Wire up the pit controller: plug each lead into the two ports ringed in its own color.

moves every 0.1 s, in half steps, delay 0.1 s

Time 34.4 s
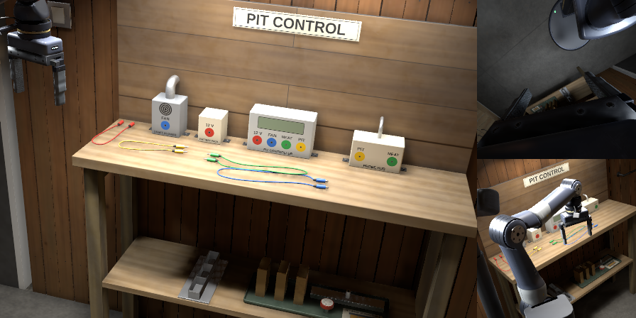C526 R409612539501600500414501550110e325559542

hold
B501498500
B504494500
B509489500
B514483500
B518477500
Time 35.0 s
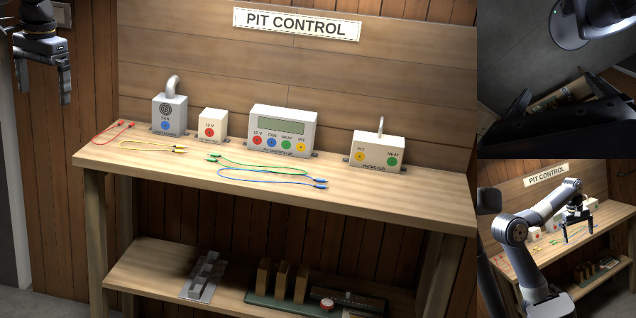C526 R412611540501600500414501550110e328559543

B522472501
B526467501
B529462500
B532458500
B535455501
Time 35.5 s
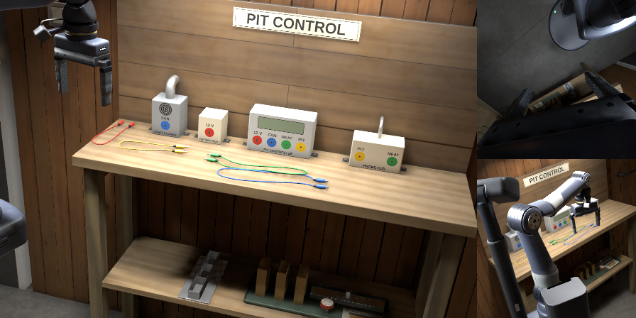C526 R437612544501600500414501550110e354559546

B538451501
B540449501
B542447501
B543445500
B544443500
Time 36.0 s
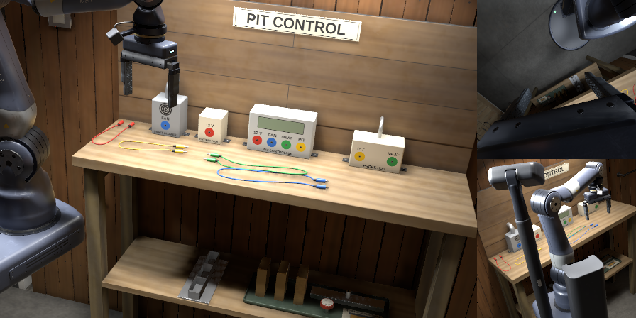C526 R473612549501600500413501550110e389559551

B544443501
B544443501
B543445501
B542446501
B541447501
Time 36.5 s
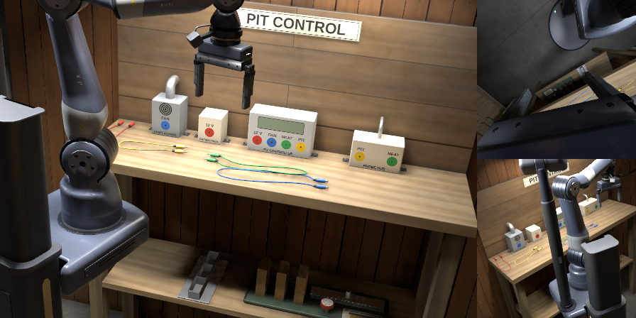C526 R508612554501600500413501550110e420559556

B539450500
B537452500
B534455501
B531460501
B527465500
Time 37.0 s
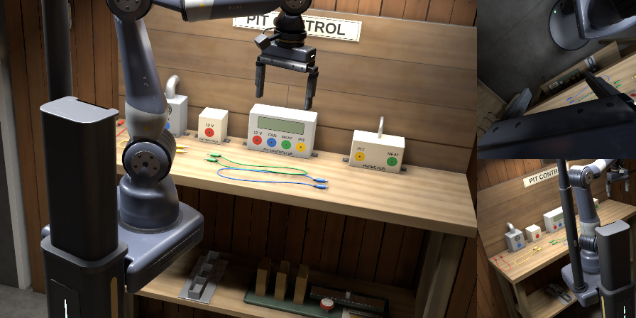C526 R544612559500600500413500550110e459559561

B524469500
B520474500
B516479500
B512485501
B508491501
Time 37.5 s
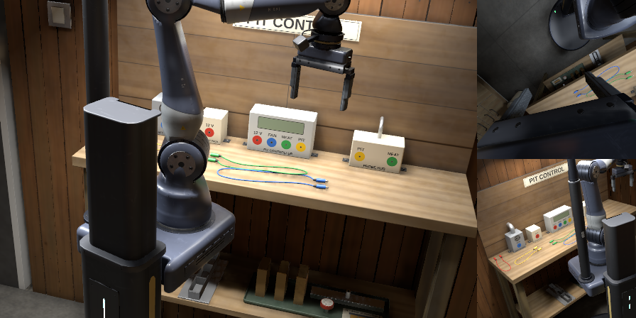C526 R559612562500600500413500550110e474559564

hold
hold
hold
R495506511502496501460
R489516526503490499460
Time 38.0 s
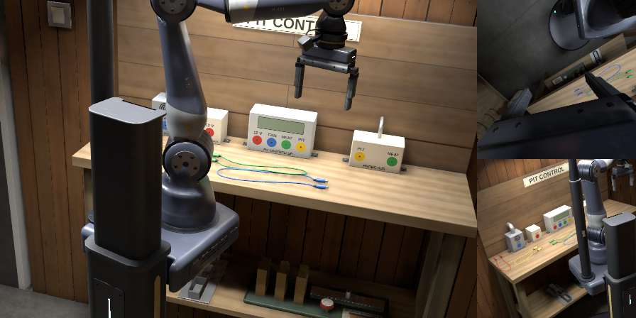C526 R561612563501600500413501549110e477559564

R479530545505480498460
R468542565508470497460
R461554581508460497460
R456562594510454498460
R455564598512452498460
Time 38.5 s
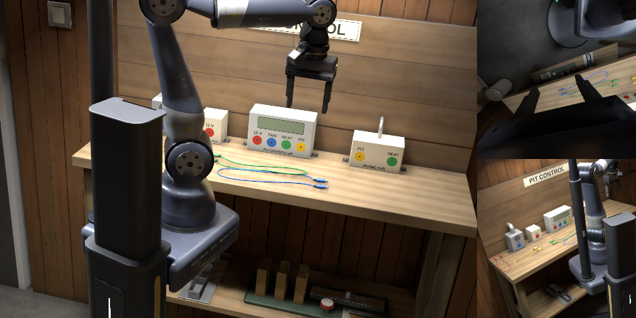C526 R553623579502600506403500525070e470560562

R452564599512452498461
R453564597511452500500
R453564597512452503500
R453564597512454503500
R451564596512454503500
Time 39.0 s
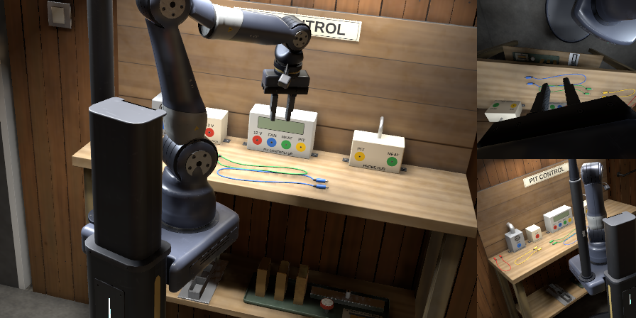C526 R540641606497599515402500479026e472560556

R452564595511452505500
R452564595511452505500
R451564596512452507500
R452564595512454507500
R452564595510454508500
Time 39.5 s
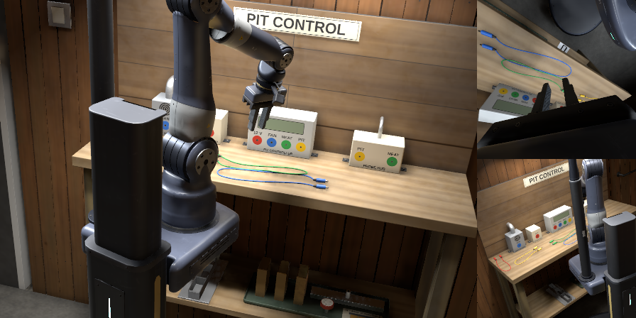C526 R527658632484597520421500439026e487559564

R451564596508452508500
R451564596508452508500
R452564593509454510500
R452564588506454511500
R454564583505456509500
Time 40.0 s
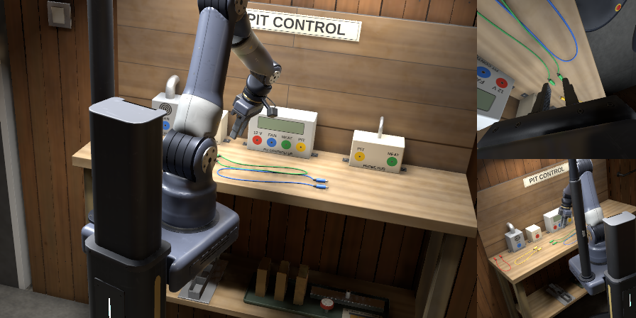C526 R513676657469594515454499411026e501563590

R459558567505466509500
R466552549504476506500
R479536528503486503500
R490522513
R497510503502498501500
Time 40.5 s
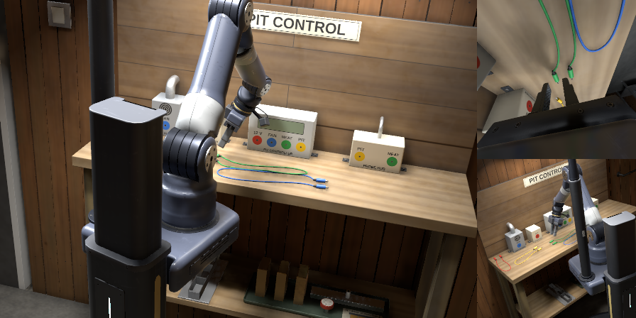C526 R504689672461592509478500403026e506575612

hold
hold
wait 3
R502498496
R503496497
hold
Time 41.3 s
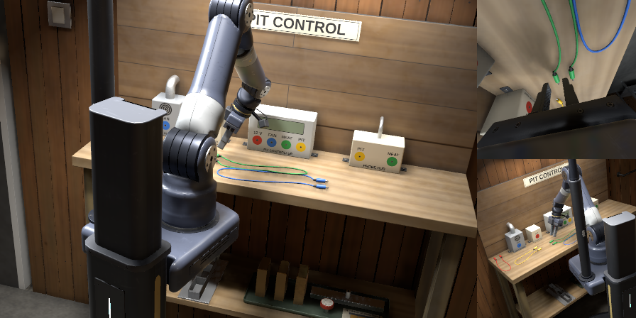C526 R504689671461591509478500402026e506575612

hold
hold
R496506500
R491514501
R486522503
R483528504500502500500
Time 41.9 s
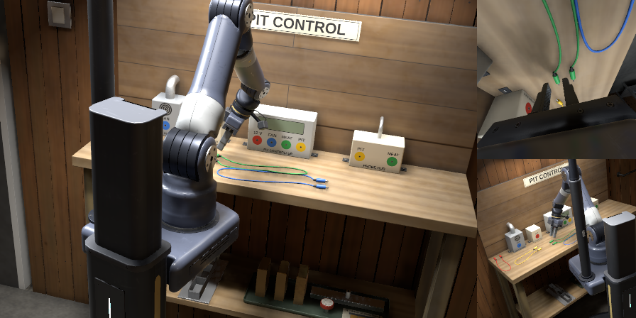C526 R503691672461591509478500402026e506575613

R485532505
R486528503
R491520501
R496510498
R499504497
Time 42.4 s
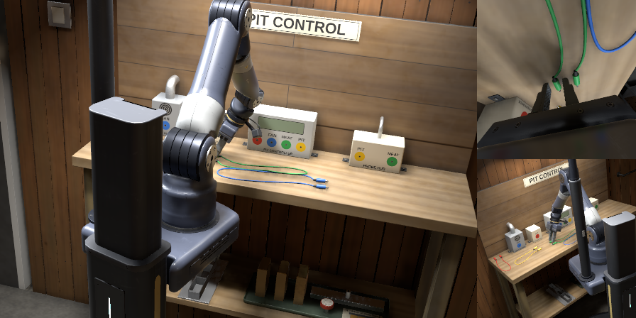C526 R500699673461591509477500403026e505579618

R499500497
hold
hold
R501498498500500500474
hold
hold
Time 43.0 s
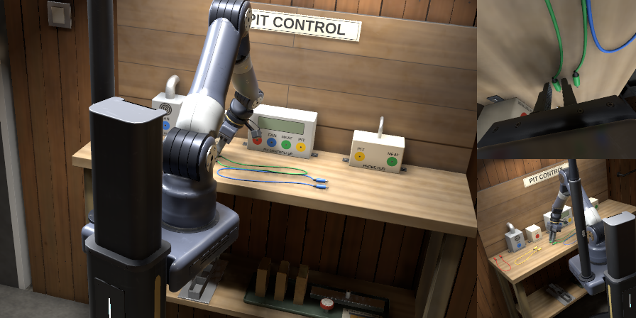C526 R499699673461591509477500403017e505579619

hold
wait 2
R501496498
R503490497
R512484496500506500500
R526478496500514500500
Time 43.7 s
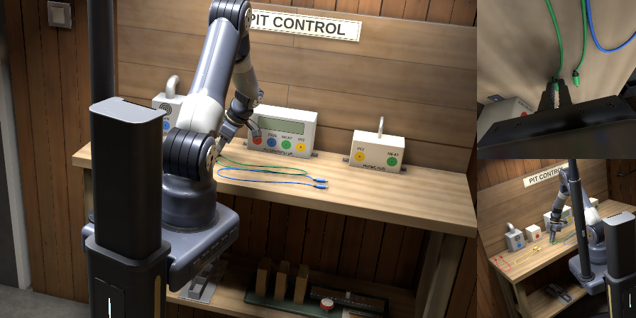C526 R500698673461591509477500403011e506578617

R541476495500528500500
R554478495500544500500
R566482493501558498500
R572486493501564498500
R575490492500568500500
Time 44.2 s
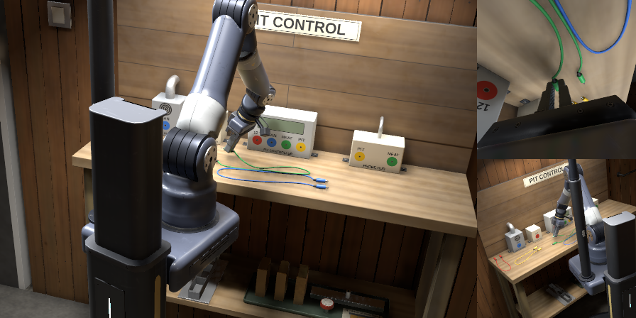C526 R512693672466591521447500415011e509575611

R575492492500568500500
R577490493501570498500
R577490491501570498500
R576490491500568500500
R576490491500568500500
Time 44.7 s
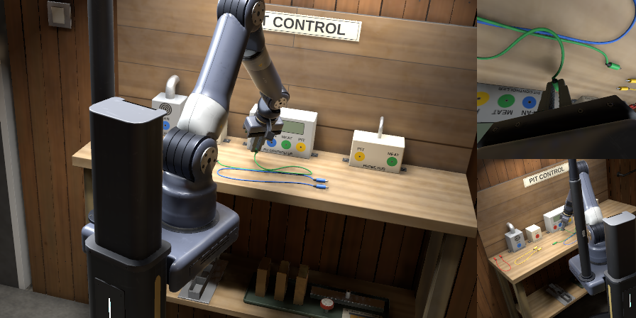C526 R532690670486591538406500465011e512572603

R570494494501562498500
R562500502501554498500
R547508511500540500500
R533512518500524500500
R518512519500512500500
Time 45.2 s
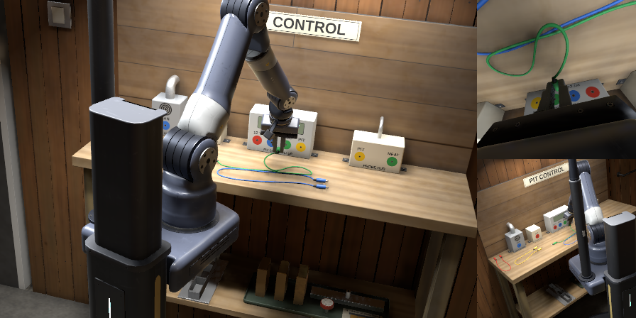C526 R550690670507591541401500517011e514572603

R508508516
R502504510
hold
hold
hold
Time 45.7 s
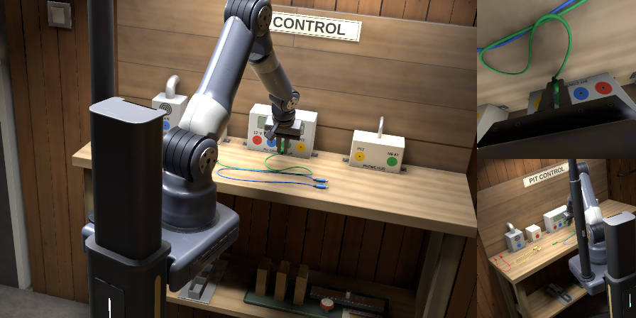C526 R553692674509591540402500522011e516574606

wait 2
R502496501
R505494504498502499500
R507492505
R504492506500500500500
R504494506
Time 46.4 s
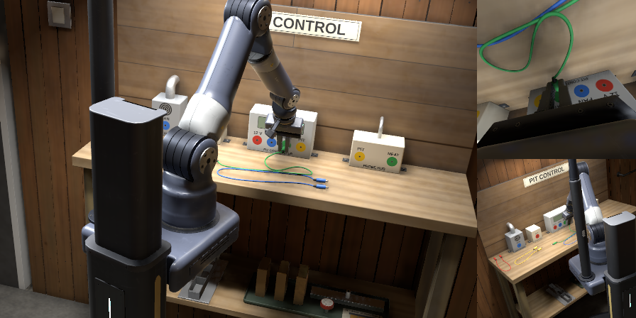C526 R554691675510592539403501523011e516575606

R504496506
R503498508
R502498510
R502498510
R502498510
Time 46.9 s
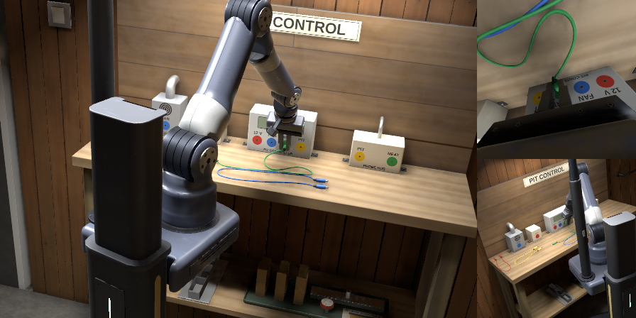C526 R555690677510591539403500523011e516575607

R502500510
R503500514
R504500517
R505500515
R505500519
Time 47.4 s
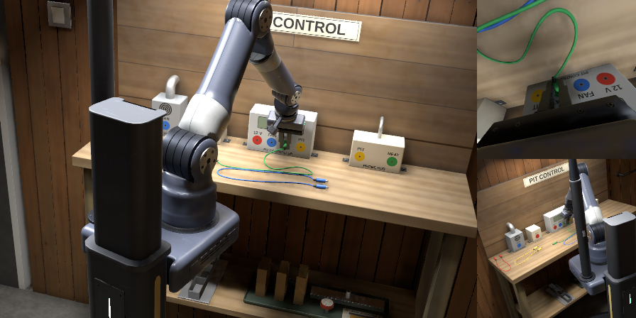C526 R555690679509592538403500523011e517576609

R506500522
R507500525
R506500522
R502500501503500499500
hold
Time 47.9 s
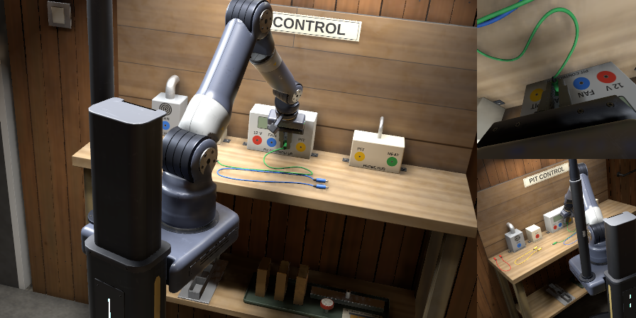C526 R555690680509592537403500523011e517577610

hold
hold
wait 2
R501500498504500500500
R500500496
hold
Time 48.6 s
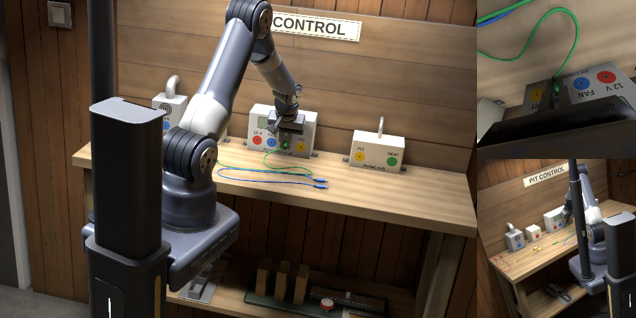C526 R555691680509591540403500523011e517576609

hold
R500498496500500500515
hold
hold
hold
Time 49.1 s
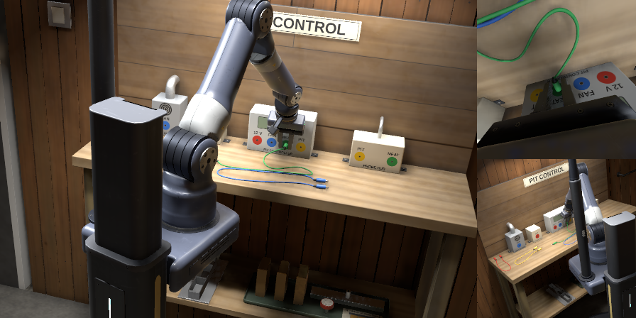C526 R555691680509591540403500523025e517576609

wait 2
R500496496
R498490490
R489482485499494497500
R479474478499484497500
R461474475498470499500
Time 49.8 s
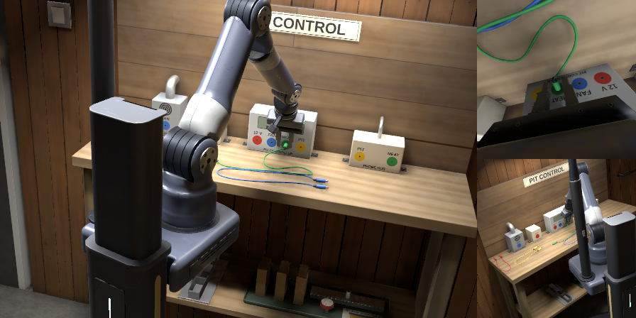C526 R554688678509591540402501519026e516575607

R444480474497454501500
R428488474497440501500
R419494475497432501500
R415498475496426500500
R415498475496424500500
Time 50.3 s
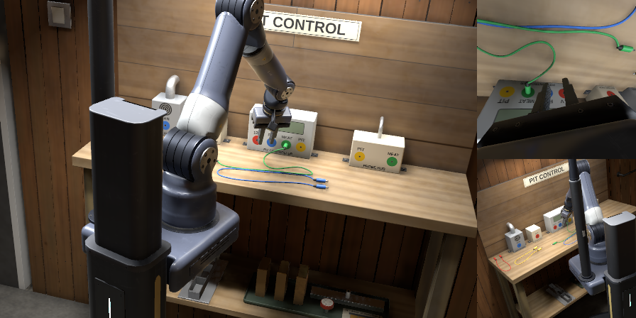C526 R536684671489592537405501469026e511570601

R415498475496426500500
R416498473498426499500
R418500474498426499500
R420502473498428499500
R429508477498438499500
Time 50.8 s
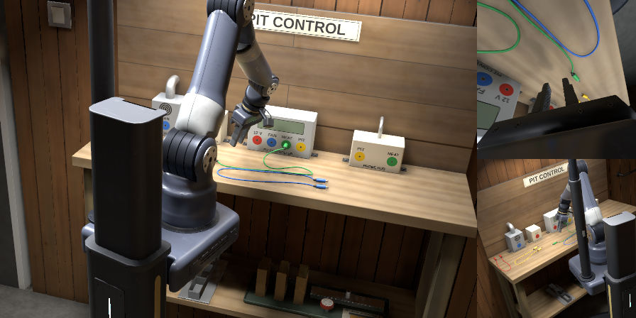C526 R513684665470594518448500415026e505569601

R444514483498452499500
R462516488498470499500
R478516495500484500500
R490512498
hold
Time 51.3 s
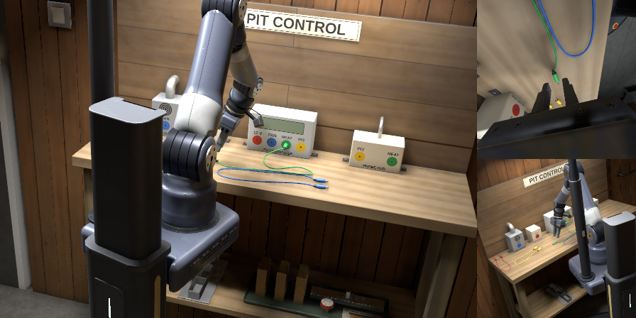C526 R501689662467594507478500402026e502570606

hold
hold
R498506499
R495514502
R492524503
R490532504
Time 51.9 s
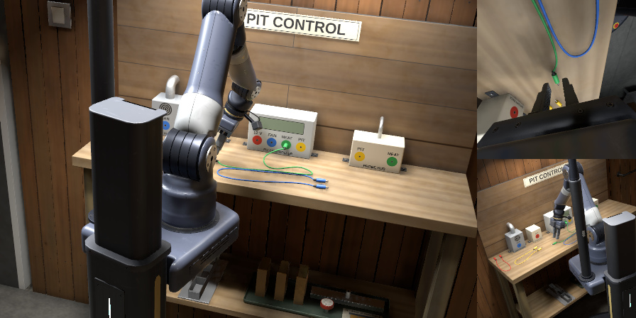C526 R500691662467594507478500403026e502571607

R488534504
R488530504
R493522501
R496512498
R499504497
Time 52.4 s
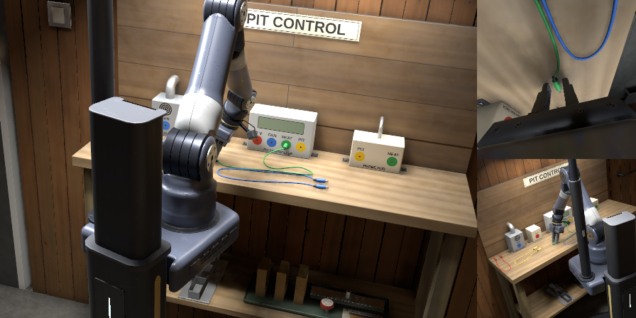C526 R498699664467594507478500403026e502575614

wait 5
R499498497
hold
hold
hold
R501500498502500501474
hold
hold
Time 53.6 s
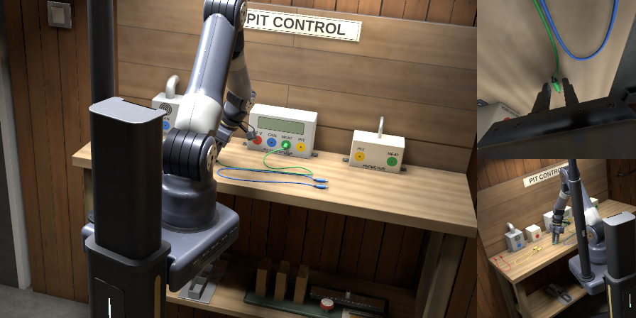C526 R497699663467594508478500403024e502575613

hold
hold
hold
R503494499
R505488498
R517482496501504498500
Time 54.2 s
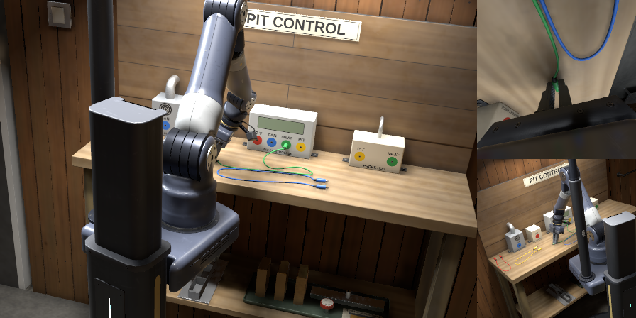C526 R498699663467594508478500403010e502575613

R536480491501510498500
R560478486500518500500
R584480481500526500500
R601486477500534500500
R612490476500540500500
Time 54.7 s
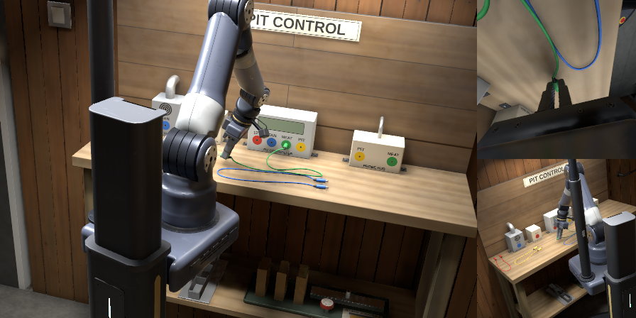C526 R510694661468594512465501406010e507572607

R617492475500542500500
R620494472500542500500
R619494474501540498500
R621494475501542498500
R619494476500542500500
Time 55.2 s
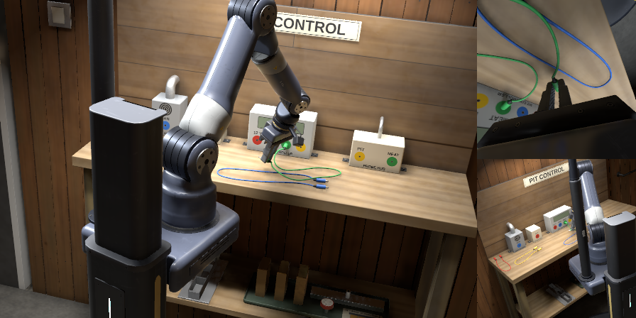C526 R542692654475594524432501426010e520573600

R621494479500542500500
R621494486498540499500
R623494491498542499500
R621494496501540498500
R624494500501540498500
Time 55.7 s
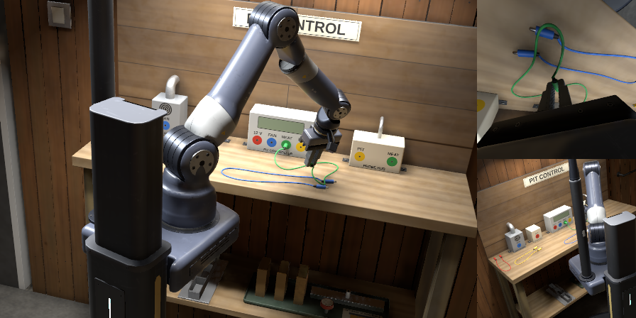C526 R575690649485594531409500458010e533578596

R622494499500540500500
R624494500500542500500
R622494499501540498500
R624494500501540498500
R614496502501538498500
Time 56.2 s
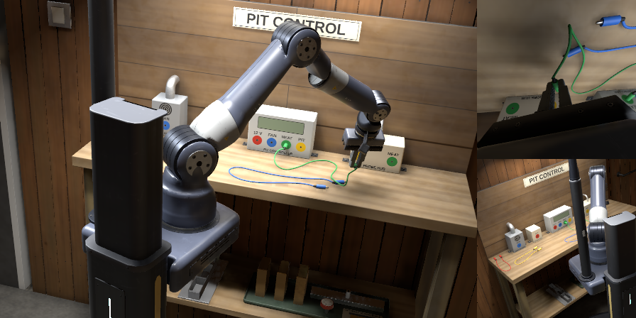C526 R609689649498594535400500495010e547589596

R598502509501532498500
R575506518501524498500
R549512523500516500500
R527512522500508500500
R512508518
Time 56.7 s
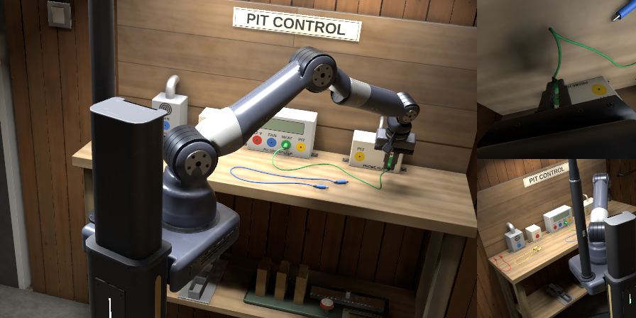C526 R633690652507594534402500521010e558604598

R502504512
hold
hold
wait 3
R496498500
hold
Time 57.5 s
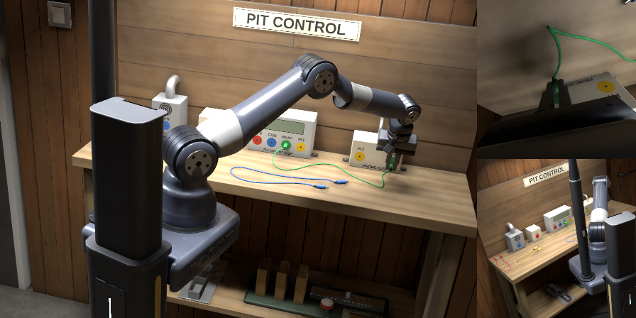C526 R635691655508594534403500522010e559608600

R496498498
hold
hold
hold
R502494501498502499500
R505492504
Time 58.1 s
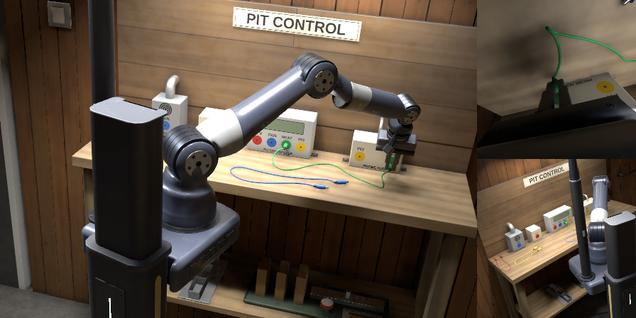C526 R635691655508594534403500522010e559608600

R505492504
R505494504
R504496506
R501498509
R500496511
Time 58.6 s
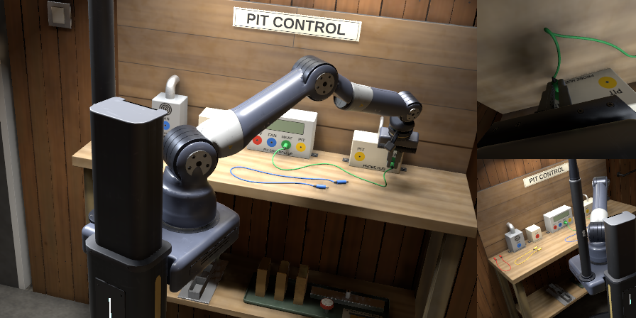C526 R636690657508594533403500523010e560610601

R501498509
R502498510
R502498512
R501498513
R501498513
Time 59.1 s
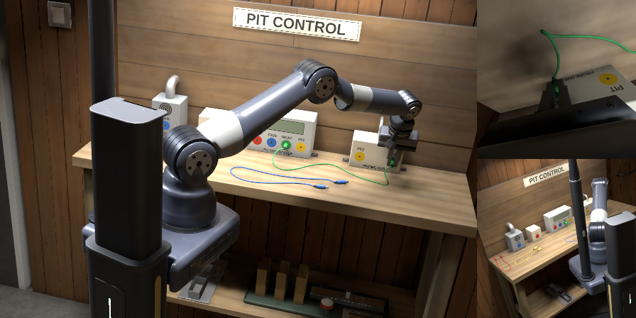C526 R637690659508594533403500523010e560612603

R502498516
R503498519
R504498521
R503498519
R505498524
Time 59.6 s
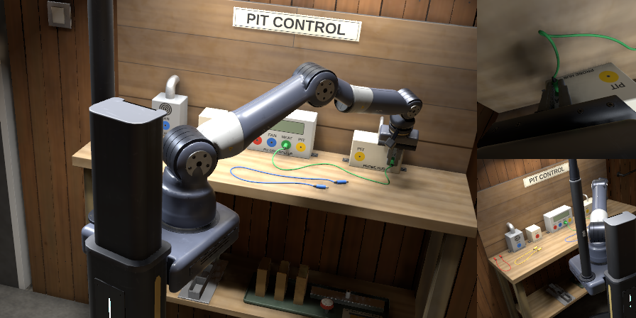C526 R637690660507595531403500523010e561614604

R499500502501500498500
R499498502503500497500
hold
R498498504
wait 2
R498498499505500498500
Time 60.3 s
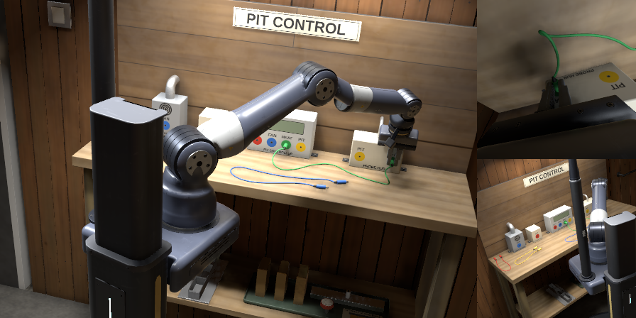C526 R637690660508595531403500523010e560614604

R497498497
hold
hold
R497498497497500501515
hold
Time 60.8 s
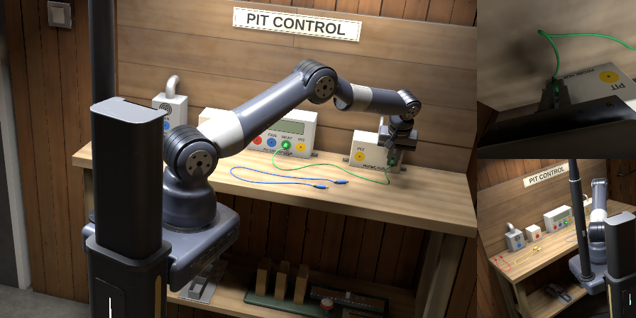C526 R637690660509594533403501523010e560612603

R497498497500500500500
hold
R499496497
R498490495500498500500
R493484491499498502500
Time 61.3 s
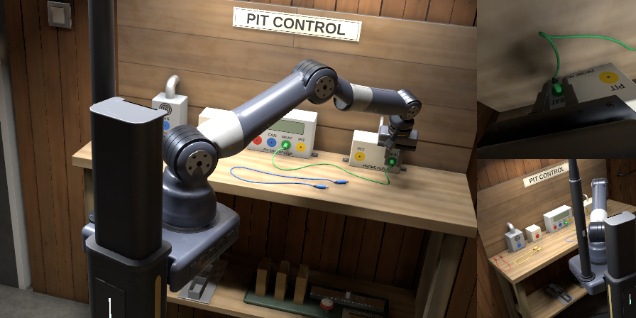C526 R637690660508594533403501523025e560612603

R479478489499502502500
R463476489500508500500
R438476493501514498500
R416480497500518500500
R396488504500522500500
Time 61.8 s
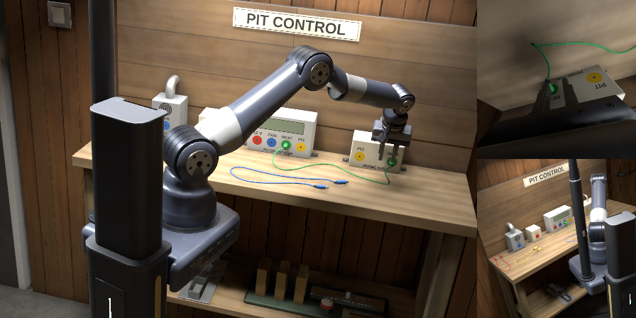C526 R627685658510594532405500530025e551596601

R386494508500524500500
R381496511501526498500
R381498511500526500500
R381500509500526500500
R381500509502526501500
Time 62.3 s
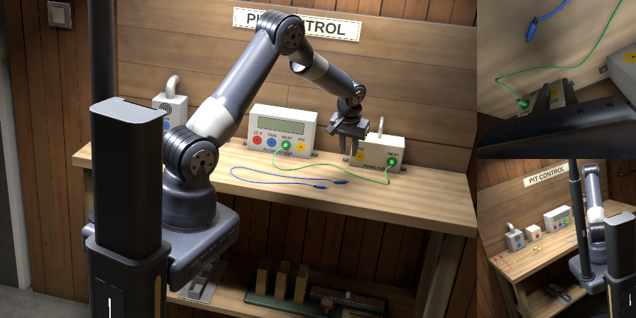C526 R599684661518594530413501549025e534581601

R381498511502526501500
R381498511500526500500
R383498510500526500500
R383498510500526500500
R382498511500526500500
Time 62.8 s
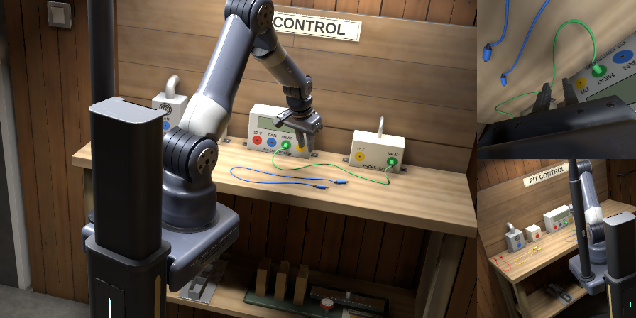C526 R567684664526593526428501569025e515571601

R382500511503528499500
R381500509503528499500
R384500508500528500500
R386500508500528500500
R382498511502526501500
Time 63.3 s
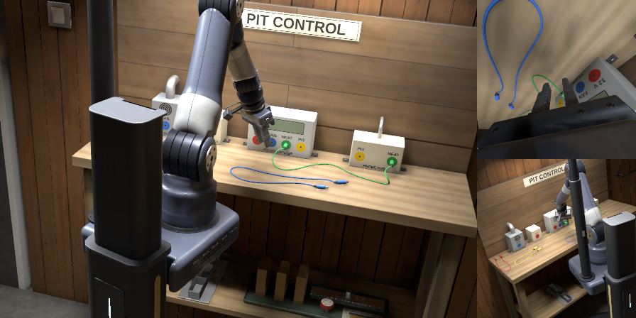C526 R535684667533593519447501585025e499568602

R383498510502526501500
R386500508500528500500
R385500510500528500500
R383500510500528500500
R383500510501526498500
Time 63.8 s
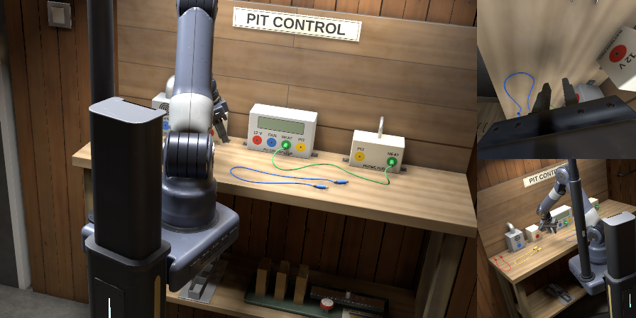C526 R503684671538592511470501595025e484569606

R383500510501526498500
R390504508500526500500
R404508507500524500500
R426512506500518500500
R451516503500512500500
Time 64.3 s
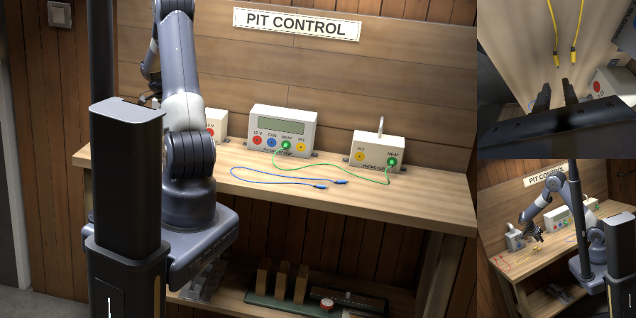C526 R472684674541591502494501600025e469575613

R478516501
R496514500501502503500
hold
R503502499
R501500498500500500500
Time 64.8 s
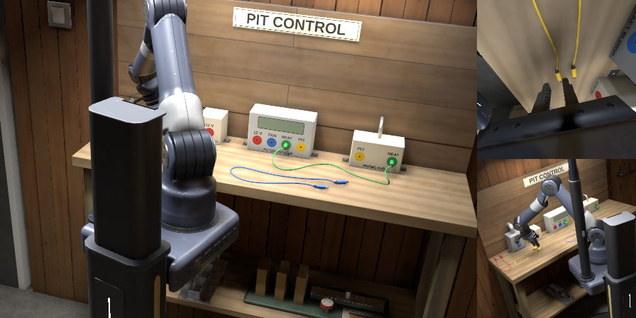C526 R465688674540591500499501600025e465578616

hold
hold
R504504500501502498500
R508512501
R514524502
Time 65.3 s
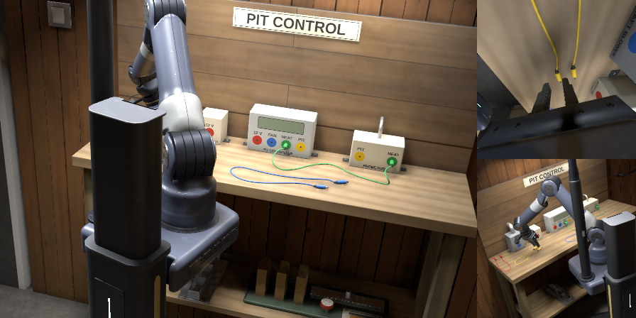C526 R466689675541591499500501600025e465579617

R519532501502500501500
R519534501
R515532500
R511522500
R507512499
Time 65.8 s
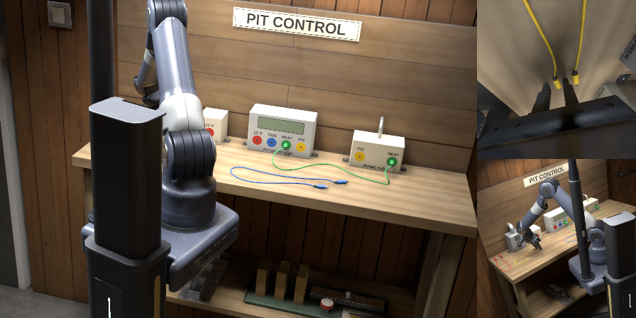C526 R470698675541591500500500600025e465582621

hold
hold
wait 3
R504498500
hold
R503500499
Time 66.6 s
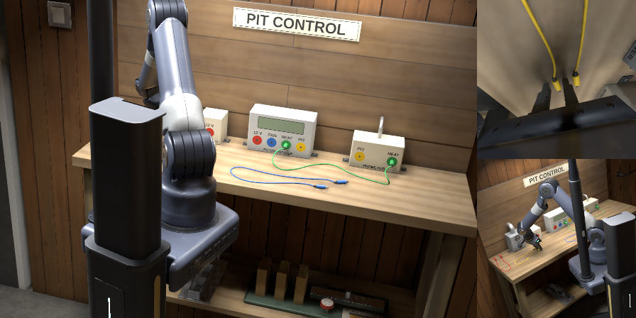C526 R471699675541591500500500600025e465583622

hold
hold
R501498498500500500474
hold
hold
hold
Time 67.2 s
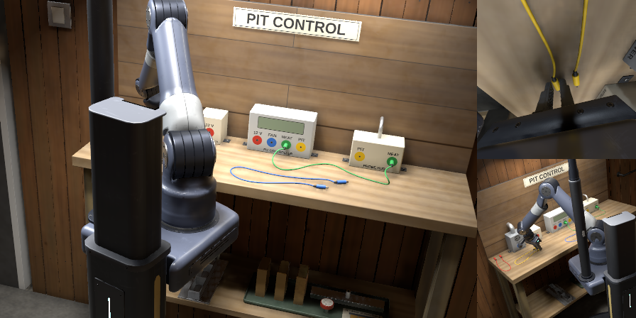C526 R471699675541591500500500600012e465583622

hold
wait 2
R499492497
R500486496499498502500
R510480491499492502500
R529474484500486500500
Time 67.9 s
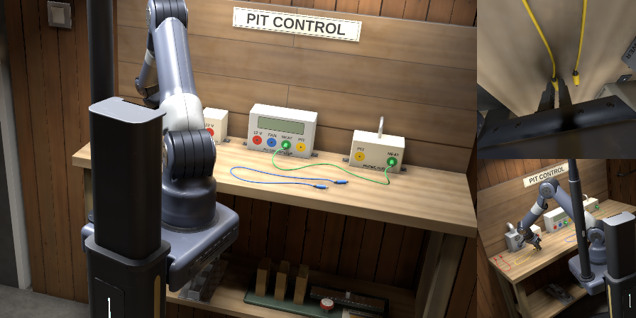C526 R470698675541591500500500600010e466582621

R552470474500476500500
R571472465500468500500
R589476459500462500500
R601478456500456500500
R604480455500456500500
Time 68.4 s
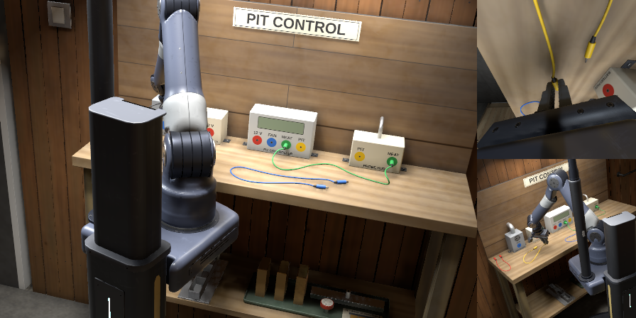C526 R486691668539591510475500597010e475572610

R603482456500456500500
R603484465500456500500
R605488477500456500500
R601494492501460498500
R598498504501462498500
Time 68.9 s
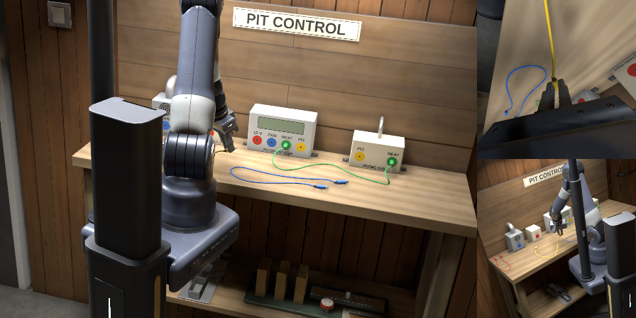C526 R517687658530592526435500576010e493564595

R589500509501464498500
R586500512501466498500
R583502515501468498500
R583504515500468500500
R583502515500466500500
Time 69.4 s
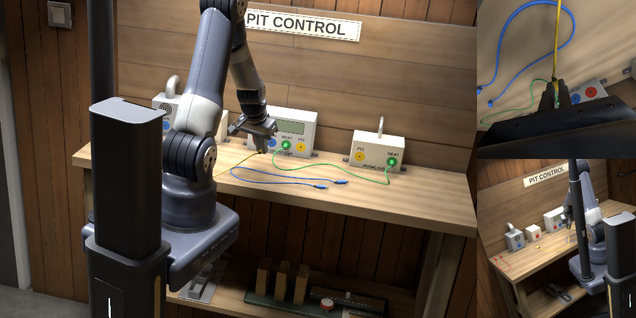C526 R541687661521591535414500552010e506567597

R582504517500466500500
R579510523501468498500
R571514528501474498500
R551514528501482498500
R529514525500490500500
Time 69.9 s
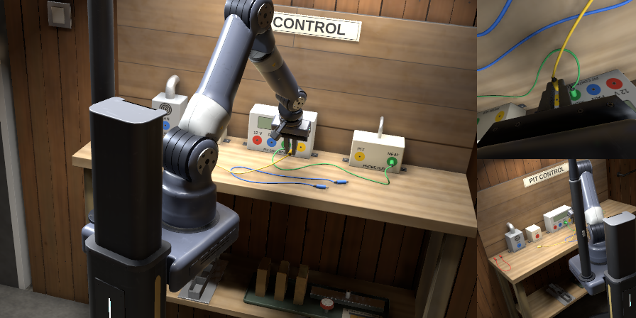C526 R560689667511591539404500528010e518573601

R513512521
R505508513501498498500
hold
R498498499500500500500
hold
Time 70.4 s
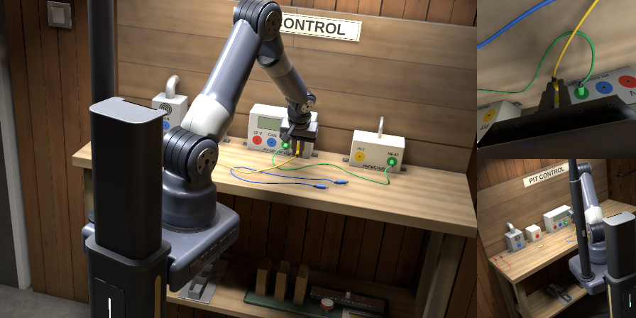C526 R565692671510591540403500523010e522576605

hold
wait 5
R502496501
R505492504
R504492506
R504492506
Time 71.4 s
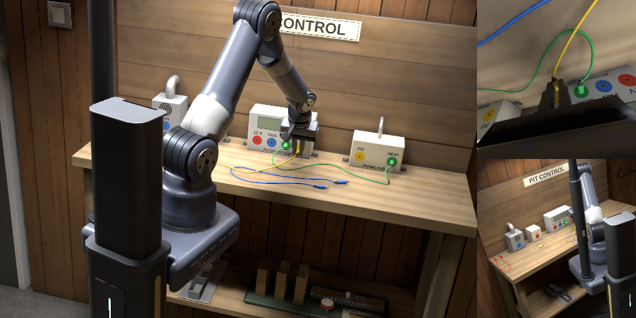C526 R565691672510591540403500523010e522576605

R504494506
R504496506
R503498508501498498500
R502498510
R502498510500500500500
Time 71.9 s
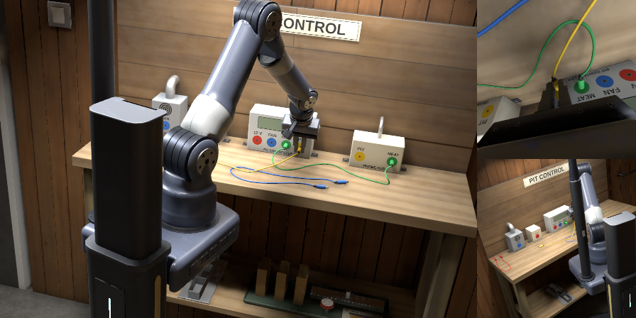C526 R566690674510591540403500523010e522577606

R502498510
R502500512
R503500514
R504498517
R503498514
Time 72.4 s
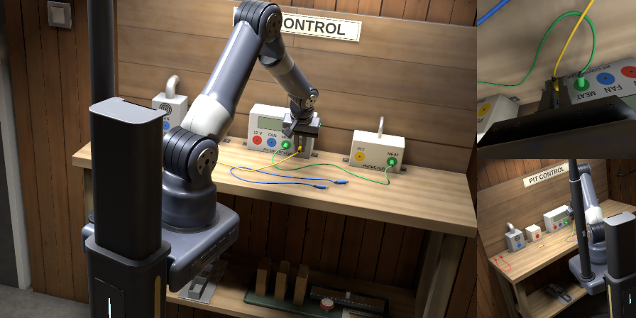C526 R567690676509592539403500523010e523578608

R505498519
R505498524
R499500502500500500500
R500498500504500500500
hold
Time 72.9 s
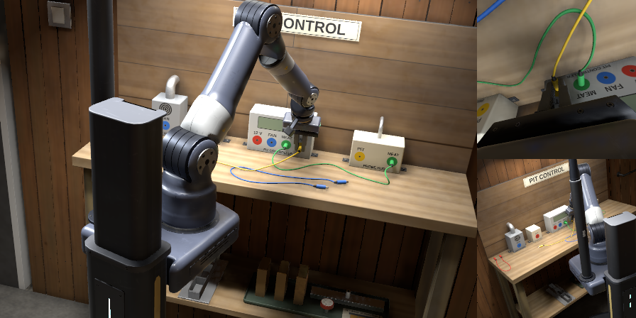C526 R567690677509592537403500523010e523579608

hold
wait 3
R499498502503500499500
R499496502
R499496502503500499500
R500494500
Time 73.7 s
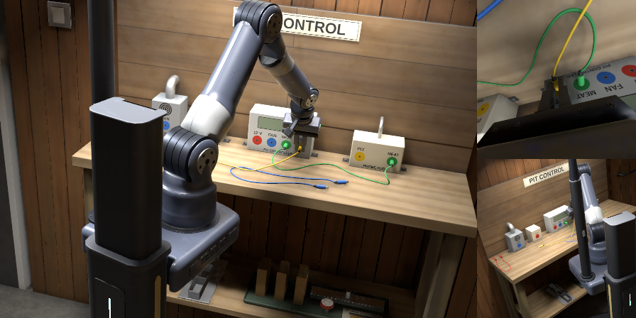C526 R567690677509592539403500523010e523578608

R500494504
R501494507
R502494512
R504496517
R505496519
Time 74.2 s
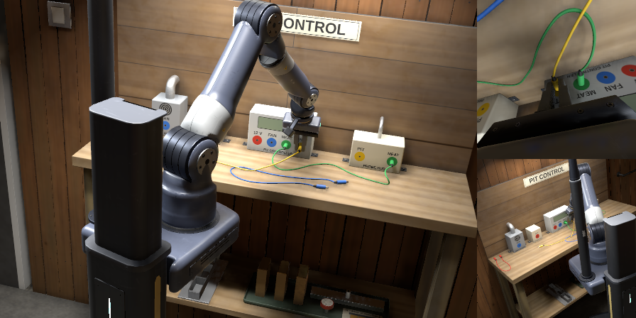C526 R567690677509592538403500523010e523578608

R505496524
R505496528
R504496526
R499498502503500499500
hold
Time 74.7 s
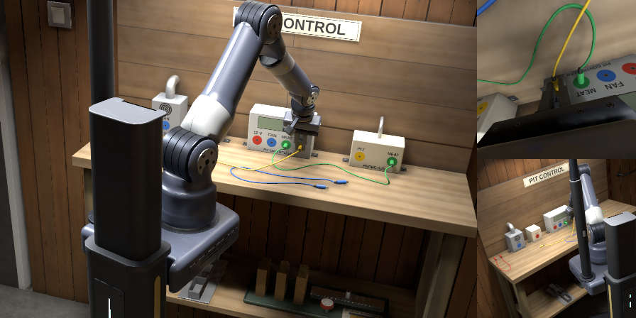C526 R567690678509592537403500523010e523579609

hold
hold
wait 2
R500496500504500500500
R498496495
hold
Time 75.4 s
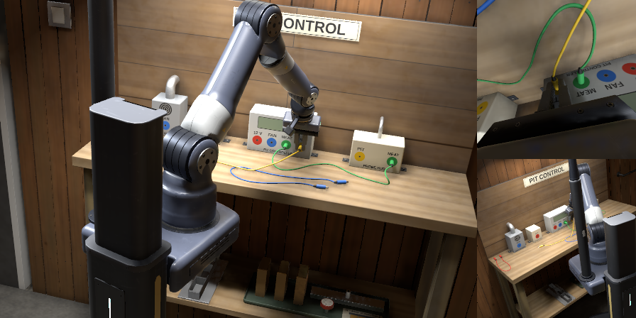C526 R567690678509592539403500523010e523579608

hold
R499498497500500500500
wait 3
R499498497500500500515
hold
hold
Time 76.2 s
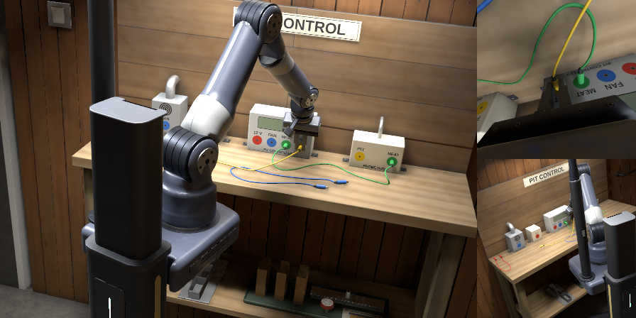C526 R567690678510591540403500523016e523578608

hold
hold
R499492493
R495486487502500501500
R483478484502504501500
R466476483500512500500
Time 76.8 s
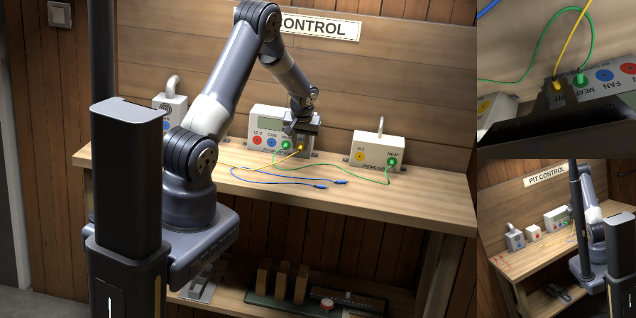C526 R566688676510591540403500524025e521576606

R439476490498522499500
R414482499498532499500
R401490504497536501500
R395496508499540502500
R394498510499542502500
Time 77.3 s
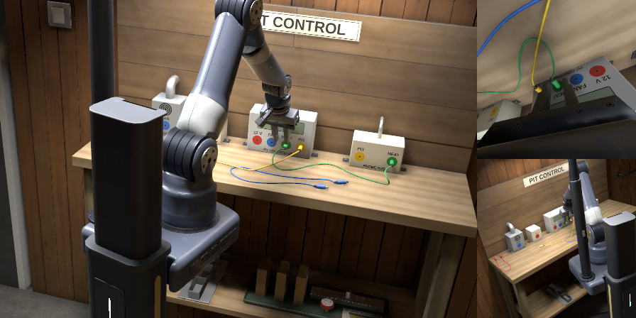C526 R549684675518592536410501544025e509570603

R390498510498544504500
R388498509498544504500
R383498510499546502500
R381500511499548502500
R379500510498548504500
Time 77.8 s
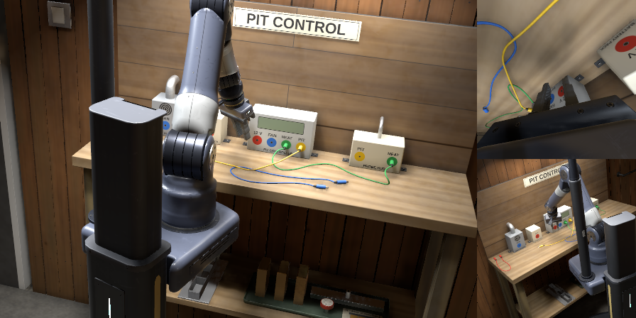C526 R515684679531592524439500579025e489570607

R381500511498548504500
R379498510498548504500
R380500508498546504500
R386504508500544504500
R401508508501540503500
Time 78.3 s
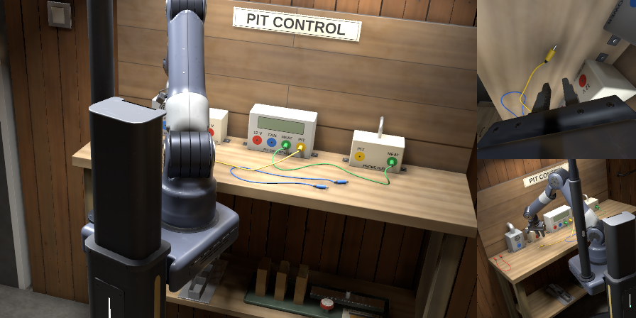C526 R484683682535593509474500597025e476574614

R423514507501532503500
R450518505501522503500
R480516502499512502500
R496512498
hold
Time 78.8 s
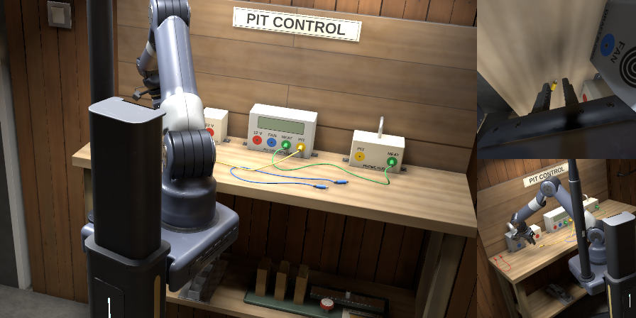C526 R466687684535594500500500600025e467581621

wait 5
R503500499
hold
hold
hold
R503498499502494501500
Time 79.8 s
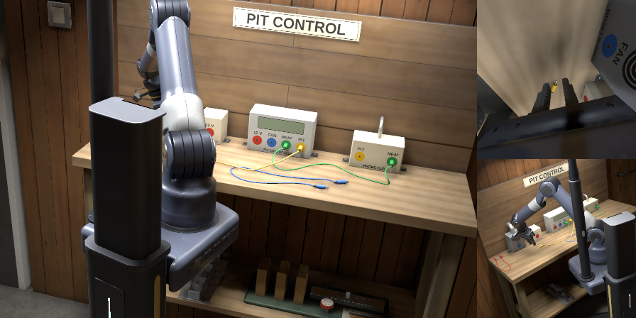C526 R466688684535594500500500600025e467581621

R505496498502484501500
R512496496500468500500
R517496496500452500500
R519494497500438500500
R519492495499432502500
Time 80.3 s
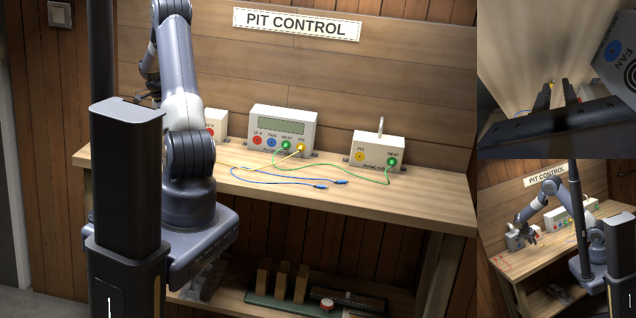C526 R469688684534594508477500597025e469578618

R519494495500430500500
R520494493502428501500
R518494493500426500500
R518492493500426500500
R518494494500428500500
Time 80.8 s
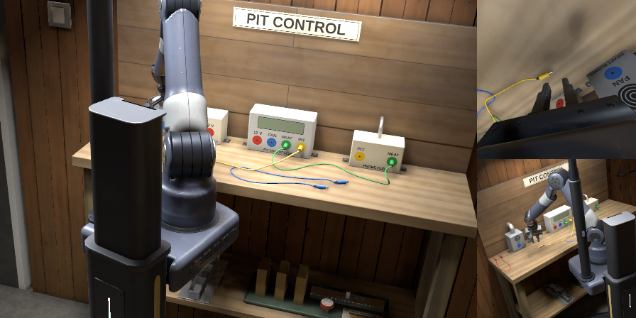C526 R474687683519594529417500556025e477570608

R518494493500428500500
R516494492500430500500
R516494492500432500500
R515494489500432500500
R515494489500432500500
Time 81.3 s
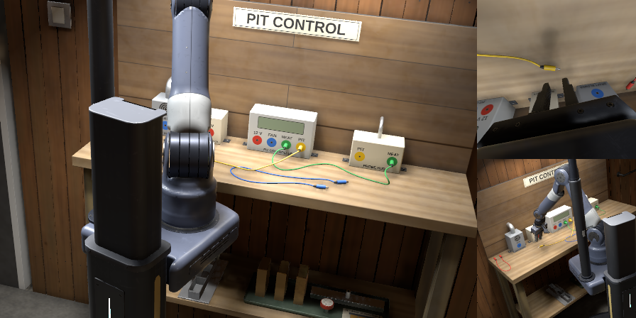C526 R478685681500594535400500501025e483568605

R515494489500430500500
R518494488500426500500
R516496487500430500500
R515500489500432500500
R511508489502442501500
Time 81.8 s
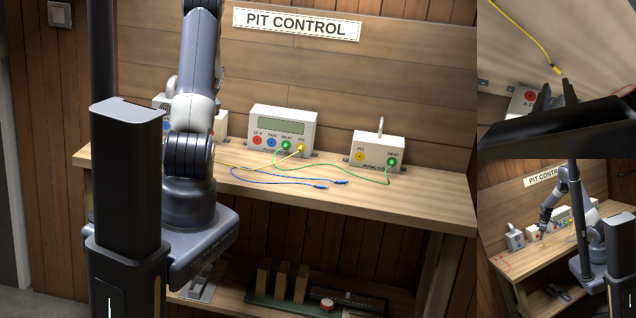C526 R482684678479594527420500440025e490568605

R507514494502454501500
R502514496501470498500
R498514499
R496510498500496500500
hold
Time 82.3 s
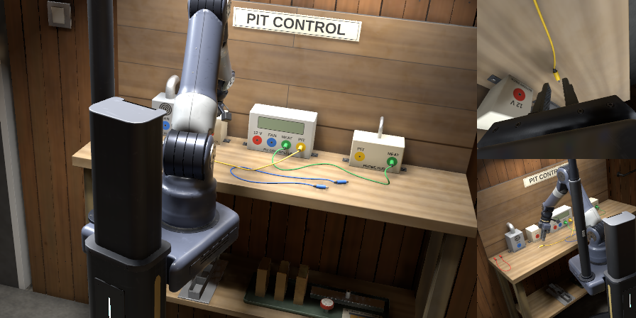C526 R483687677471594519447501415025e493571609

hold
R501500498
R500506500
R497514501
R495524502
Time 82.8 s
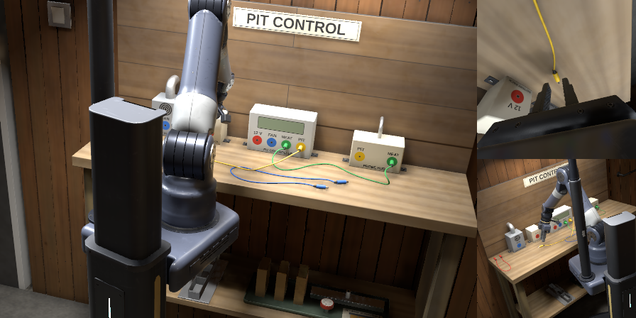C526 R483690678471594518447500415025e493572611

R491532505499500497500
R491536505
R491532505500500500500
R495522502
R497512501
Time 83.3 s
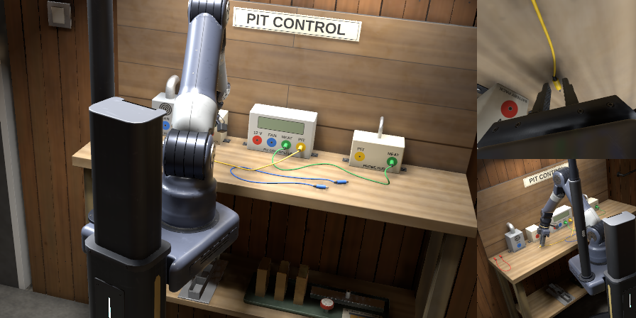C526 R480698679471594518447500415025e492576618

hold
hold
hold
R501498498500500500474
hold
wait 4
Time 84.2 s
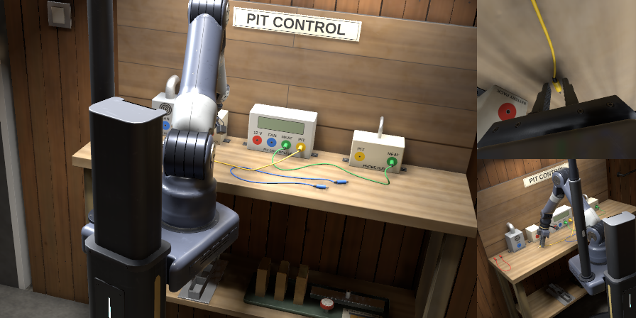C526 R480699680471594518447500415025e492577619

hold
hold
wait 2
R502496496502500501500
R504490495
R516482494502502501500
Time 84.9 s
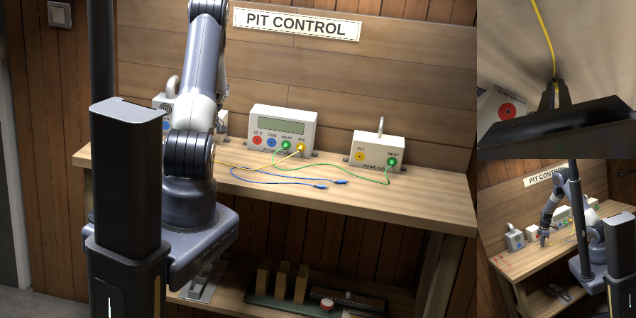C526 R480699679471594518447500415010e492576618

R532474490500508500500
R556472486500514500500
R579470481500520500500
R598472478500526500500
R609476478500532500500
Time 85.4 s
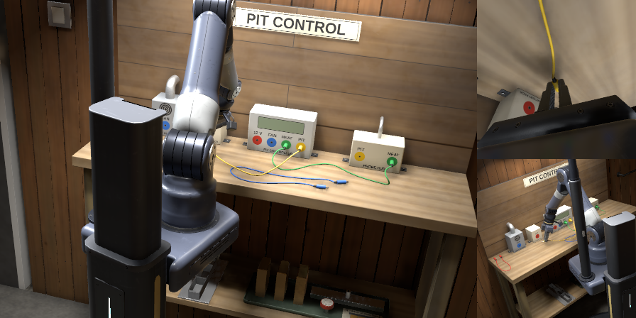C526 R492693677473594522439501421010e497573612

R614480476500534500500
R616482477500532500500
R616480477498532499500
R615480479498532499500
R618482478501534498500
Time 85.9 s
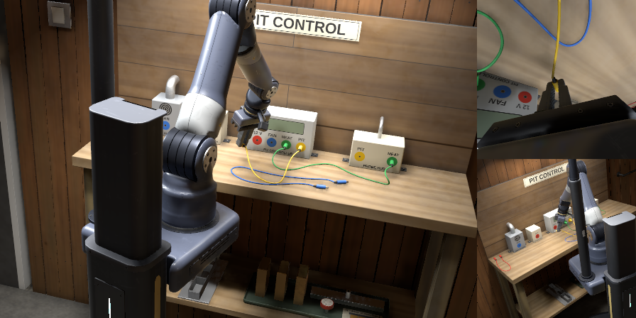C526 R523687671480594528418500442010e508570604

R616488477501534498500
R614492476500532500500
R617498475500532500500
R619502476500534500500
R616506477499534497500
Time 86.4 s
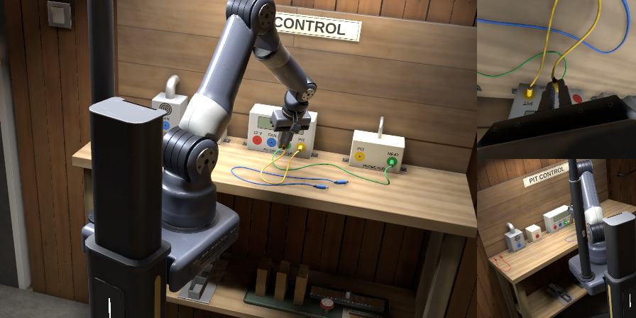C526 R555684664489594533405500470010e519572599

R616508477499534497500
R616508477500532500500
R617508475500532500500
R616508477501532498500
R607508484501530498500
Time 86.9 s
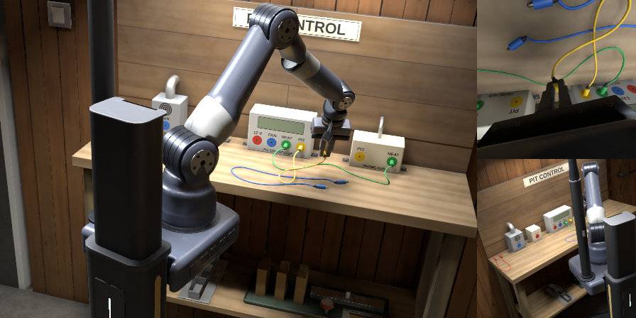C526 R587686658500594534400499501010e533579599

R592512493501526498500
R570516503501520498500
R544518514500512500500
R523514518500506500500
R508510516
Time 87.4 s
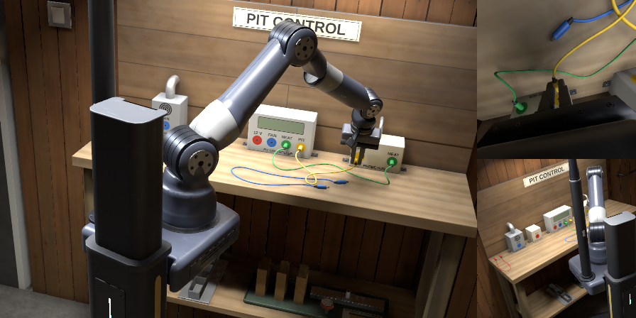C526 R609690657507594534402499522010e545589600

R502504510
hold
hold
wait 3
R496498498
hold
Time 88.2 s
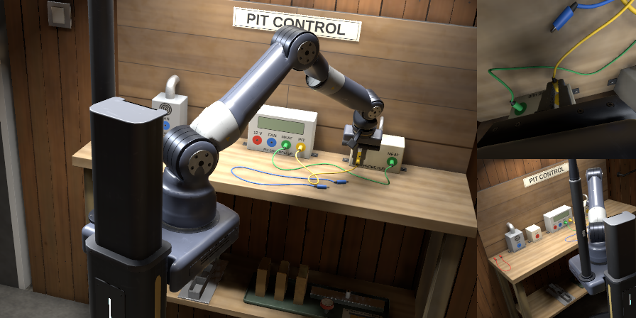C526 R610692660508594534403500523010e546591602

hold
R498498499
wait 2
R502496501
R505494504498500499500
R504492506
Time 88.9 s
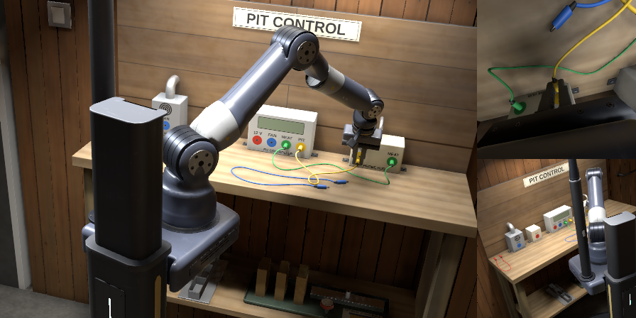C526 R611691660508594534403500523010e546591602

R503492508
R503494508
R502498510
R502498510
R501498509
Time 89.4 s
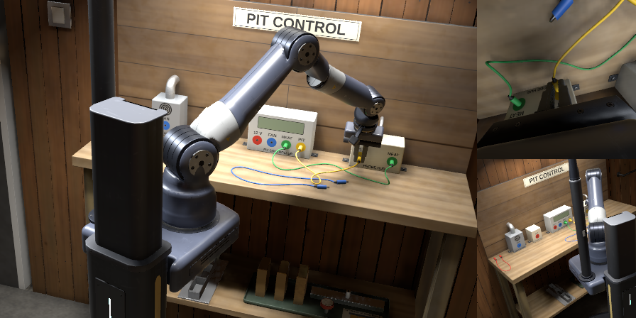C526 R612690663508594533403500523010e546593603

R501498509
R502498512
R501498513
R502498516
R502498516
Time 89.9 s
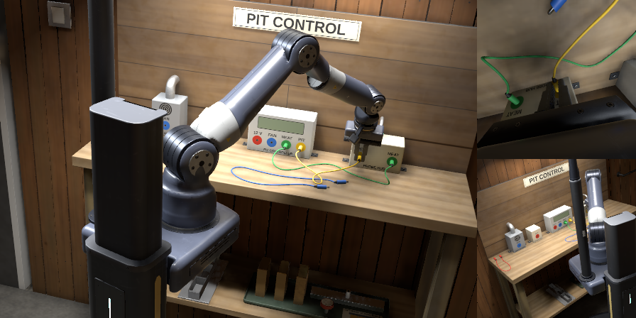C526 R612690665508594532403500523010e547594605

R503498519
R504498521
R504498526
R498500499501500498500
R496500494503500499500
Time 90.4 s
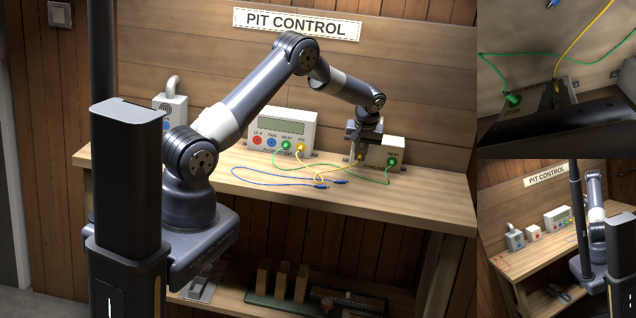C526 R613690666507595531403500523010e547596606

hold
hold
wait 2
R497498497500500500515
hold
hold
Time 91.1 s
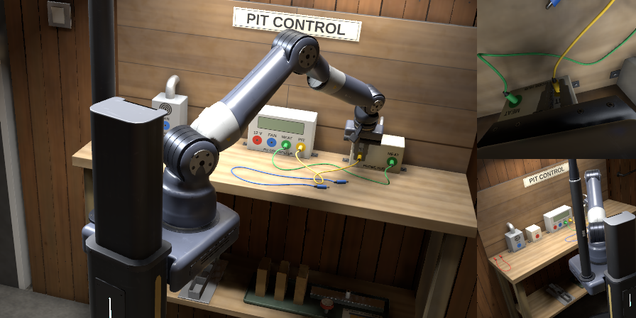C526 R613690666508594532403501523018e547595605

R498498499
R497496497
R496490494502498501500
R495482487502502501500
R490478478503510499500
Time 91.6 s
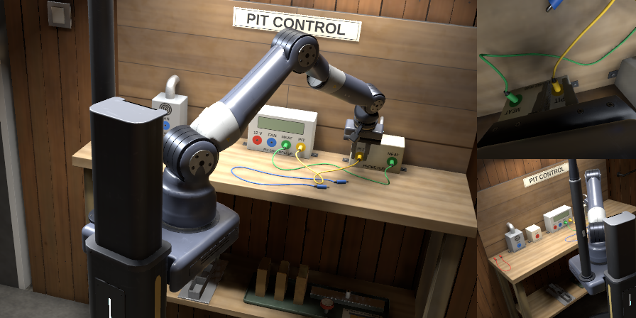C526 R612689665508594533403500523025e546594605

R480476470503522499500
R471476462503536499500
R463482454503550499500
R456490449503560499500
R453496448503566499500
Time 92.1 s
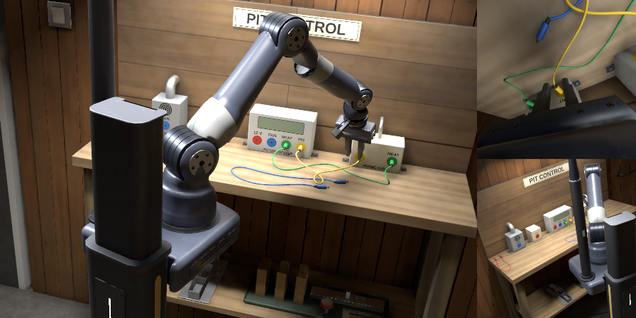C526 R604684654521593530418500558025e535580598

R451498447503570497500
R452500449502570496500
R457504452502566496500
R464508457502558496500
R475512466501544498500
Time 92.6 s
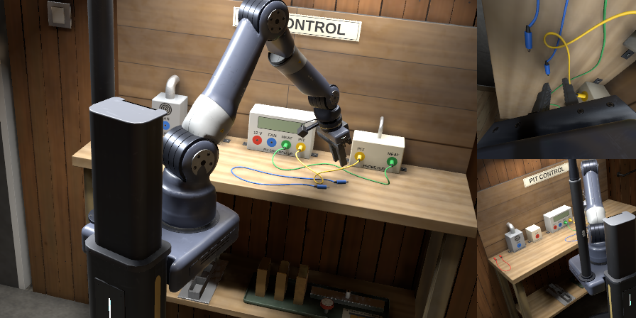C526 R593685642537592516461500592025e525573595

R486516477500532500500
R496516488500518500500
R502512496
hold
hold
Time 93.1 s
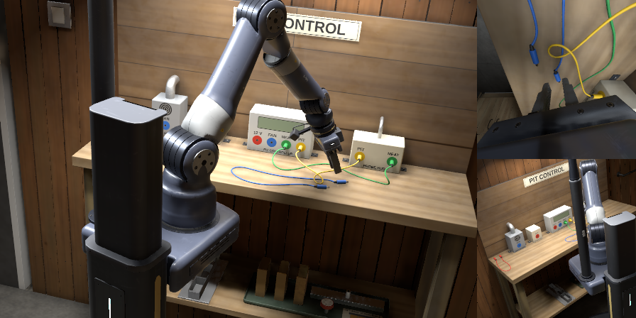C526 R591688638540591508481500598025e524573596

hold
hold
hold
R501500498
R502500496
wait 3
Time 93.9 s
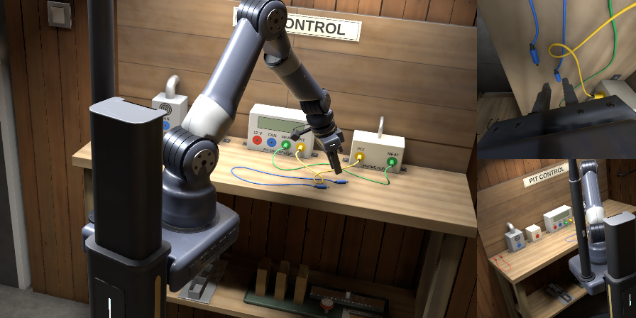C526 R591688638540591508480500598025e524573596

R502506501500502500500
R506514502
R511524505
R516530504
R516534504
R514532502500502500500
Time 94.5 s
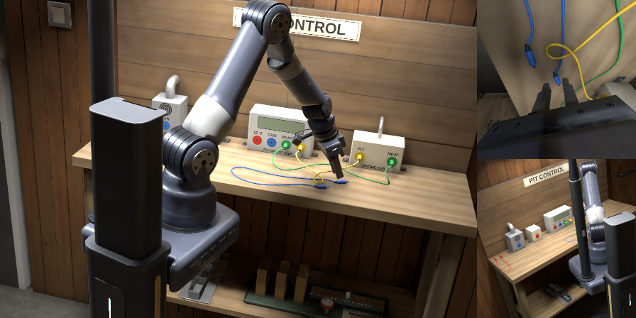C526 R593693639540591508481500598025e528576599

R510522502
R504510500
R501504498
hold
hold
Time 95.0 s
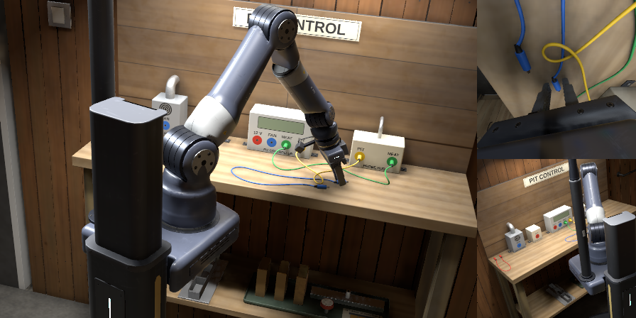C526 R596699640540591507482500598025e532580602

hold
R498498499500500500475
hold
hold
hold
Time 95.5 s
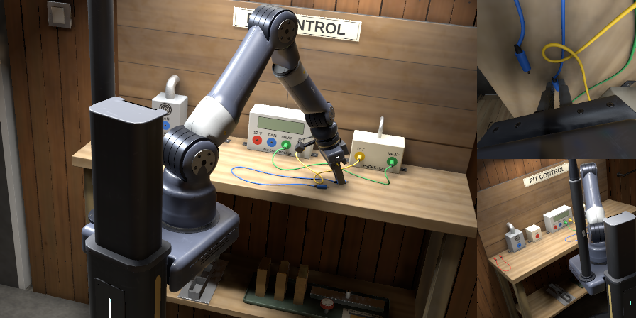C526 R596699640540591507482500598011e531580602

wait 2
R499496497500498500500
R495488496
R488478488500492500500
R480468476502480501500
R468462467502468501500
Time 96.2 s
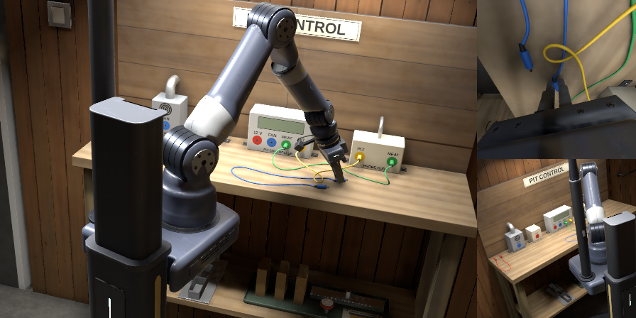C526 R595697639540591508479500598010e530578600

R455462464500456500500
R437464474500448500500
R421470493500446500500
R411478517500448500500
R405484540500450500500
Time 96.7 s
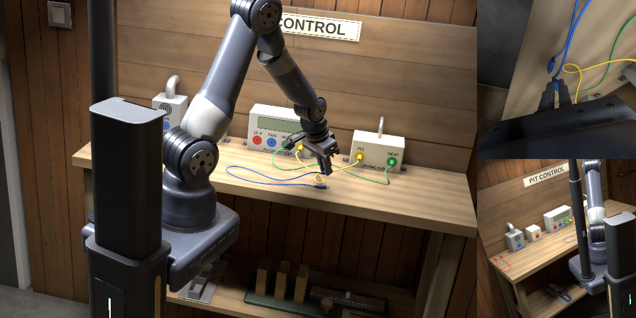C526 R578687633532591525438500579010e516566587

R405492560500452500500
R409500577499454502500
R415504590499456502500
R418508598500458500500
R424512598500460500500
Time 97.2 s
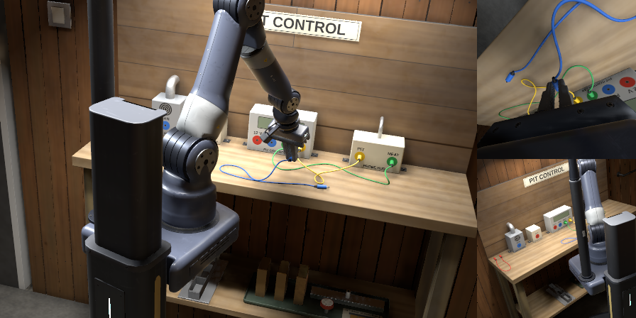C526 R556686649520591535413500550010e510566590

R435514594502466501500
R453516580502474501500
R473518565500482500500
R487518547499490502500
R497512527
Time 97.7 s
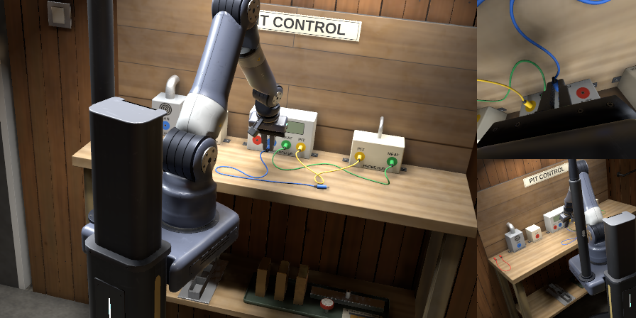C526 R541690672510591539403500524010e509571604

R502508512
hold
hold
R501498498
hold
R502498501501500498500
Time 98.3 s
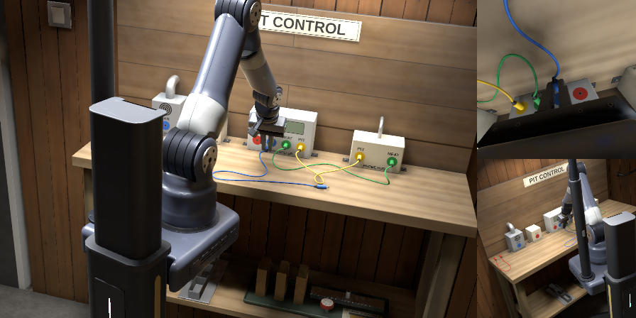C526 R541692676509592539403500523010e510573607

R505496504
R507494505
R506494507
R506494507
R506494507
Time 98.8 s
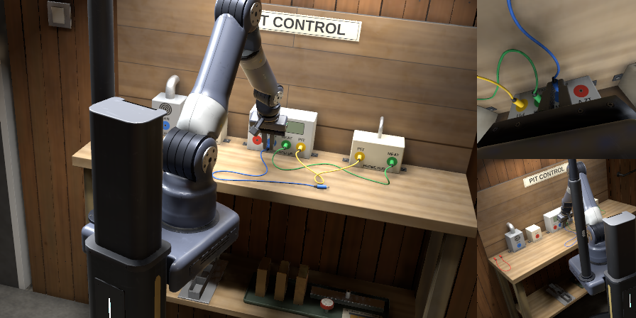C526 R542691678510591539403500523010e510573607

R506496507
R503498508
R502498510
R502498510
R503498508
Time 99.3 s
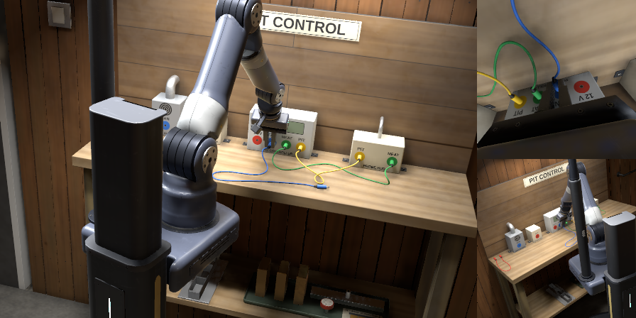C526 R543690680510591539403500523010e511574608

R502498510
R504498512
R505498515
R506498518
R506498522
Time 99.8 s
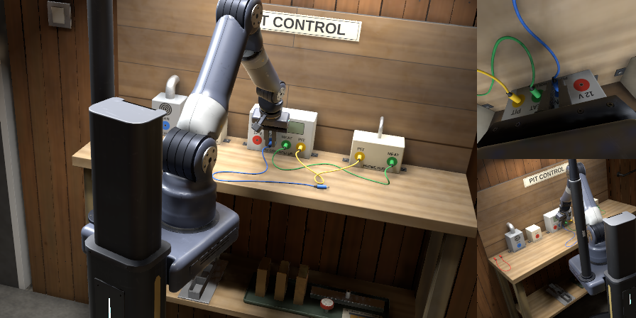C526 R543690682509592538403500523010e511575610

R507498525
R502500501500500500500
R500500496503500499500
hold
hold
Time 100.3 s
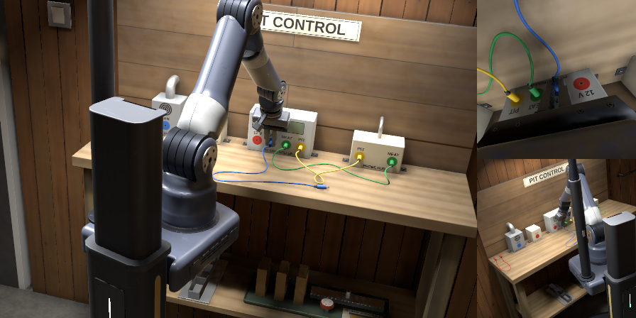C526 R544690683509592538403500523010e511575610

hold
hold
R500498496500500500515
hold
R501496498503500499500
hold
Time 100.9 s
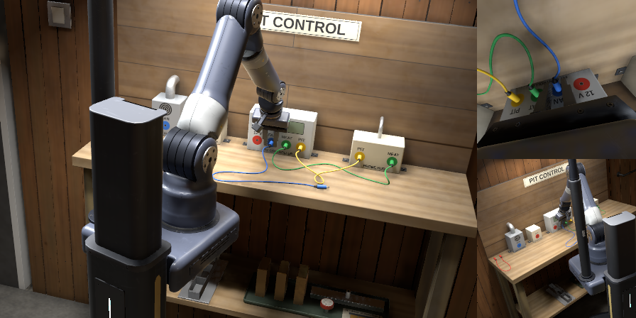C526 R544690682509592539403500523025e511575610

hold
R500496496
R499490491500502500500
R502482479500508500500
R507476468500514500500
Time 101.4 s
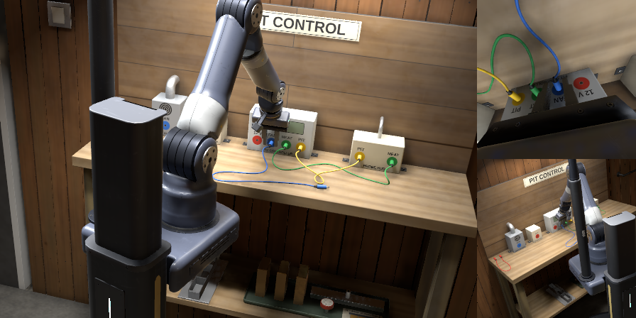C526 R544689681510591539403501524025e510573607

R520476452500526500500
R532480435499540502500
R543486425497552503500
R552492418497560503500
R556498413497566501500
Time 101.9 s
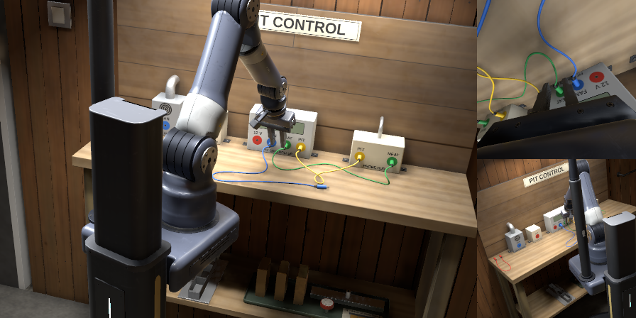C526 R550684668520592534414500551025e508569599

R557498411497568501500
R557498411497570503500
R555498410498570504500
R553502416499564502500
R550506423499558502500
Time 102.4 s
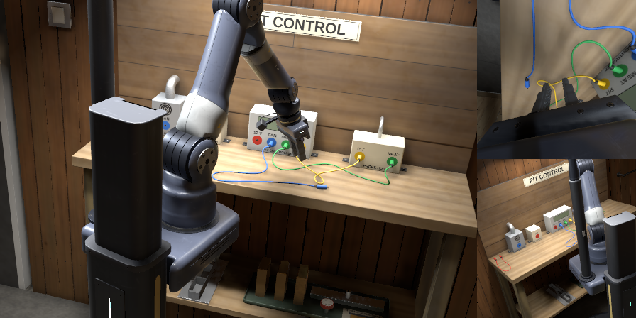C526 R565684644533593515461499592025e510566592

R542512437498548504500
R531516457497534501500
R522516474498520499500
R512514488500510500500
R504508495
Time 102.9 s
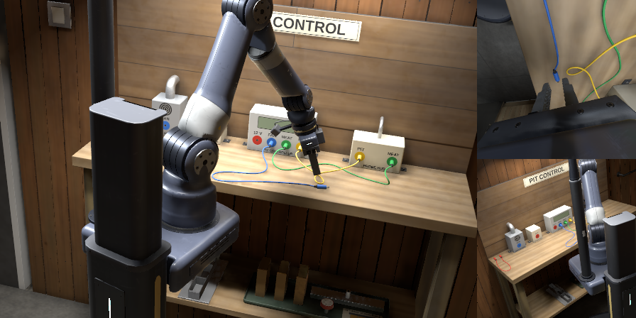C526 R575687629535594501498499600025e516568592

hold
hold
R502506501497498501500
R506514500
R510524502
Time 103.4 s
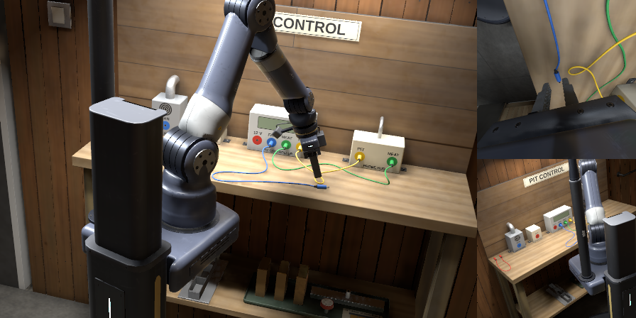C526 R576689629534594500500500600025e517569593

R513532501
R513536501500502500500
R513532501
R508520501
R503512499
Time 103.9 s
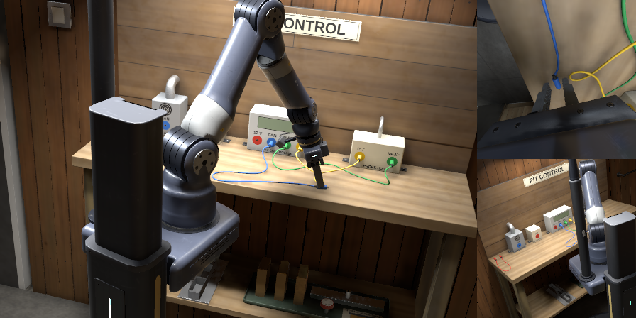C526 R579697630534594500500500600025e523573598

R501504498
hold
hold
R500498500500500500474
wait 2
R499500497
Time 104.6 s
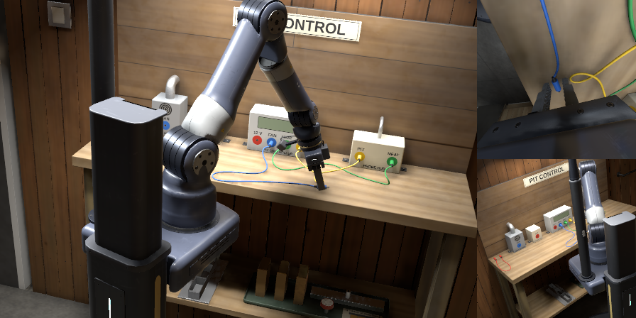C526 R580699630534594499500500600025e525574598

hold
hold
hold
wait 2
R496492500
R490486502501498498500
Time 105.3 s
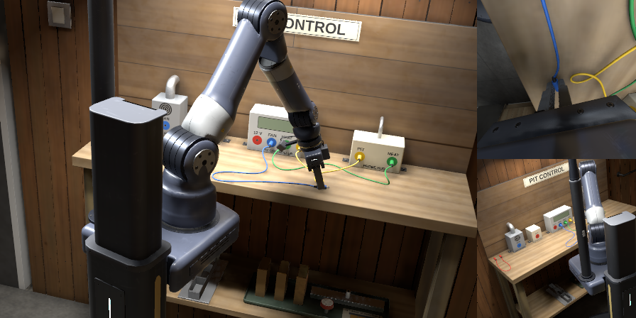C526 R580699630534594499500500600010e525574598

R472480510501494498500
R451476518502488501500
R427476530501480503500
R407482541500472500500
R395488549500468500500
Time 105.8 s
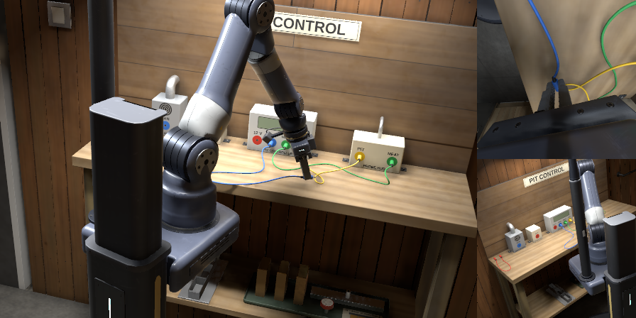C526 R564693636534594505486500599010e513569597

R389494553500466500500
R387496552499466502500
R386494554501466503500
R387494552501466503500
R386494554499464502500
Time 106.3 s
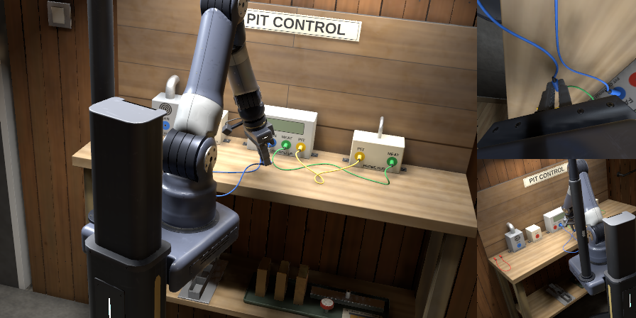C526 R533691652531594515455500589010e499566599

R386494554499464502500
R384494555502466501500
R386496554502466501500
R387496552499464502500
R384494553499464502500
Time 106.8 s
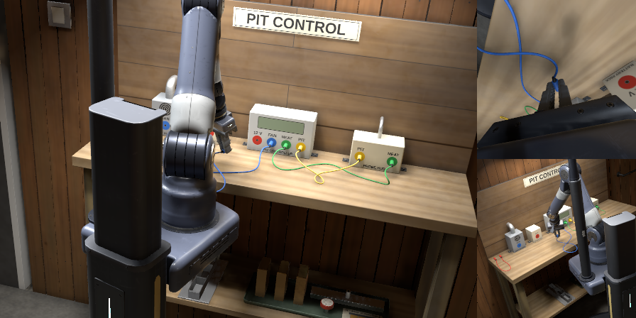C526 R505690665526594524431501572010e489567602

R384494555501464503500
R384494555501466503500
R386494554499466502500
R384494553500464500500
R389496553502466501500
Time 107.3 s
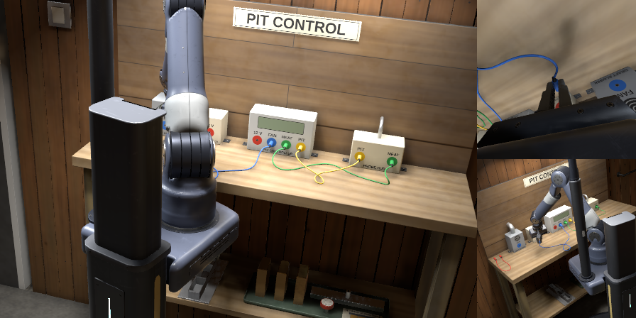C526 R470688681515594530410501543010e475571609

R400500553501470503500
R419504553499474502500
R448510547500482500500
R472512540502490501500
R492512529502494501500
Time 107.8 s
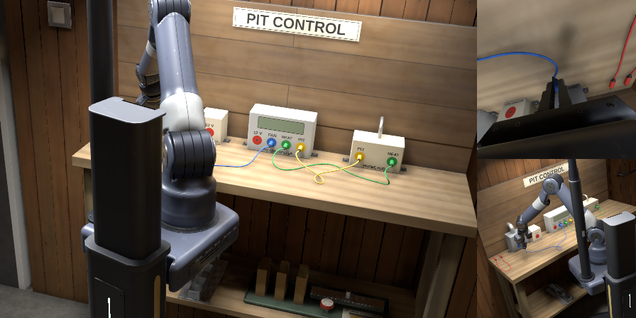C526 R452690694509594533403501524010e468577616

R502508516
R504502506
R502500501
hold
hold
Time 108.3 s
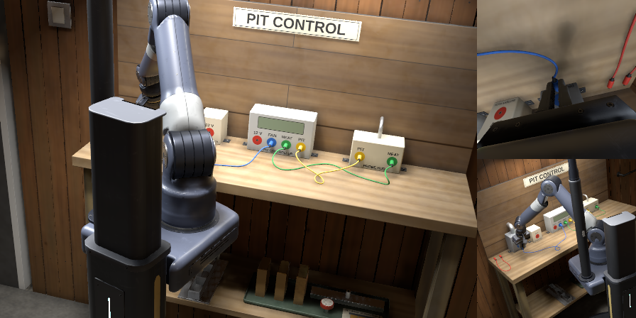C526 R451692697508594533403500523010e467580619

hold
R504496502499500502500
R507494505
R508494508
R508494508500502500500
R508494508
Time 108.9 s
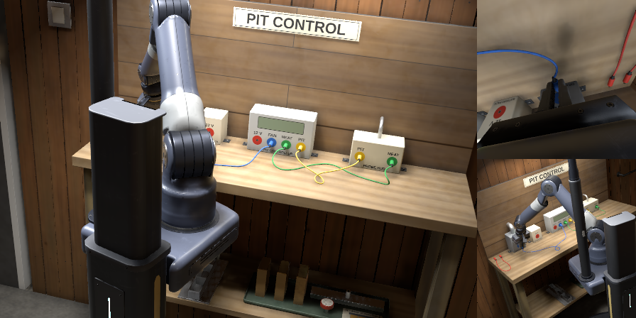C526 R452691699507594533403500523010e468580620

R506496507
R506496507
R506496507
R503498508
R502498510
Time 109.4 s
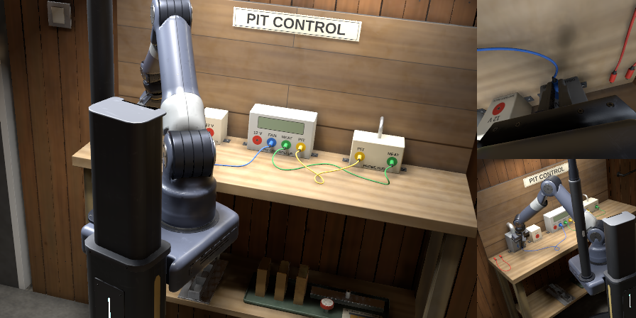C526 R454690701508594533403500524010e468581621

R502498510
R505498509
R504498510
R505498515
R506498518
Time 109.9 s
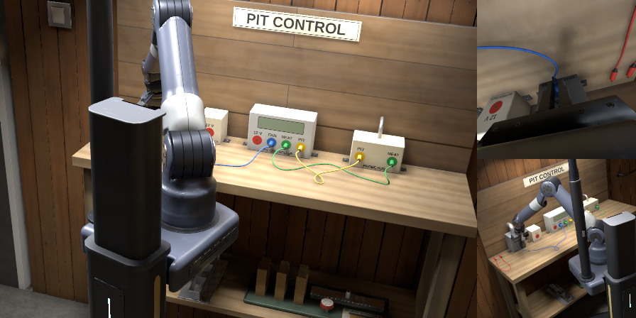C526 R454690703508595532403500523010e469582622

R505498519
R506498518
R506498522
R502500501500500500500
R502498501504500500500
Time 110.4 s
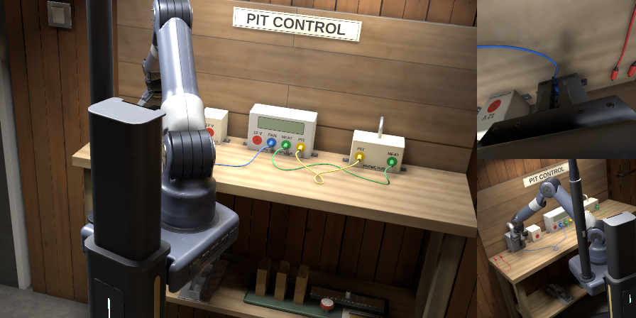C526 R454690704508595530403500523010e469583623

hold
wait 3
R503498499
R502498496
hold
R500498494502500501500
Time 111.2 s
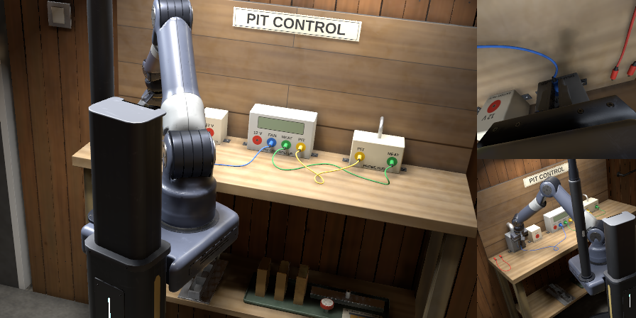C526 R454690704508595532403500523010e469582623

hold
hold
R501498498500500500500
hold
hold
hold
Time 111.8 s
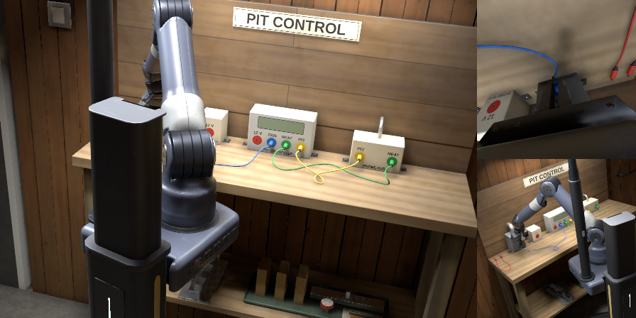C526 R454690704507594533403499523010e469582622

R502498496500500500516
hold
R501498498
hold
R501498498
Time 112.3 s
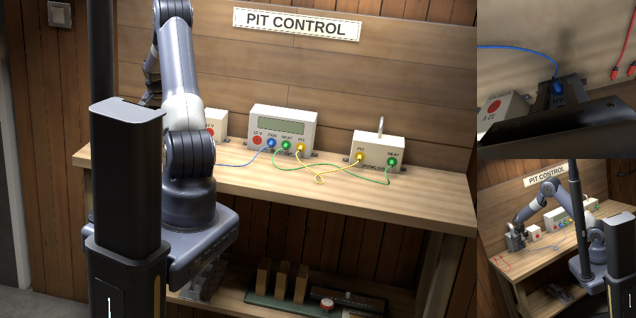C526 R454690704507594533403500523026e469582622

R500494494
R498486488499500497500
R488480486
R475476487
R456476492
R436478502500502500500
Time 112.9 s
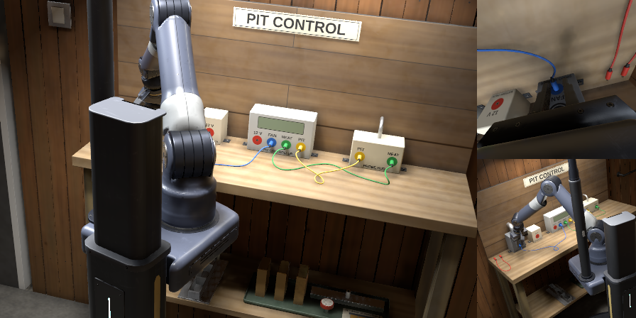C526 R451687702509594532403501523026e468580620

R421488519500504500500
R415496536502504501500
R420502551
R433506561500502500500
R450512557500502500500
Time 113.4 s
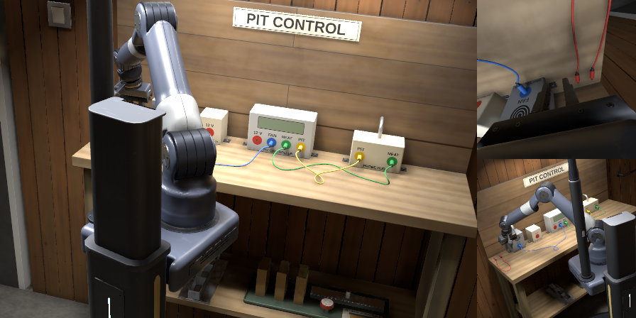C526 R431684709509594532403501526026e457587624

R466516544502502501500
R482514527
R494512515
R500508504
R502502501
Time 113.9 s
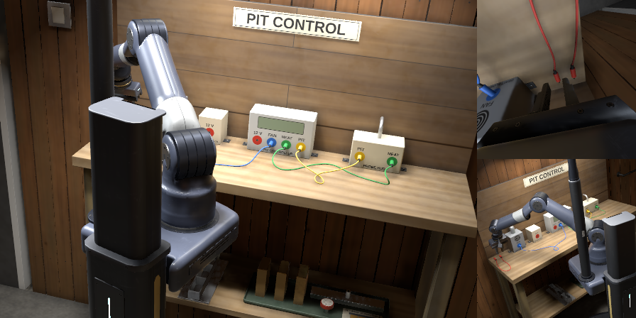C526 R422688720510594532404501527026e452600632

hold
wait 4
R503496499
hold
hold
hold
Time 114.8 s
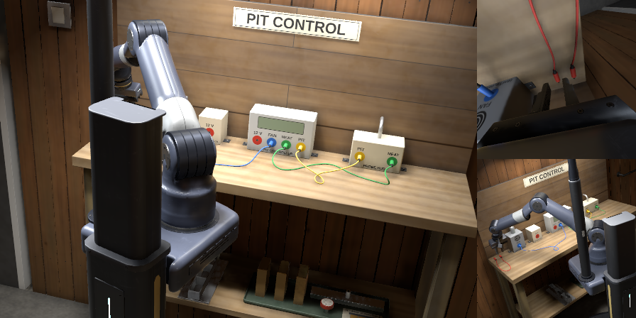C526 R423688720510594533404501527026e452600632

R502506501
R503514503
R506524507
R507532509
R506534511
R504530510
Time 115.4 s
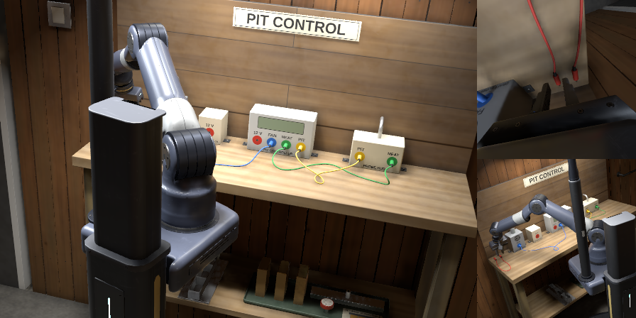C526 R424694723510594532404501527026e451605635

R502520505
R502512501
R503504499
R501500498
R501498498
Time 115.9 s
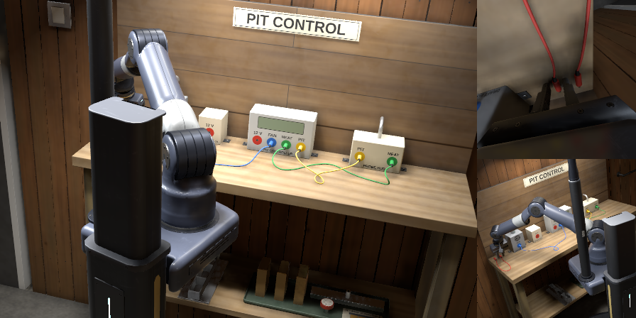C526 R424699724510594533404501527026e451607636

hold
R501498498500500500474
hold
hold
hold
hold
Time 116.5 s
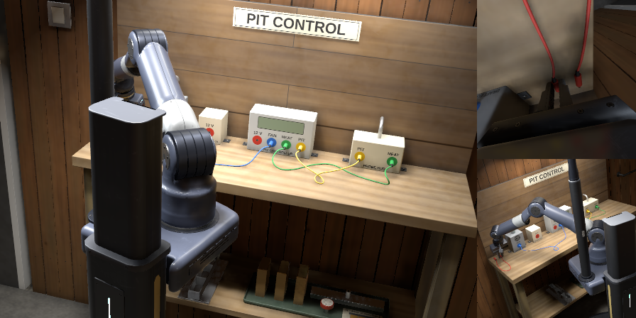C526 R424699724510594533404501527012e451607636

hold
R501496498
R500490494502500501500
R500480489
R497468475
R498456458
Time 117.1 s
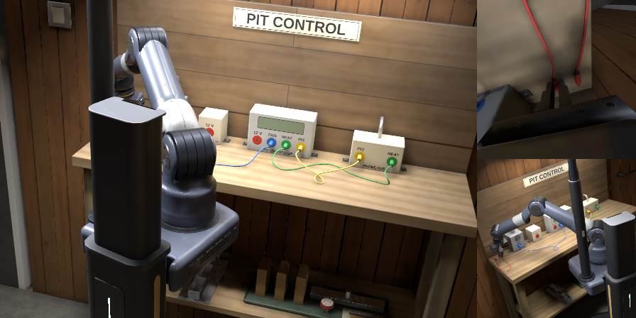C526 R424695722509594533404500527011e452603634

R500446437500498500500
R508446423
R523452414
R542464411500498500500
R561478417
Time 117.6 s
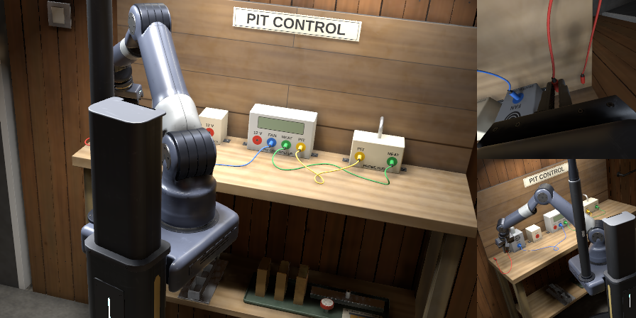C526 R426684704509594534403500526011e455587622

R577486424
R592496441
R603504456498498499500
R615510470
R621514479
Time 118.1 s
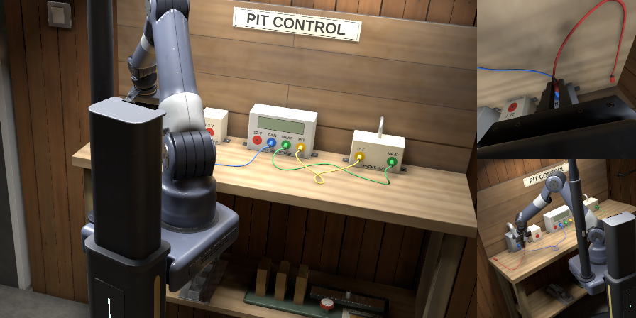C526 R450683688508594534403500524011e467573609

R623516482500500500500
R619516485
R610516492
R595520501501498498500
R569522512
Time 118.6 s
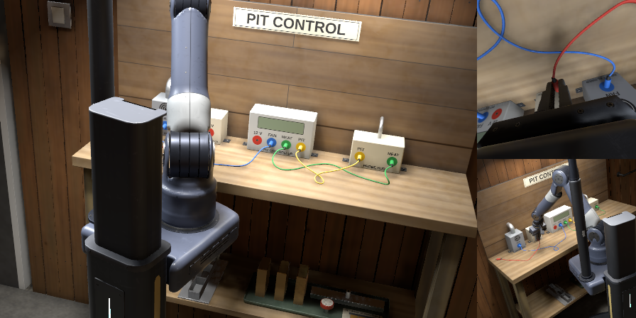C526 R483688685508594534403500523011e483570609

R544520519
R523514518
R510508513
R502504505
hold
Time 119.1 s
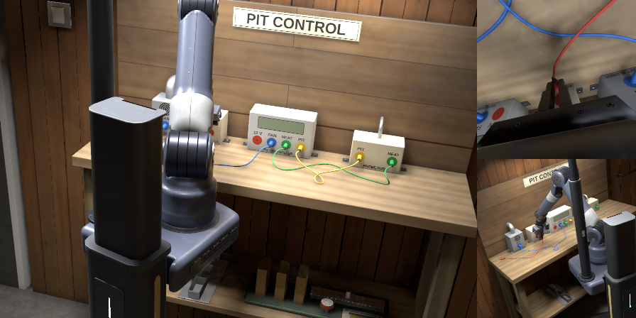C526 R490692689508594534403500523011e486573613

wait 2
R502496501
R503496503
R506494507
R506494507
R506496507
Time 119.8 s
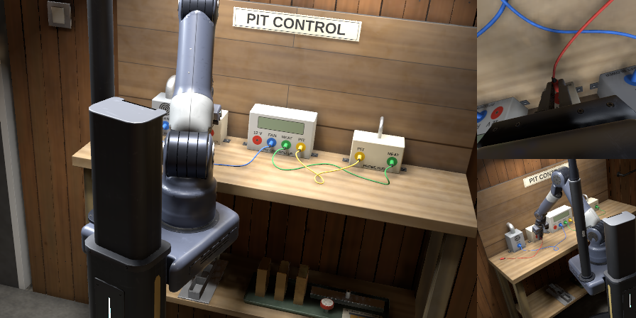C526 R490691690508594534403500523011e486573614

R504496506
R504496506
R504498506
R506498507
R505498509
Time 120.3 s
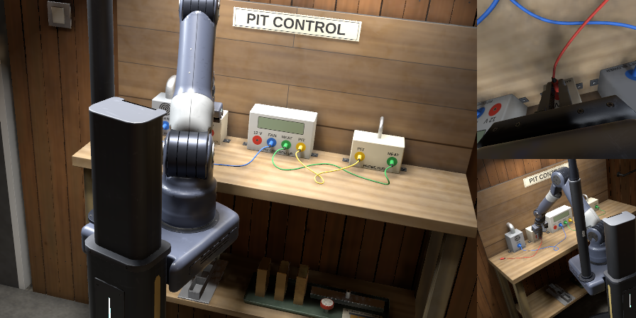C526 R491691692508594534403500523011e486574615

R503498508
R503498508
R504498510502500501500
R505498515
R504496517
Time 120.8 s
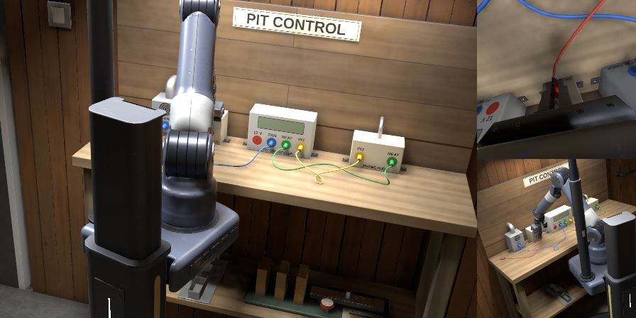C526 R492691694508594533403500523011e487575617

R505496519
R506496522
R505496524
R505496524
R502500501500500500500
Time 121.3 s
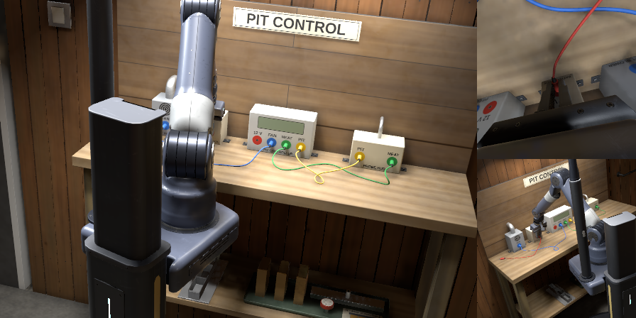C526 R492691696508594532403500523011e487576618

R502498501504500500500
hold
hold
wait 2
R500496500
R500496496
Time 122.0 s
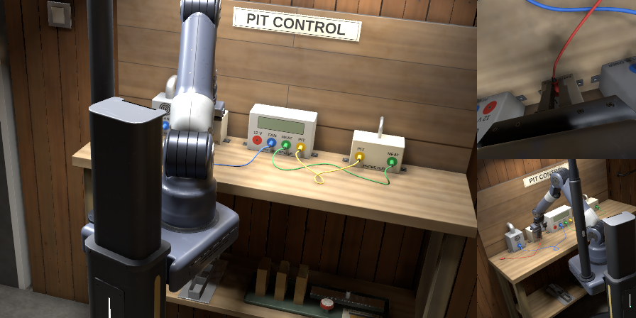C526 R492691696508594533403500523011e487576617

hold
R500496496502500501500
hold
hold
R501498498
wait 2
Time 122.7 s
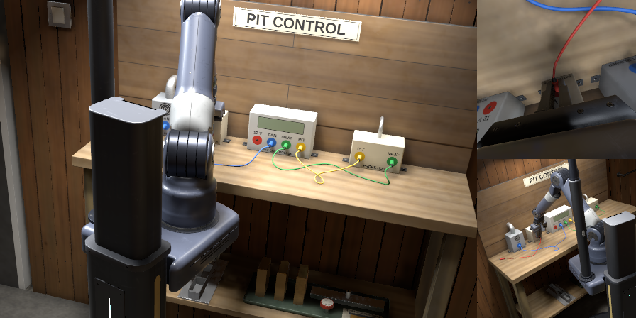C526 R492691696508594534403500523011e487576617

hold
R502498496500500500515
hold
hold
hold
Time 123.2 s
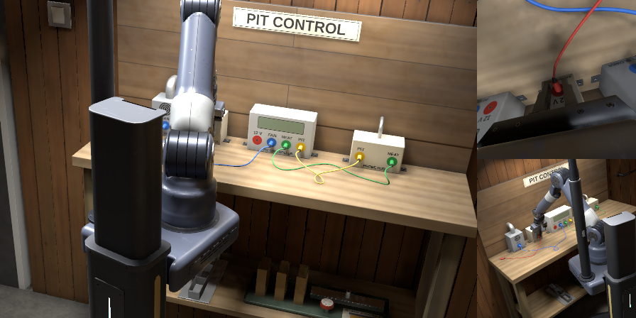C526 R492691695508594534403500523026e487575617

R499496497
R497490492
R492482488503498499500
R481476488503494499500
R463474491500490500500
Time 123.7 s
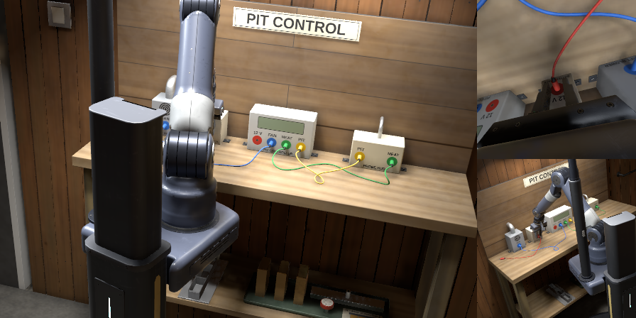C526 R491688694508593535402500522026e486574615

R437478500502482501500
R414484507503476499500
R398490516503470499500
R387496520502466501500
R385498521504464502500
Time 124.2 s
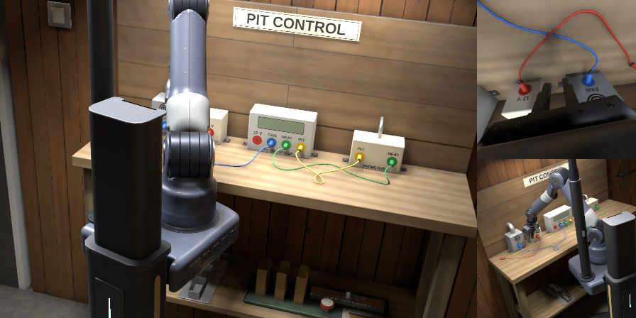C526 R469684696501593537400501501026e480573613

R382496522504464502500
R384496523504466502500
R389498523504468502500
R391502522504468502500
R405508519504472502500
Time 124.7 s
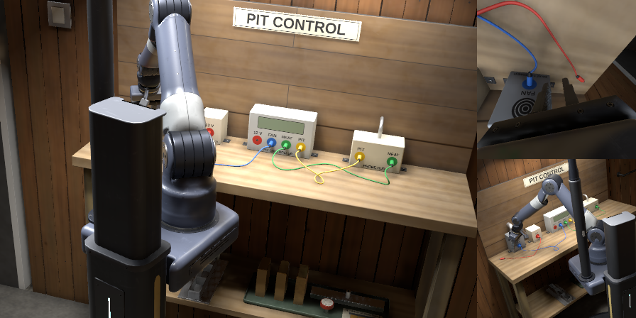C526 R435684704487592538406501466026e466580618

R426512517501478503500
R451514514501484503500
R474514511
R491510505
R499504502
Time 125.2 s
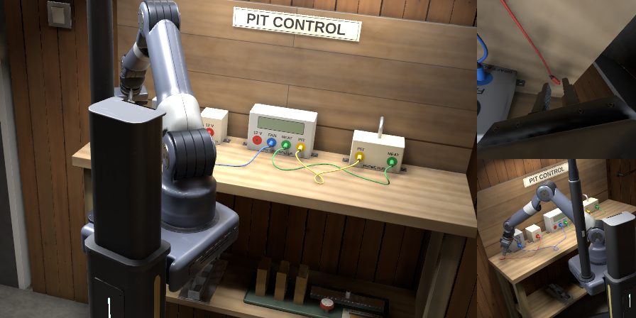C526 R422688707482591537411500455026e461585623

hold
R501498498
hold
R501498498501496498500
R501500503499490497500
R501504509498482495500
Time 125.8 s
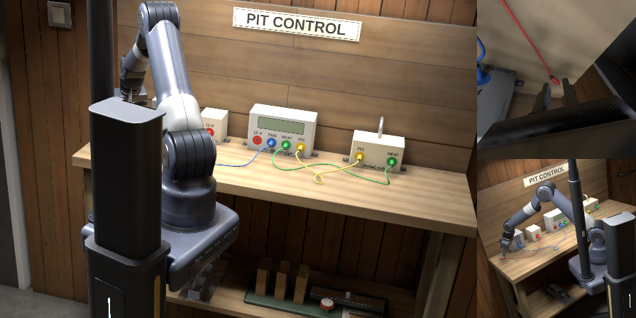C526 R422688708482591536412501453026e460585623

R501510518497472492500
R499516523498466490500
R498524525499466491500
R496530520501474492500
R496532516500486496500
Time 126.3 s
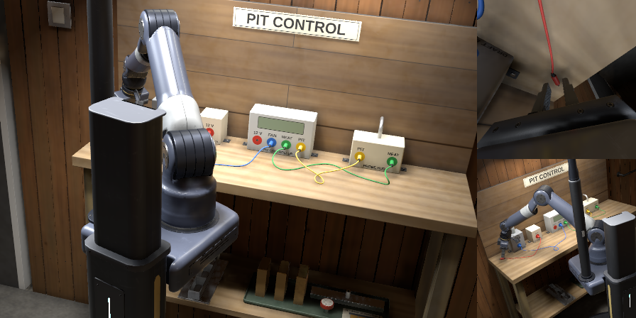C526 R421693713480594529427506432026e460592629

R496526509501494498500
R498516506
R499508502
R500502500
hold
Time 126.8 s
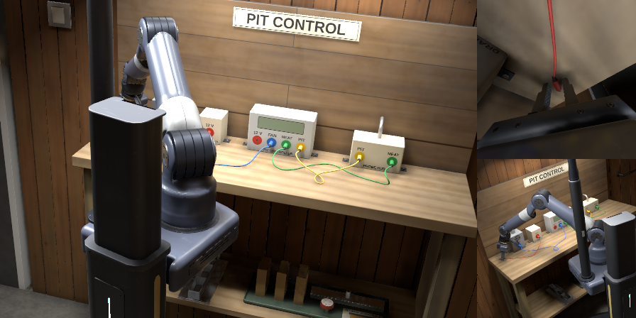C526 R420699716480594529431507428026e458597633

hold
R501498498500500500474
hold
hold
hold
hold
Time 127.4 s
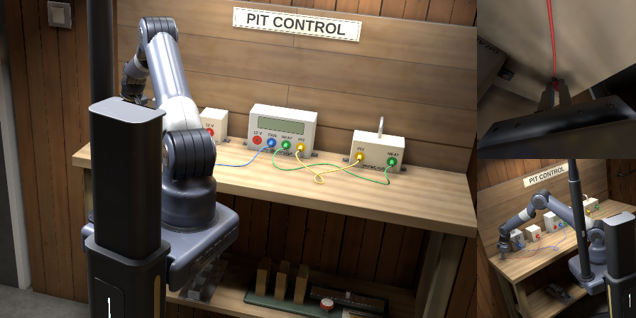C526 R420699716481594529431507428011e458598633

hold
R502494496
R502488494
R503478488
R500462474
R500446459
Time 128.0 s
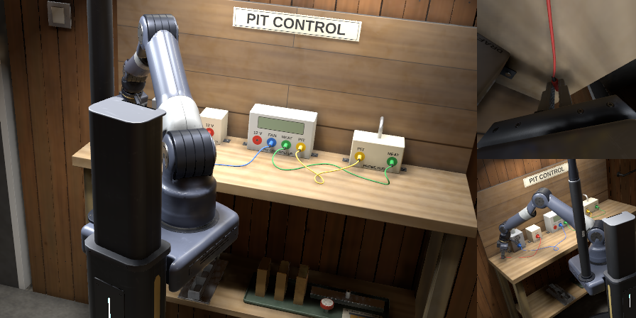C526 R421695714480594529430507429011e459596632

R500432444500502500500
R511436437499506502500
R532448440499512502500
R561466448497518501500
R589486459497524501500
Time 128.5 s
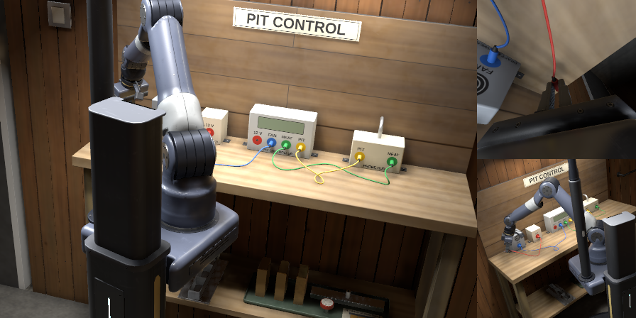C526 R425680699481593530426507433011e463580618

R607500467497528501500
R617506469497530501500
R618508472498532499500
R618508472500532500500
R621508470499532502500
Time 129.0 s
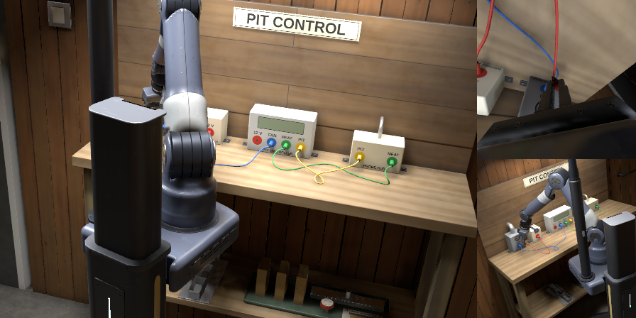C526 R455681691489594532410505456011e475572610

R621508470499532502500
R618508472500532500500
R619508470500532500500
R619508470499532502500
R621510470499534502500
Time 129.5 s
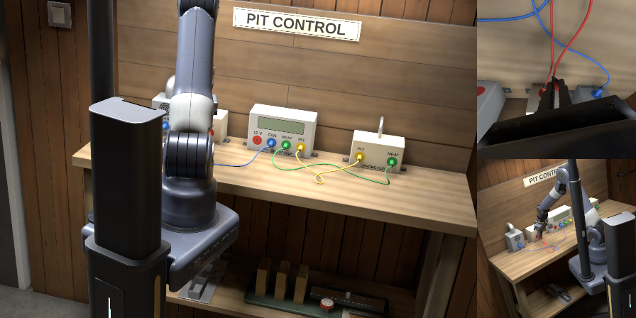C526 R490684682498594535401502487011e489568604

R621510470499534502500
R619508470499532502500
R612508476500530500500
R599512485500526500500
R580516497500520500500
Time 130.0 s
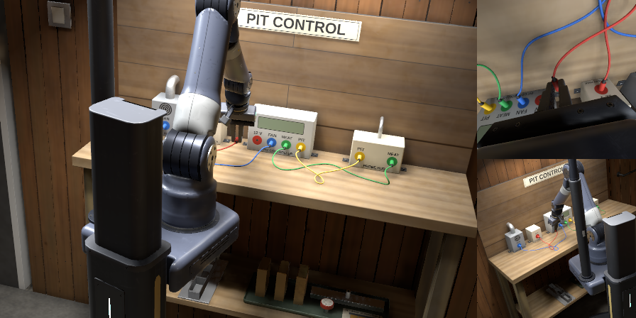C526 R519687676505594534401500514011e498568603

R554518510500514500500
R532516518500508500500
R515512515
R506508511
hold
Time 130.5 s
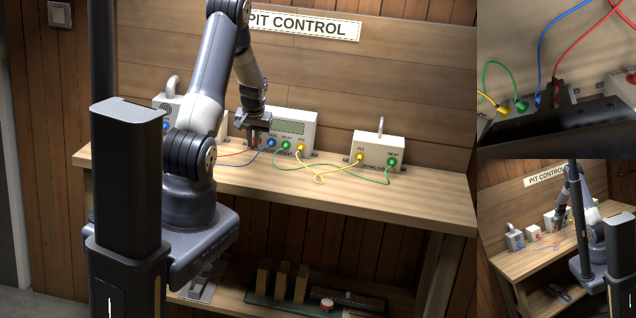C526 R530691679508594533403500523011e504572608

hold
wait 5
R500500500
R503498503
R504496506498500499500
R504496506
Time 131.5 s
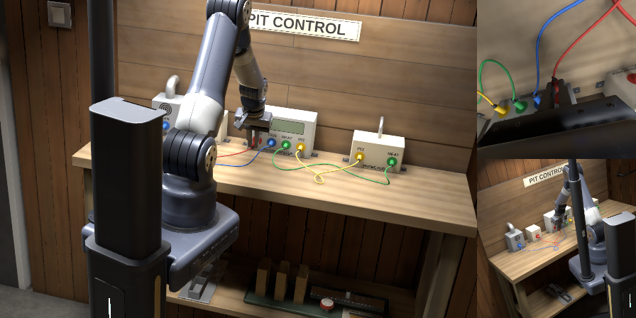C526 R530691680508594533403500523011e505573609

R504496506
R506496507
R506498507
R503498508
R503498508
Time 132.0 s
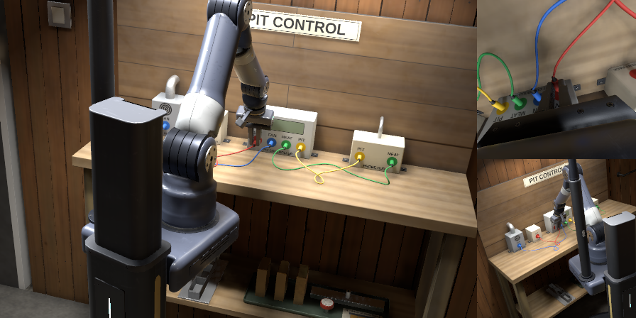C526 R531691682508594532403500523011e505574611

R501498507
R501498507
R502498510
R504498512
R505500515
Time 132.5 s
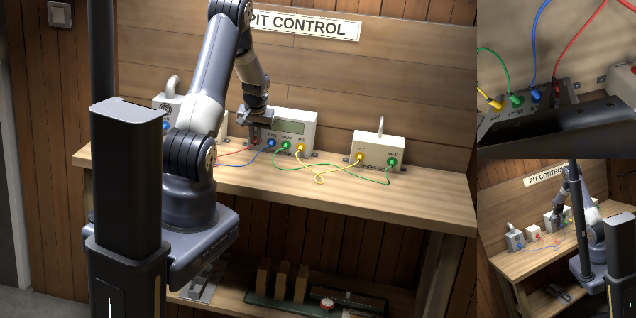C526 R531690684508595532403500523011e505574612

R504500517
R503500519
R504500521
R505500524
R505500524
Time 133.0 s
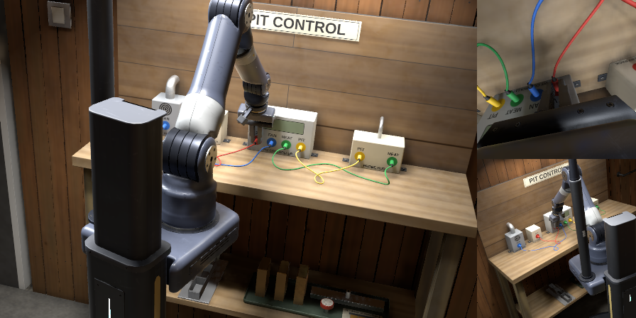C526 R532690686508595531403500523011e506575613

R500500500500500500500
R499500502505500498500
hold
hold
hold
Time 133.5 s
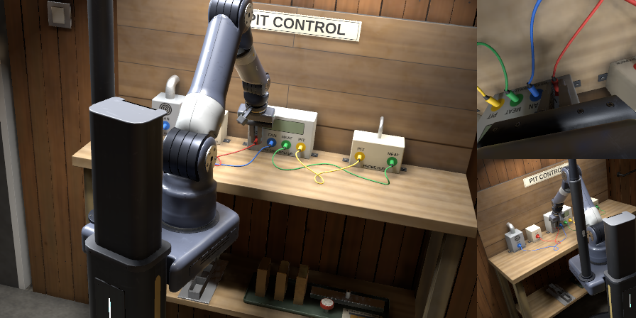C526 R532690686508595531403501523011e506575613

hold
R500498500504498500500
R499498497
hold
hold
R497498497500500500529
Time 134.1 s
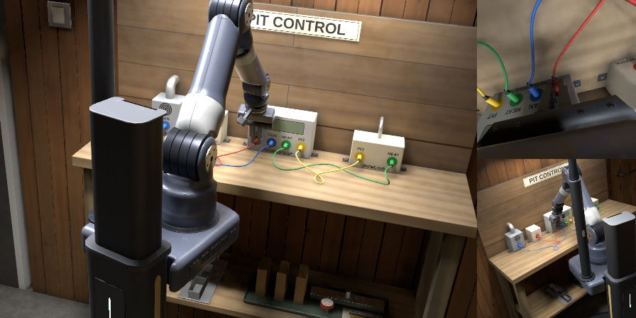C526 R532691686508594532403501523011e506575613

hold
hold
hold
hold
hold
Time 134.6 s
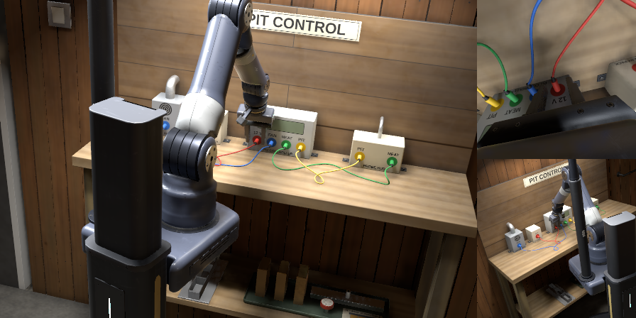C526 R532690686508594532403501523040e505575612

R500494496
R499488491502500501500
R501476481
R504460465
R510444446
R517432429
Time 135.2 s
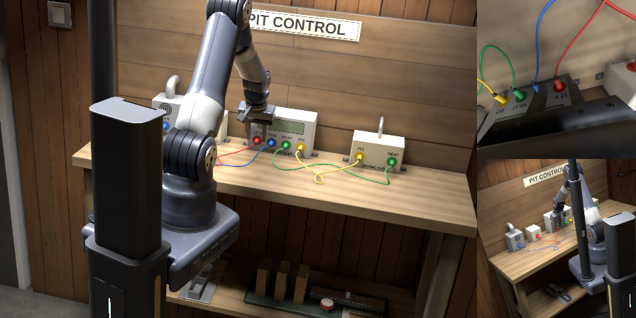C526 R532684680508594533403500523040e503569603

R526424418
R529424410
R531428411
R528436418
R522450438
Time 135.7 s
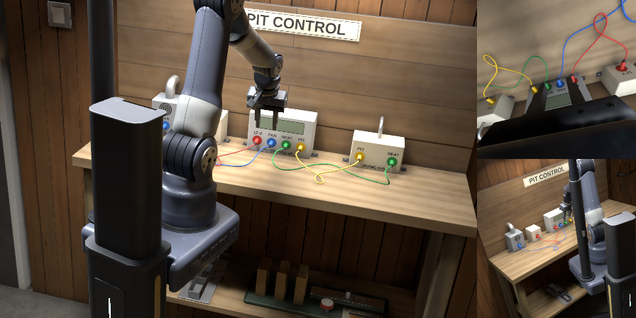C526 R538666660508594534403500523040e498561583

R515466459
R509482478
hold
R501498498
hold
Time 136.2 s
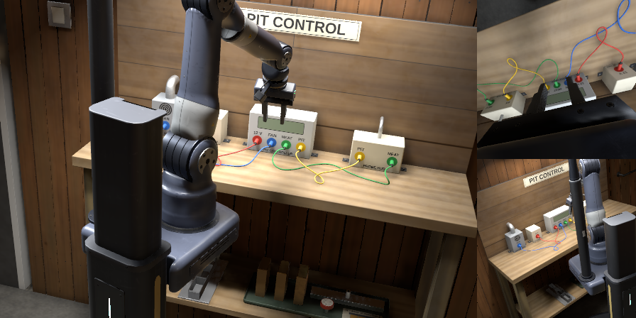C526 R542658650508594533403500523040e494559573

hold
hold
hold
hold
hold
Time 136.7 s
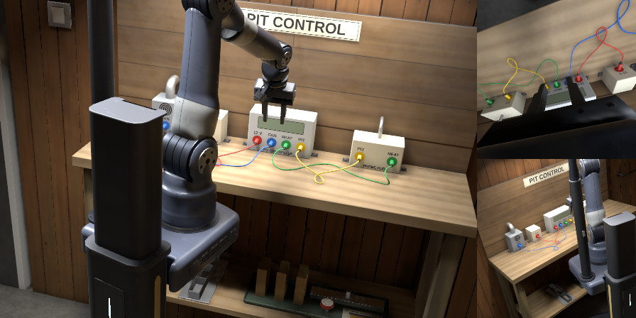C526 R542658650508594533403500523040e494559573

hold
hold
hold
hold
hold
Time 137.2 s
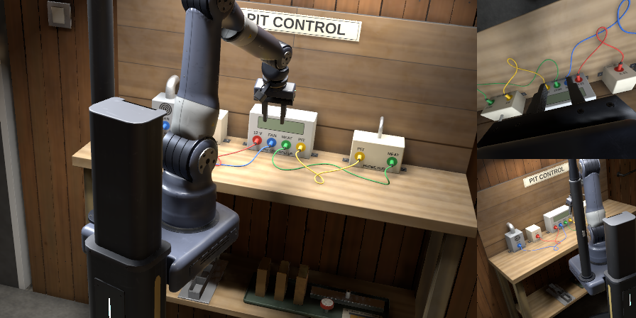C526 R542658650508594533403500523040e494559573

done
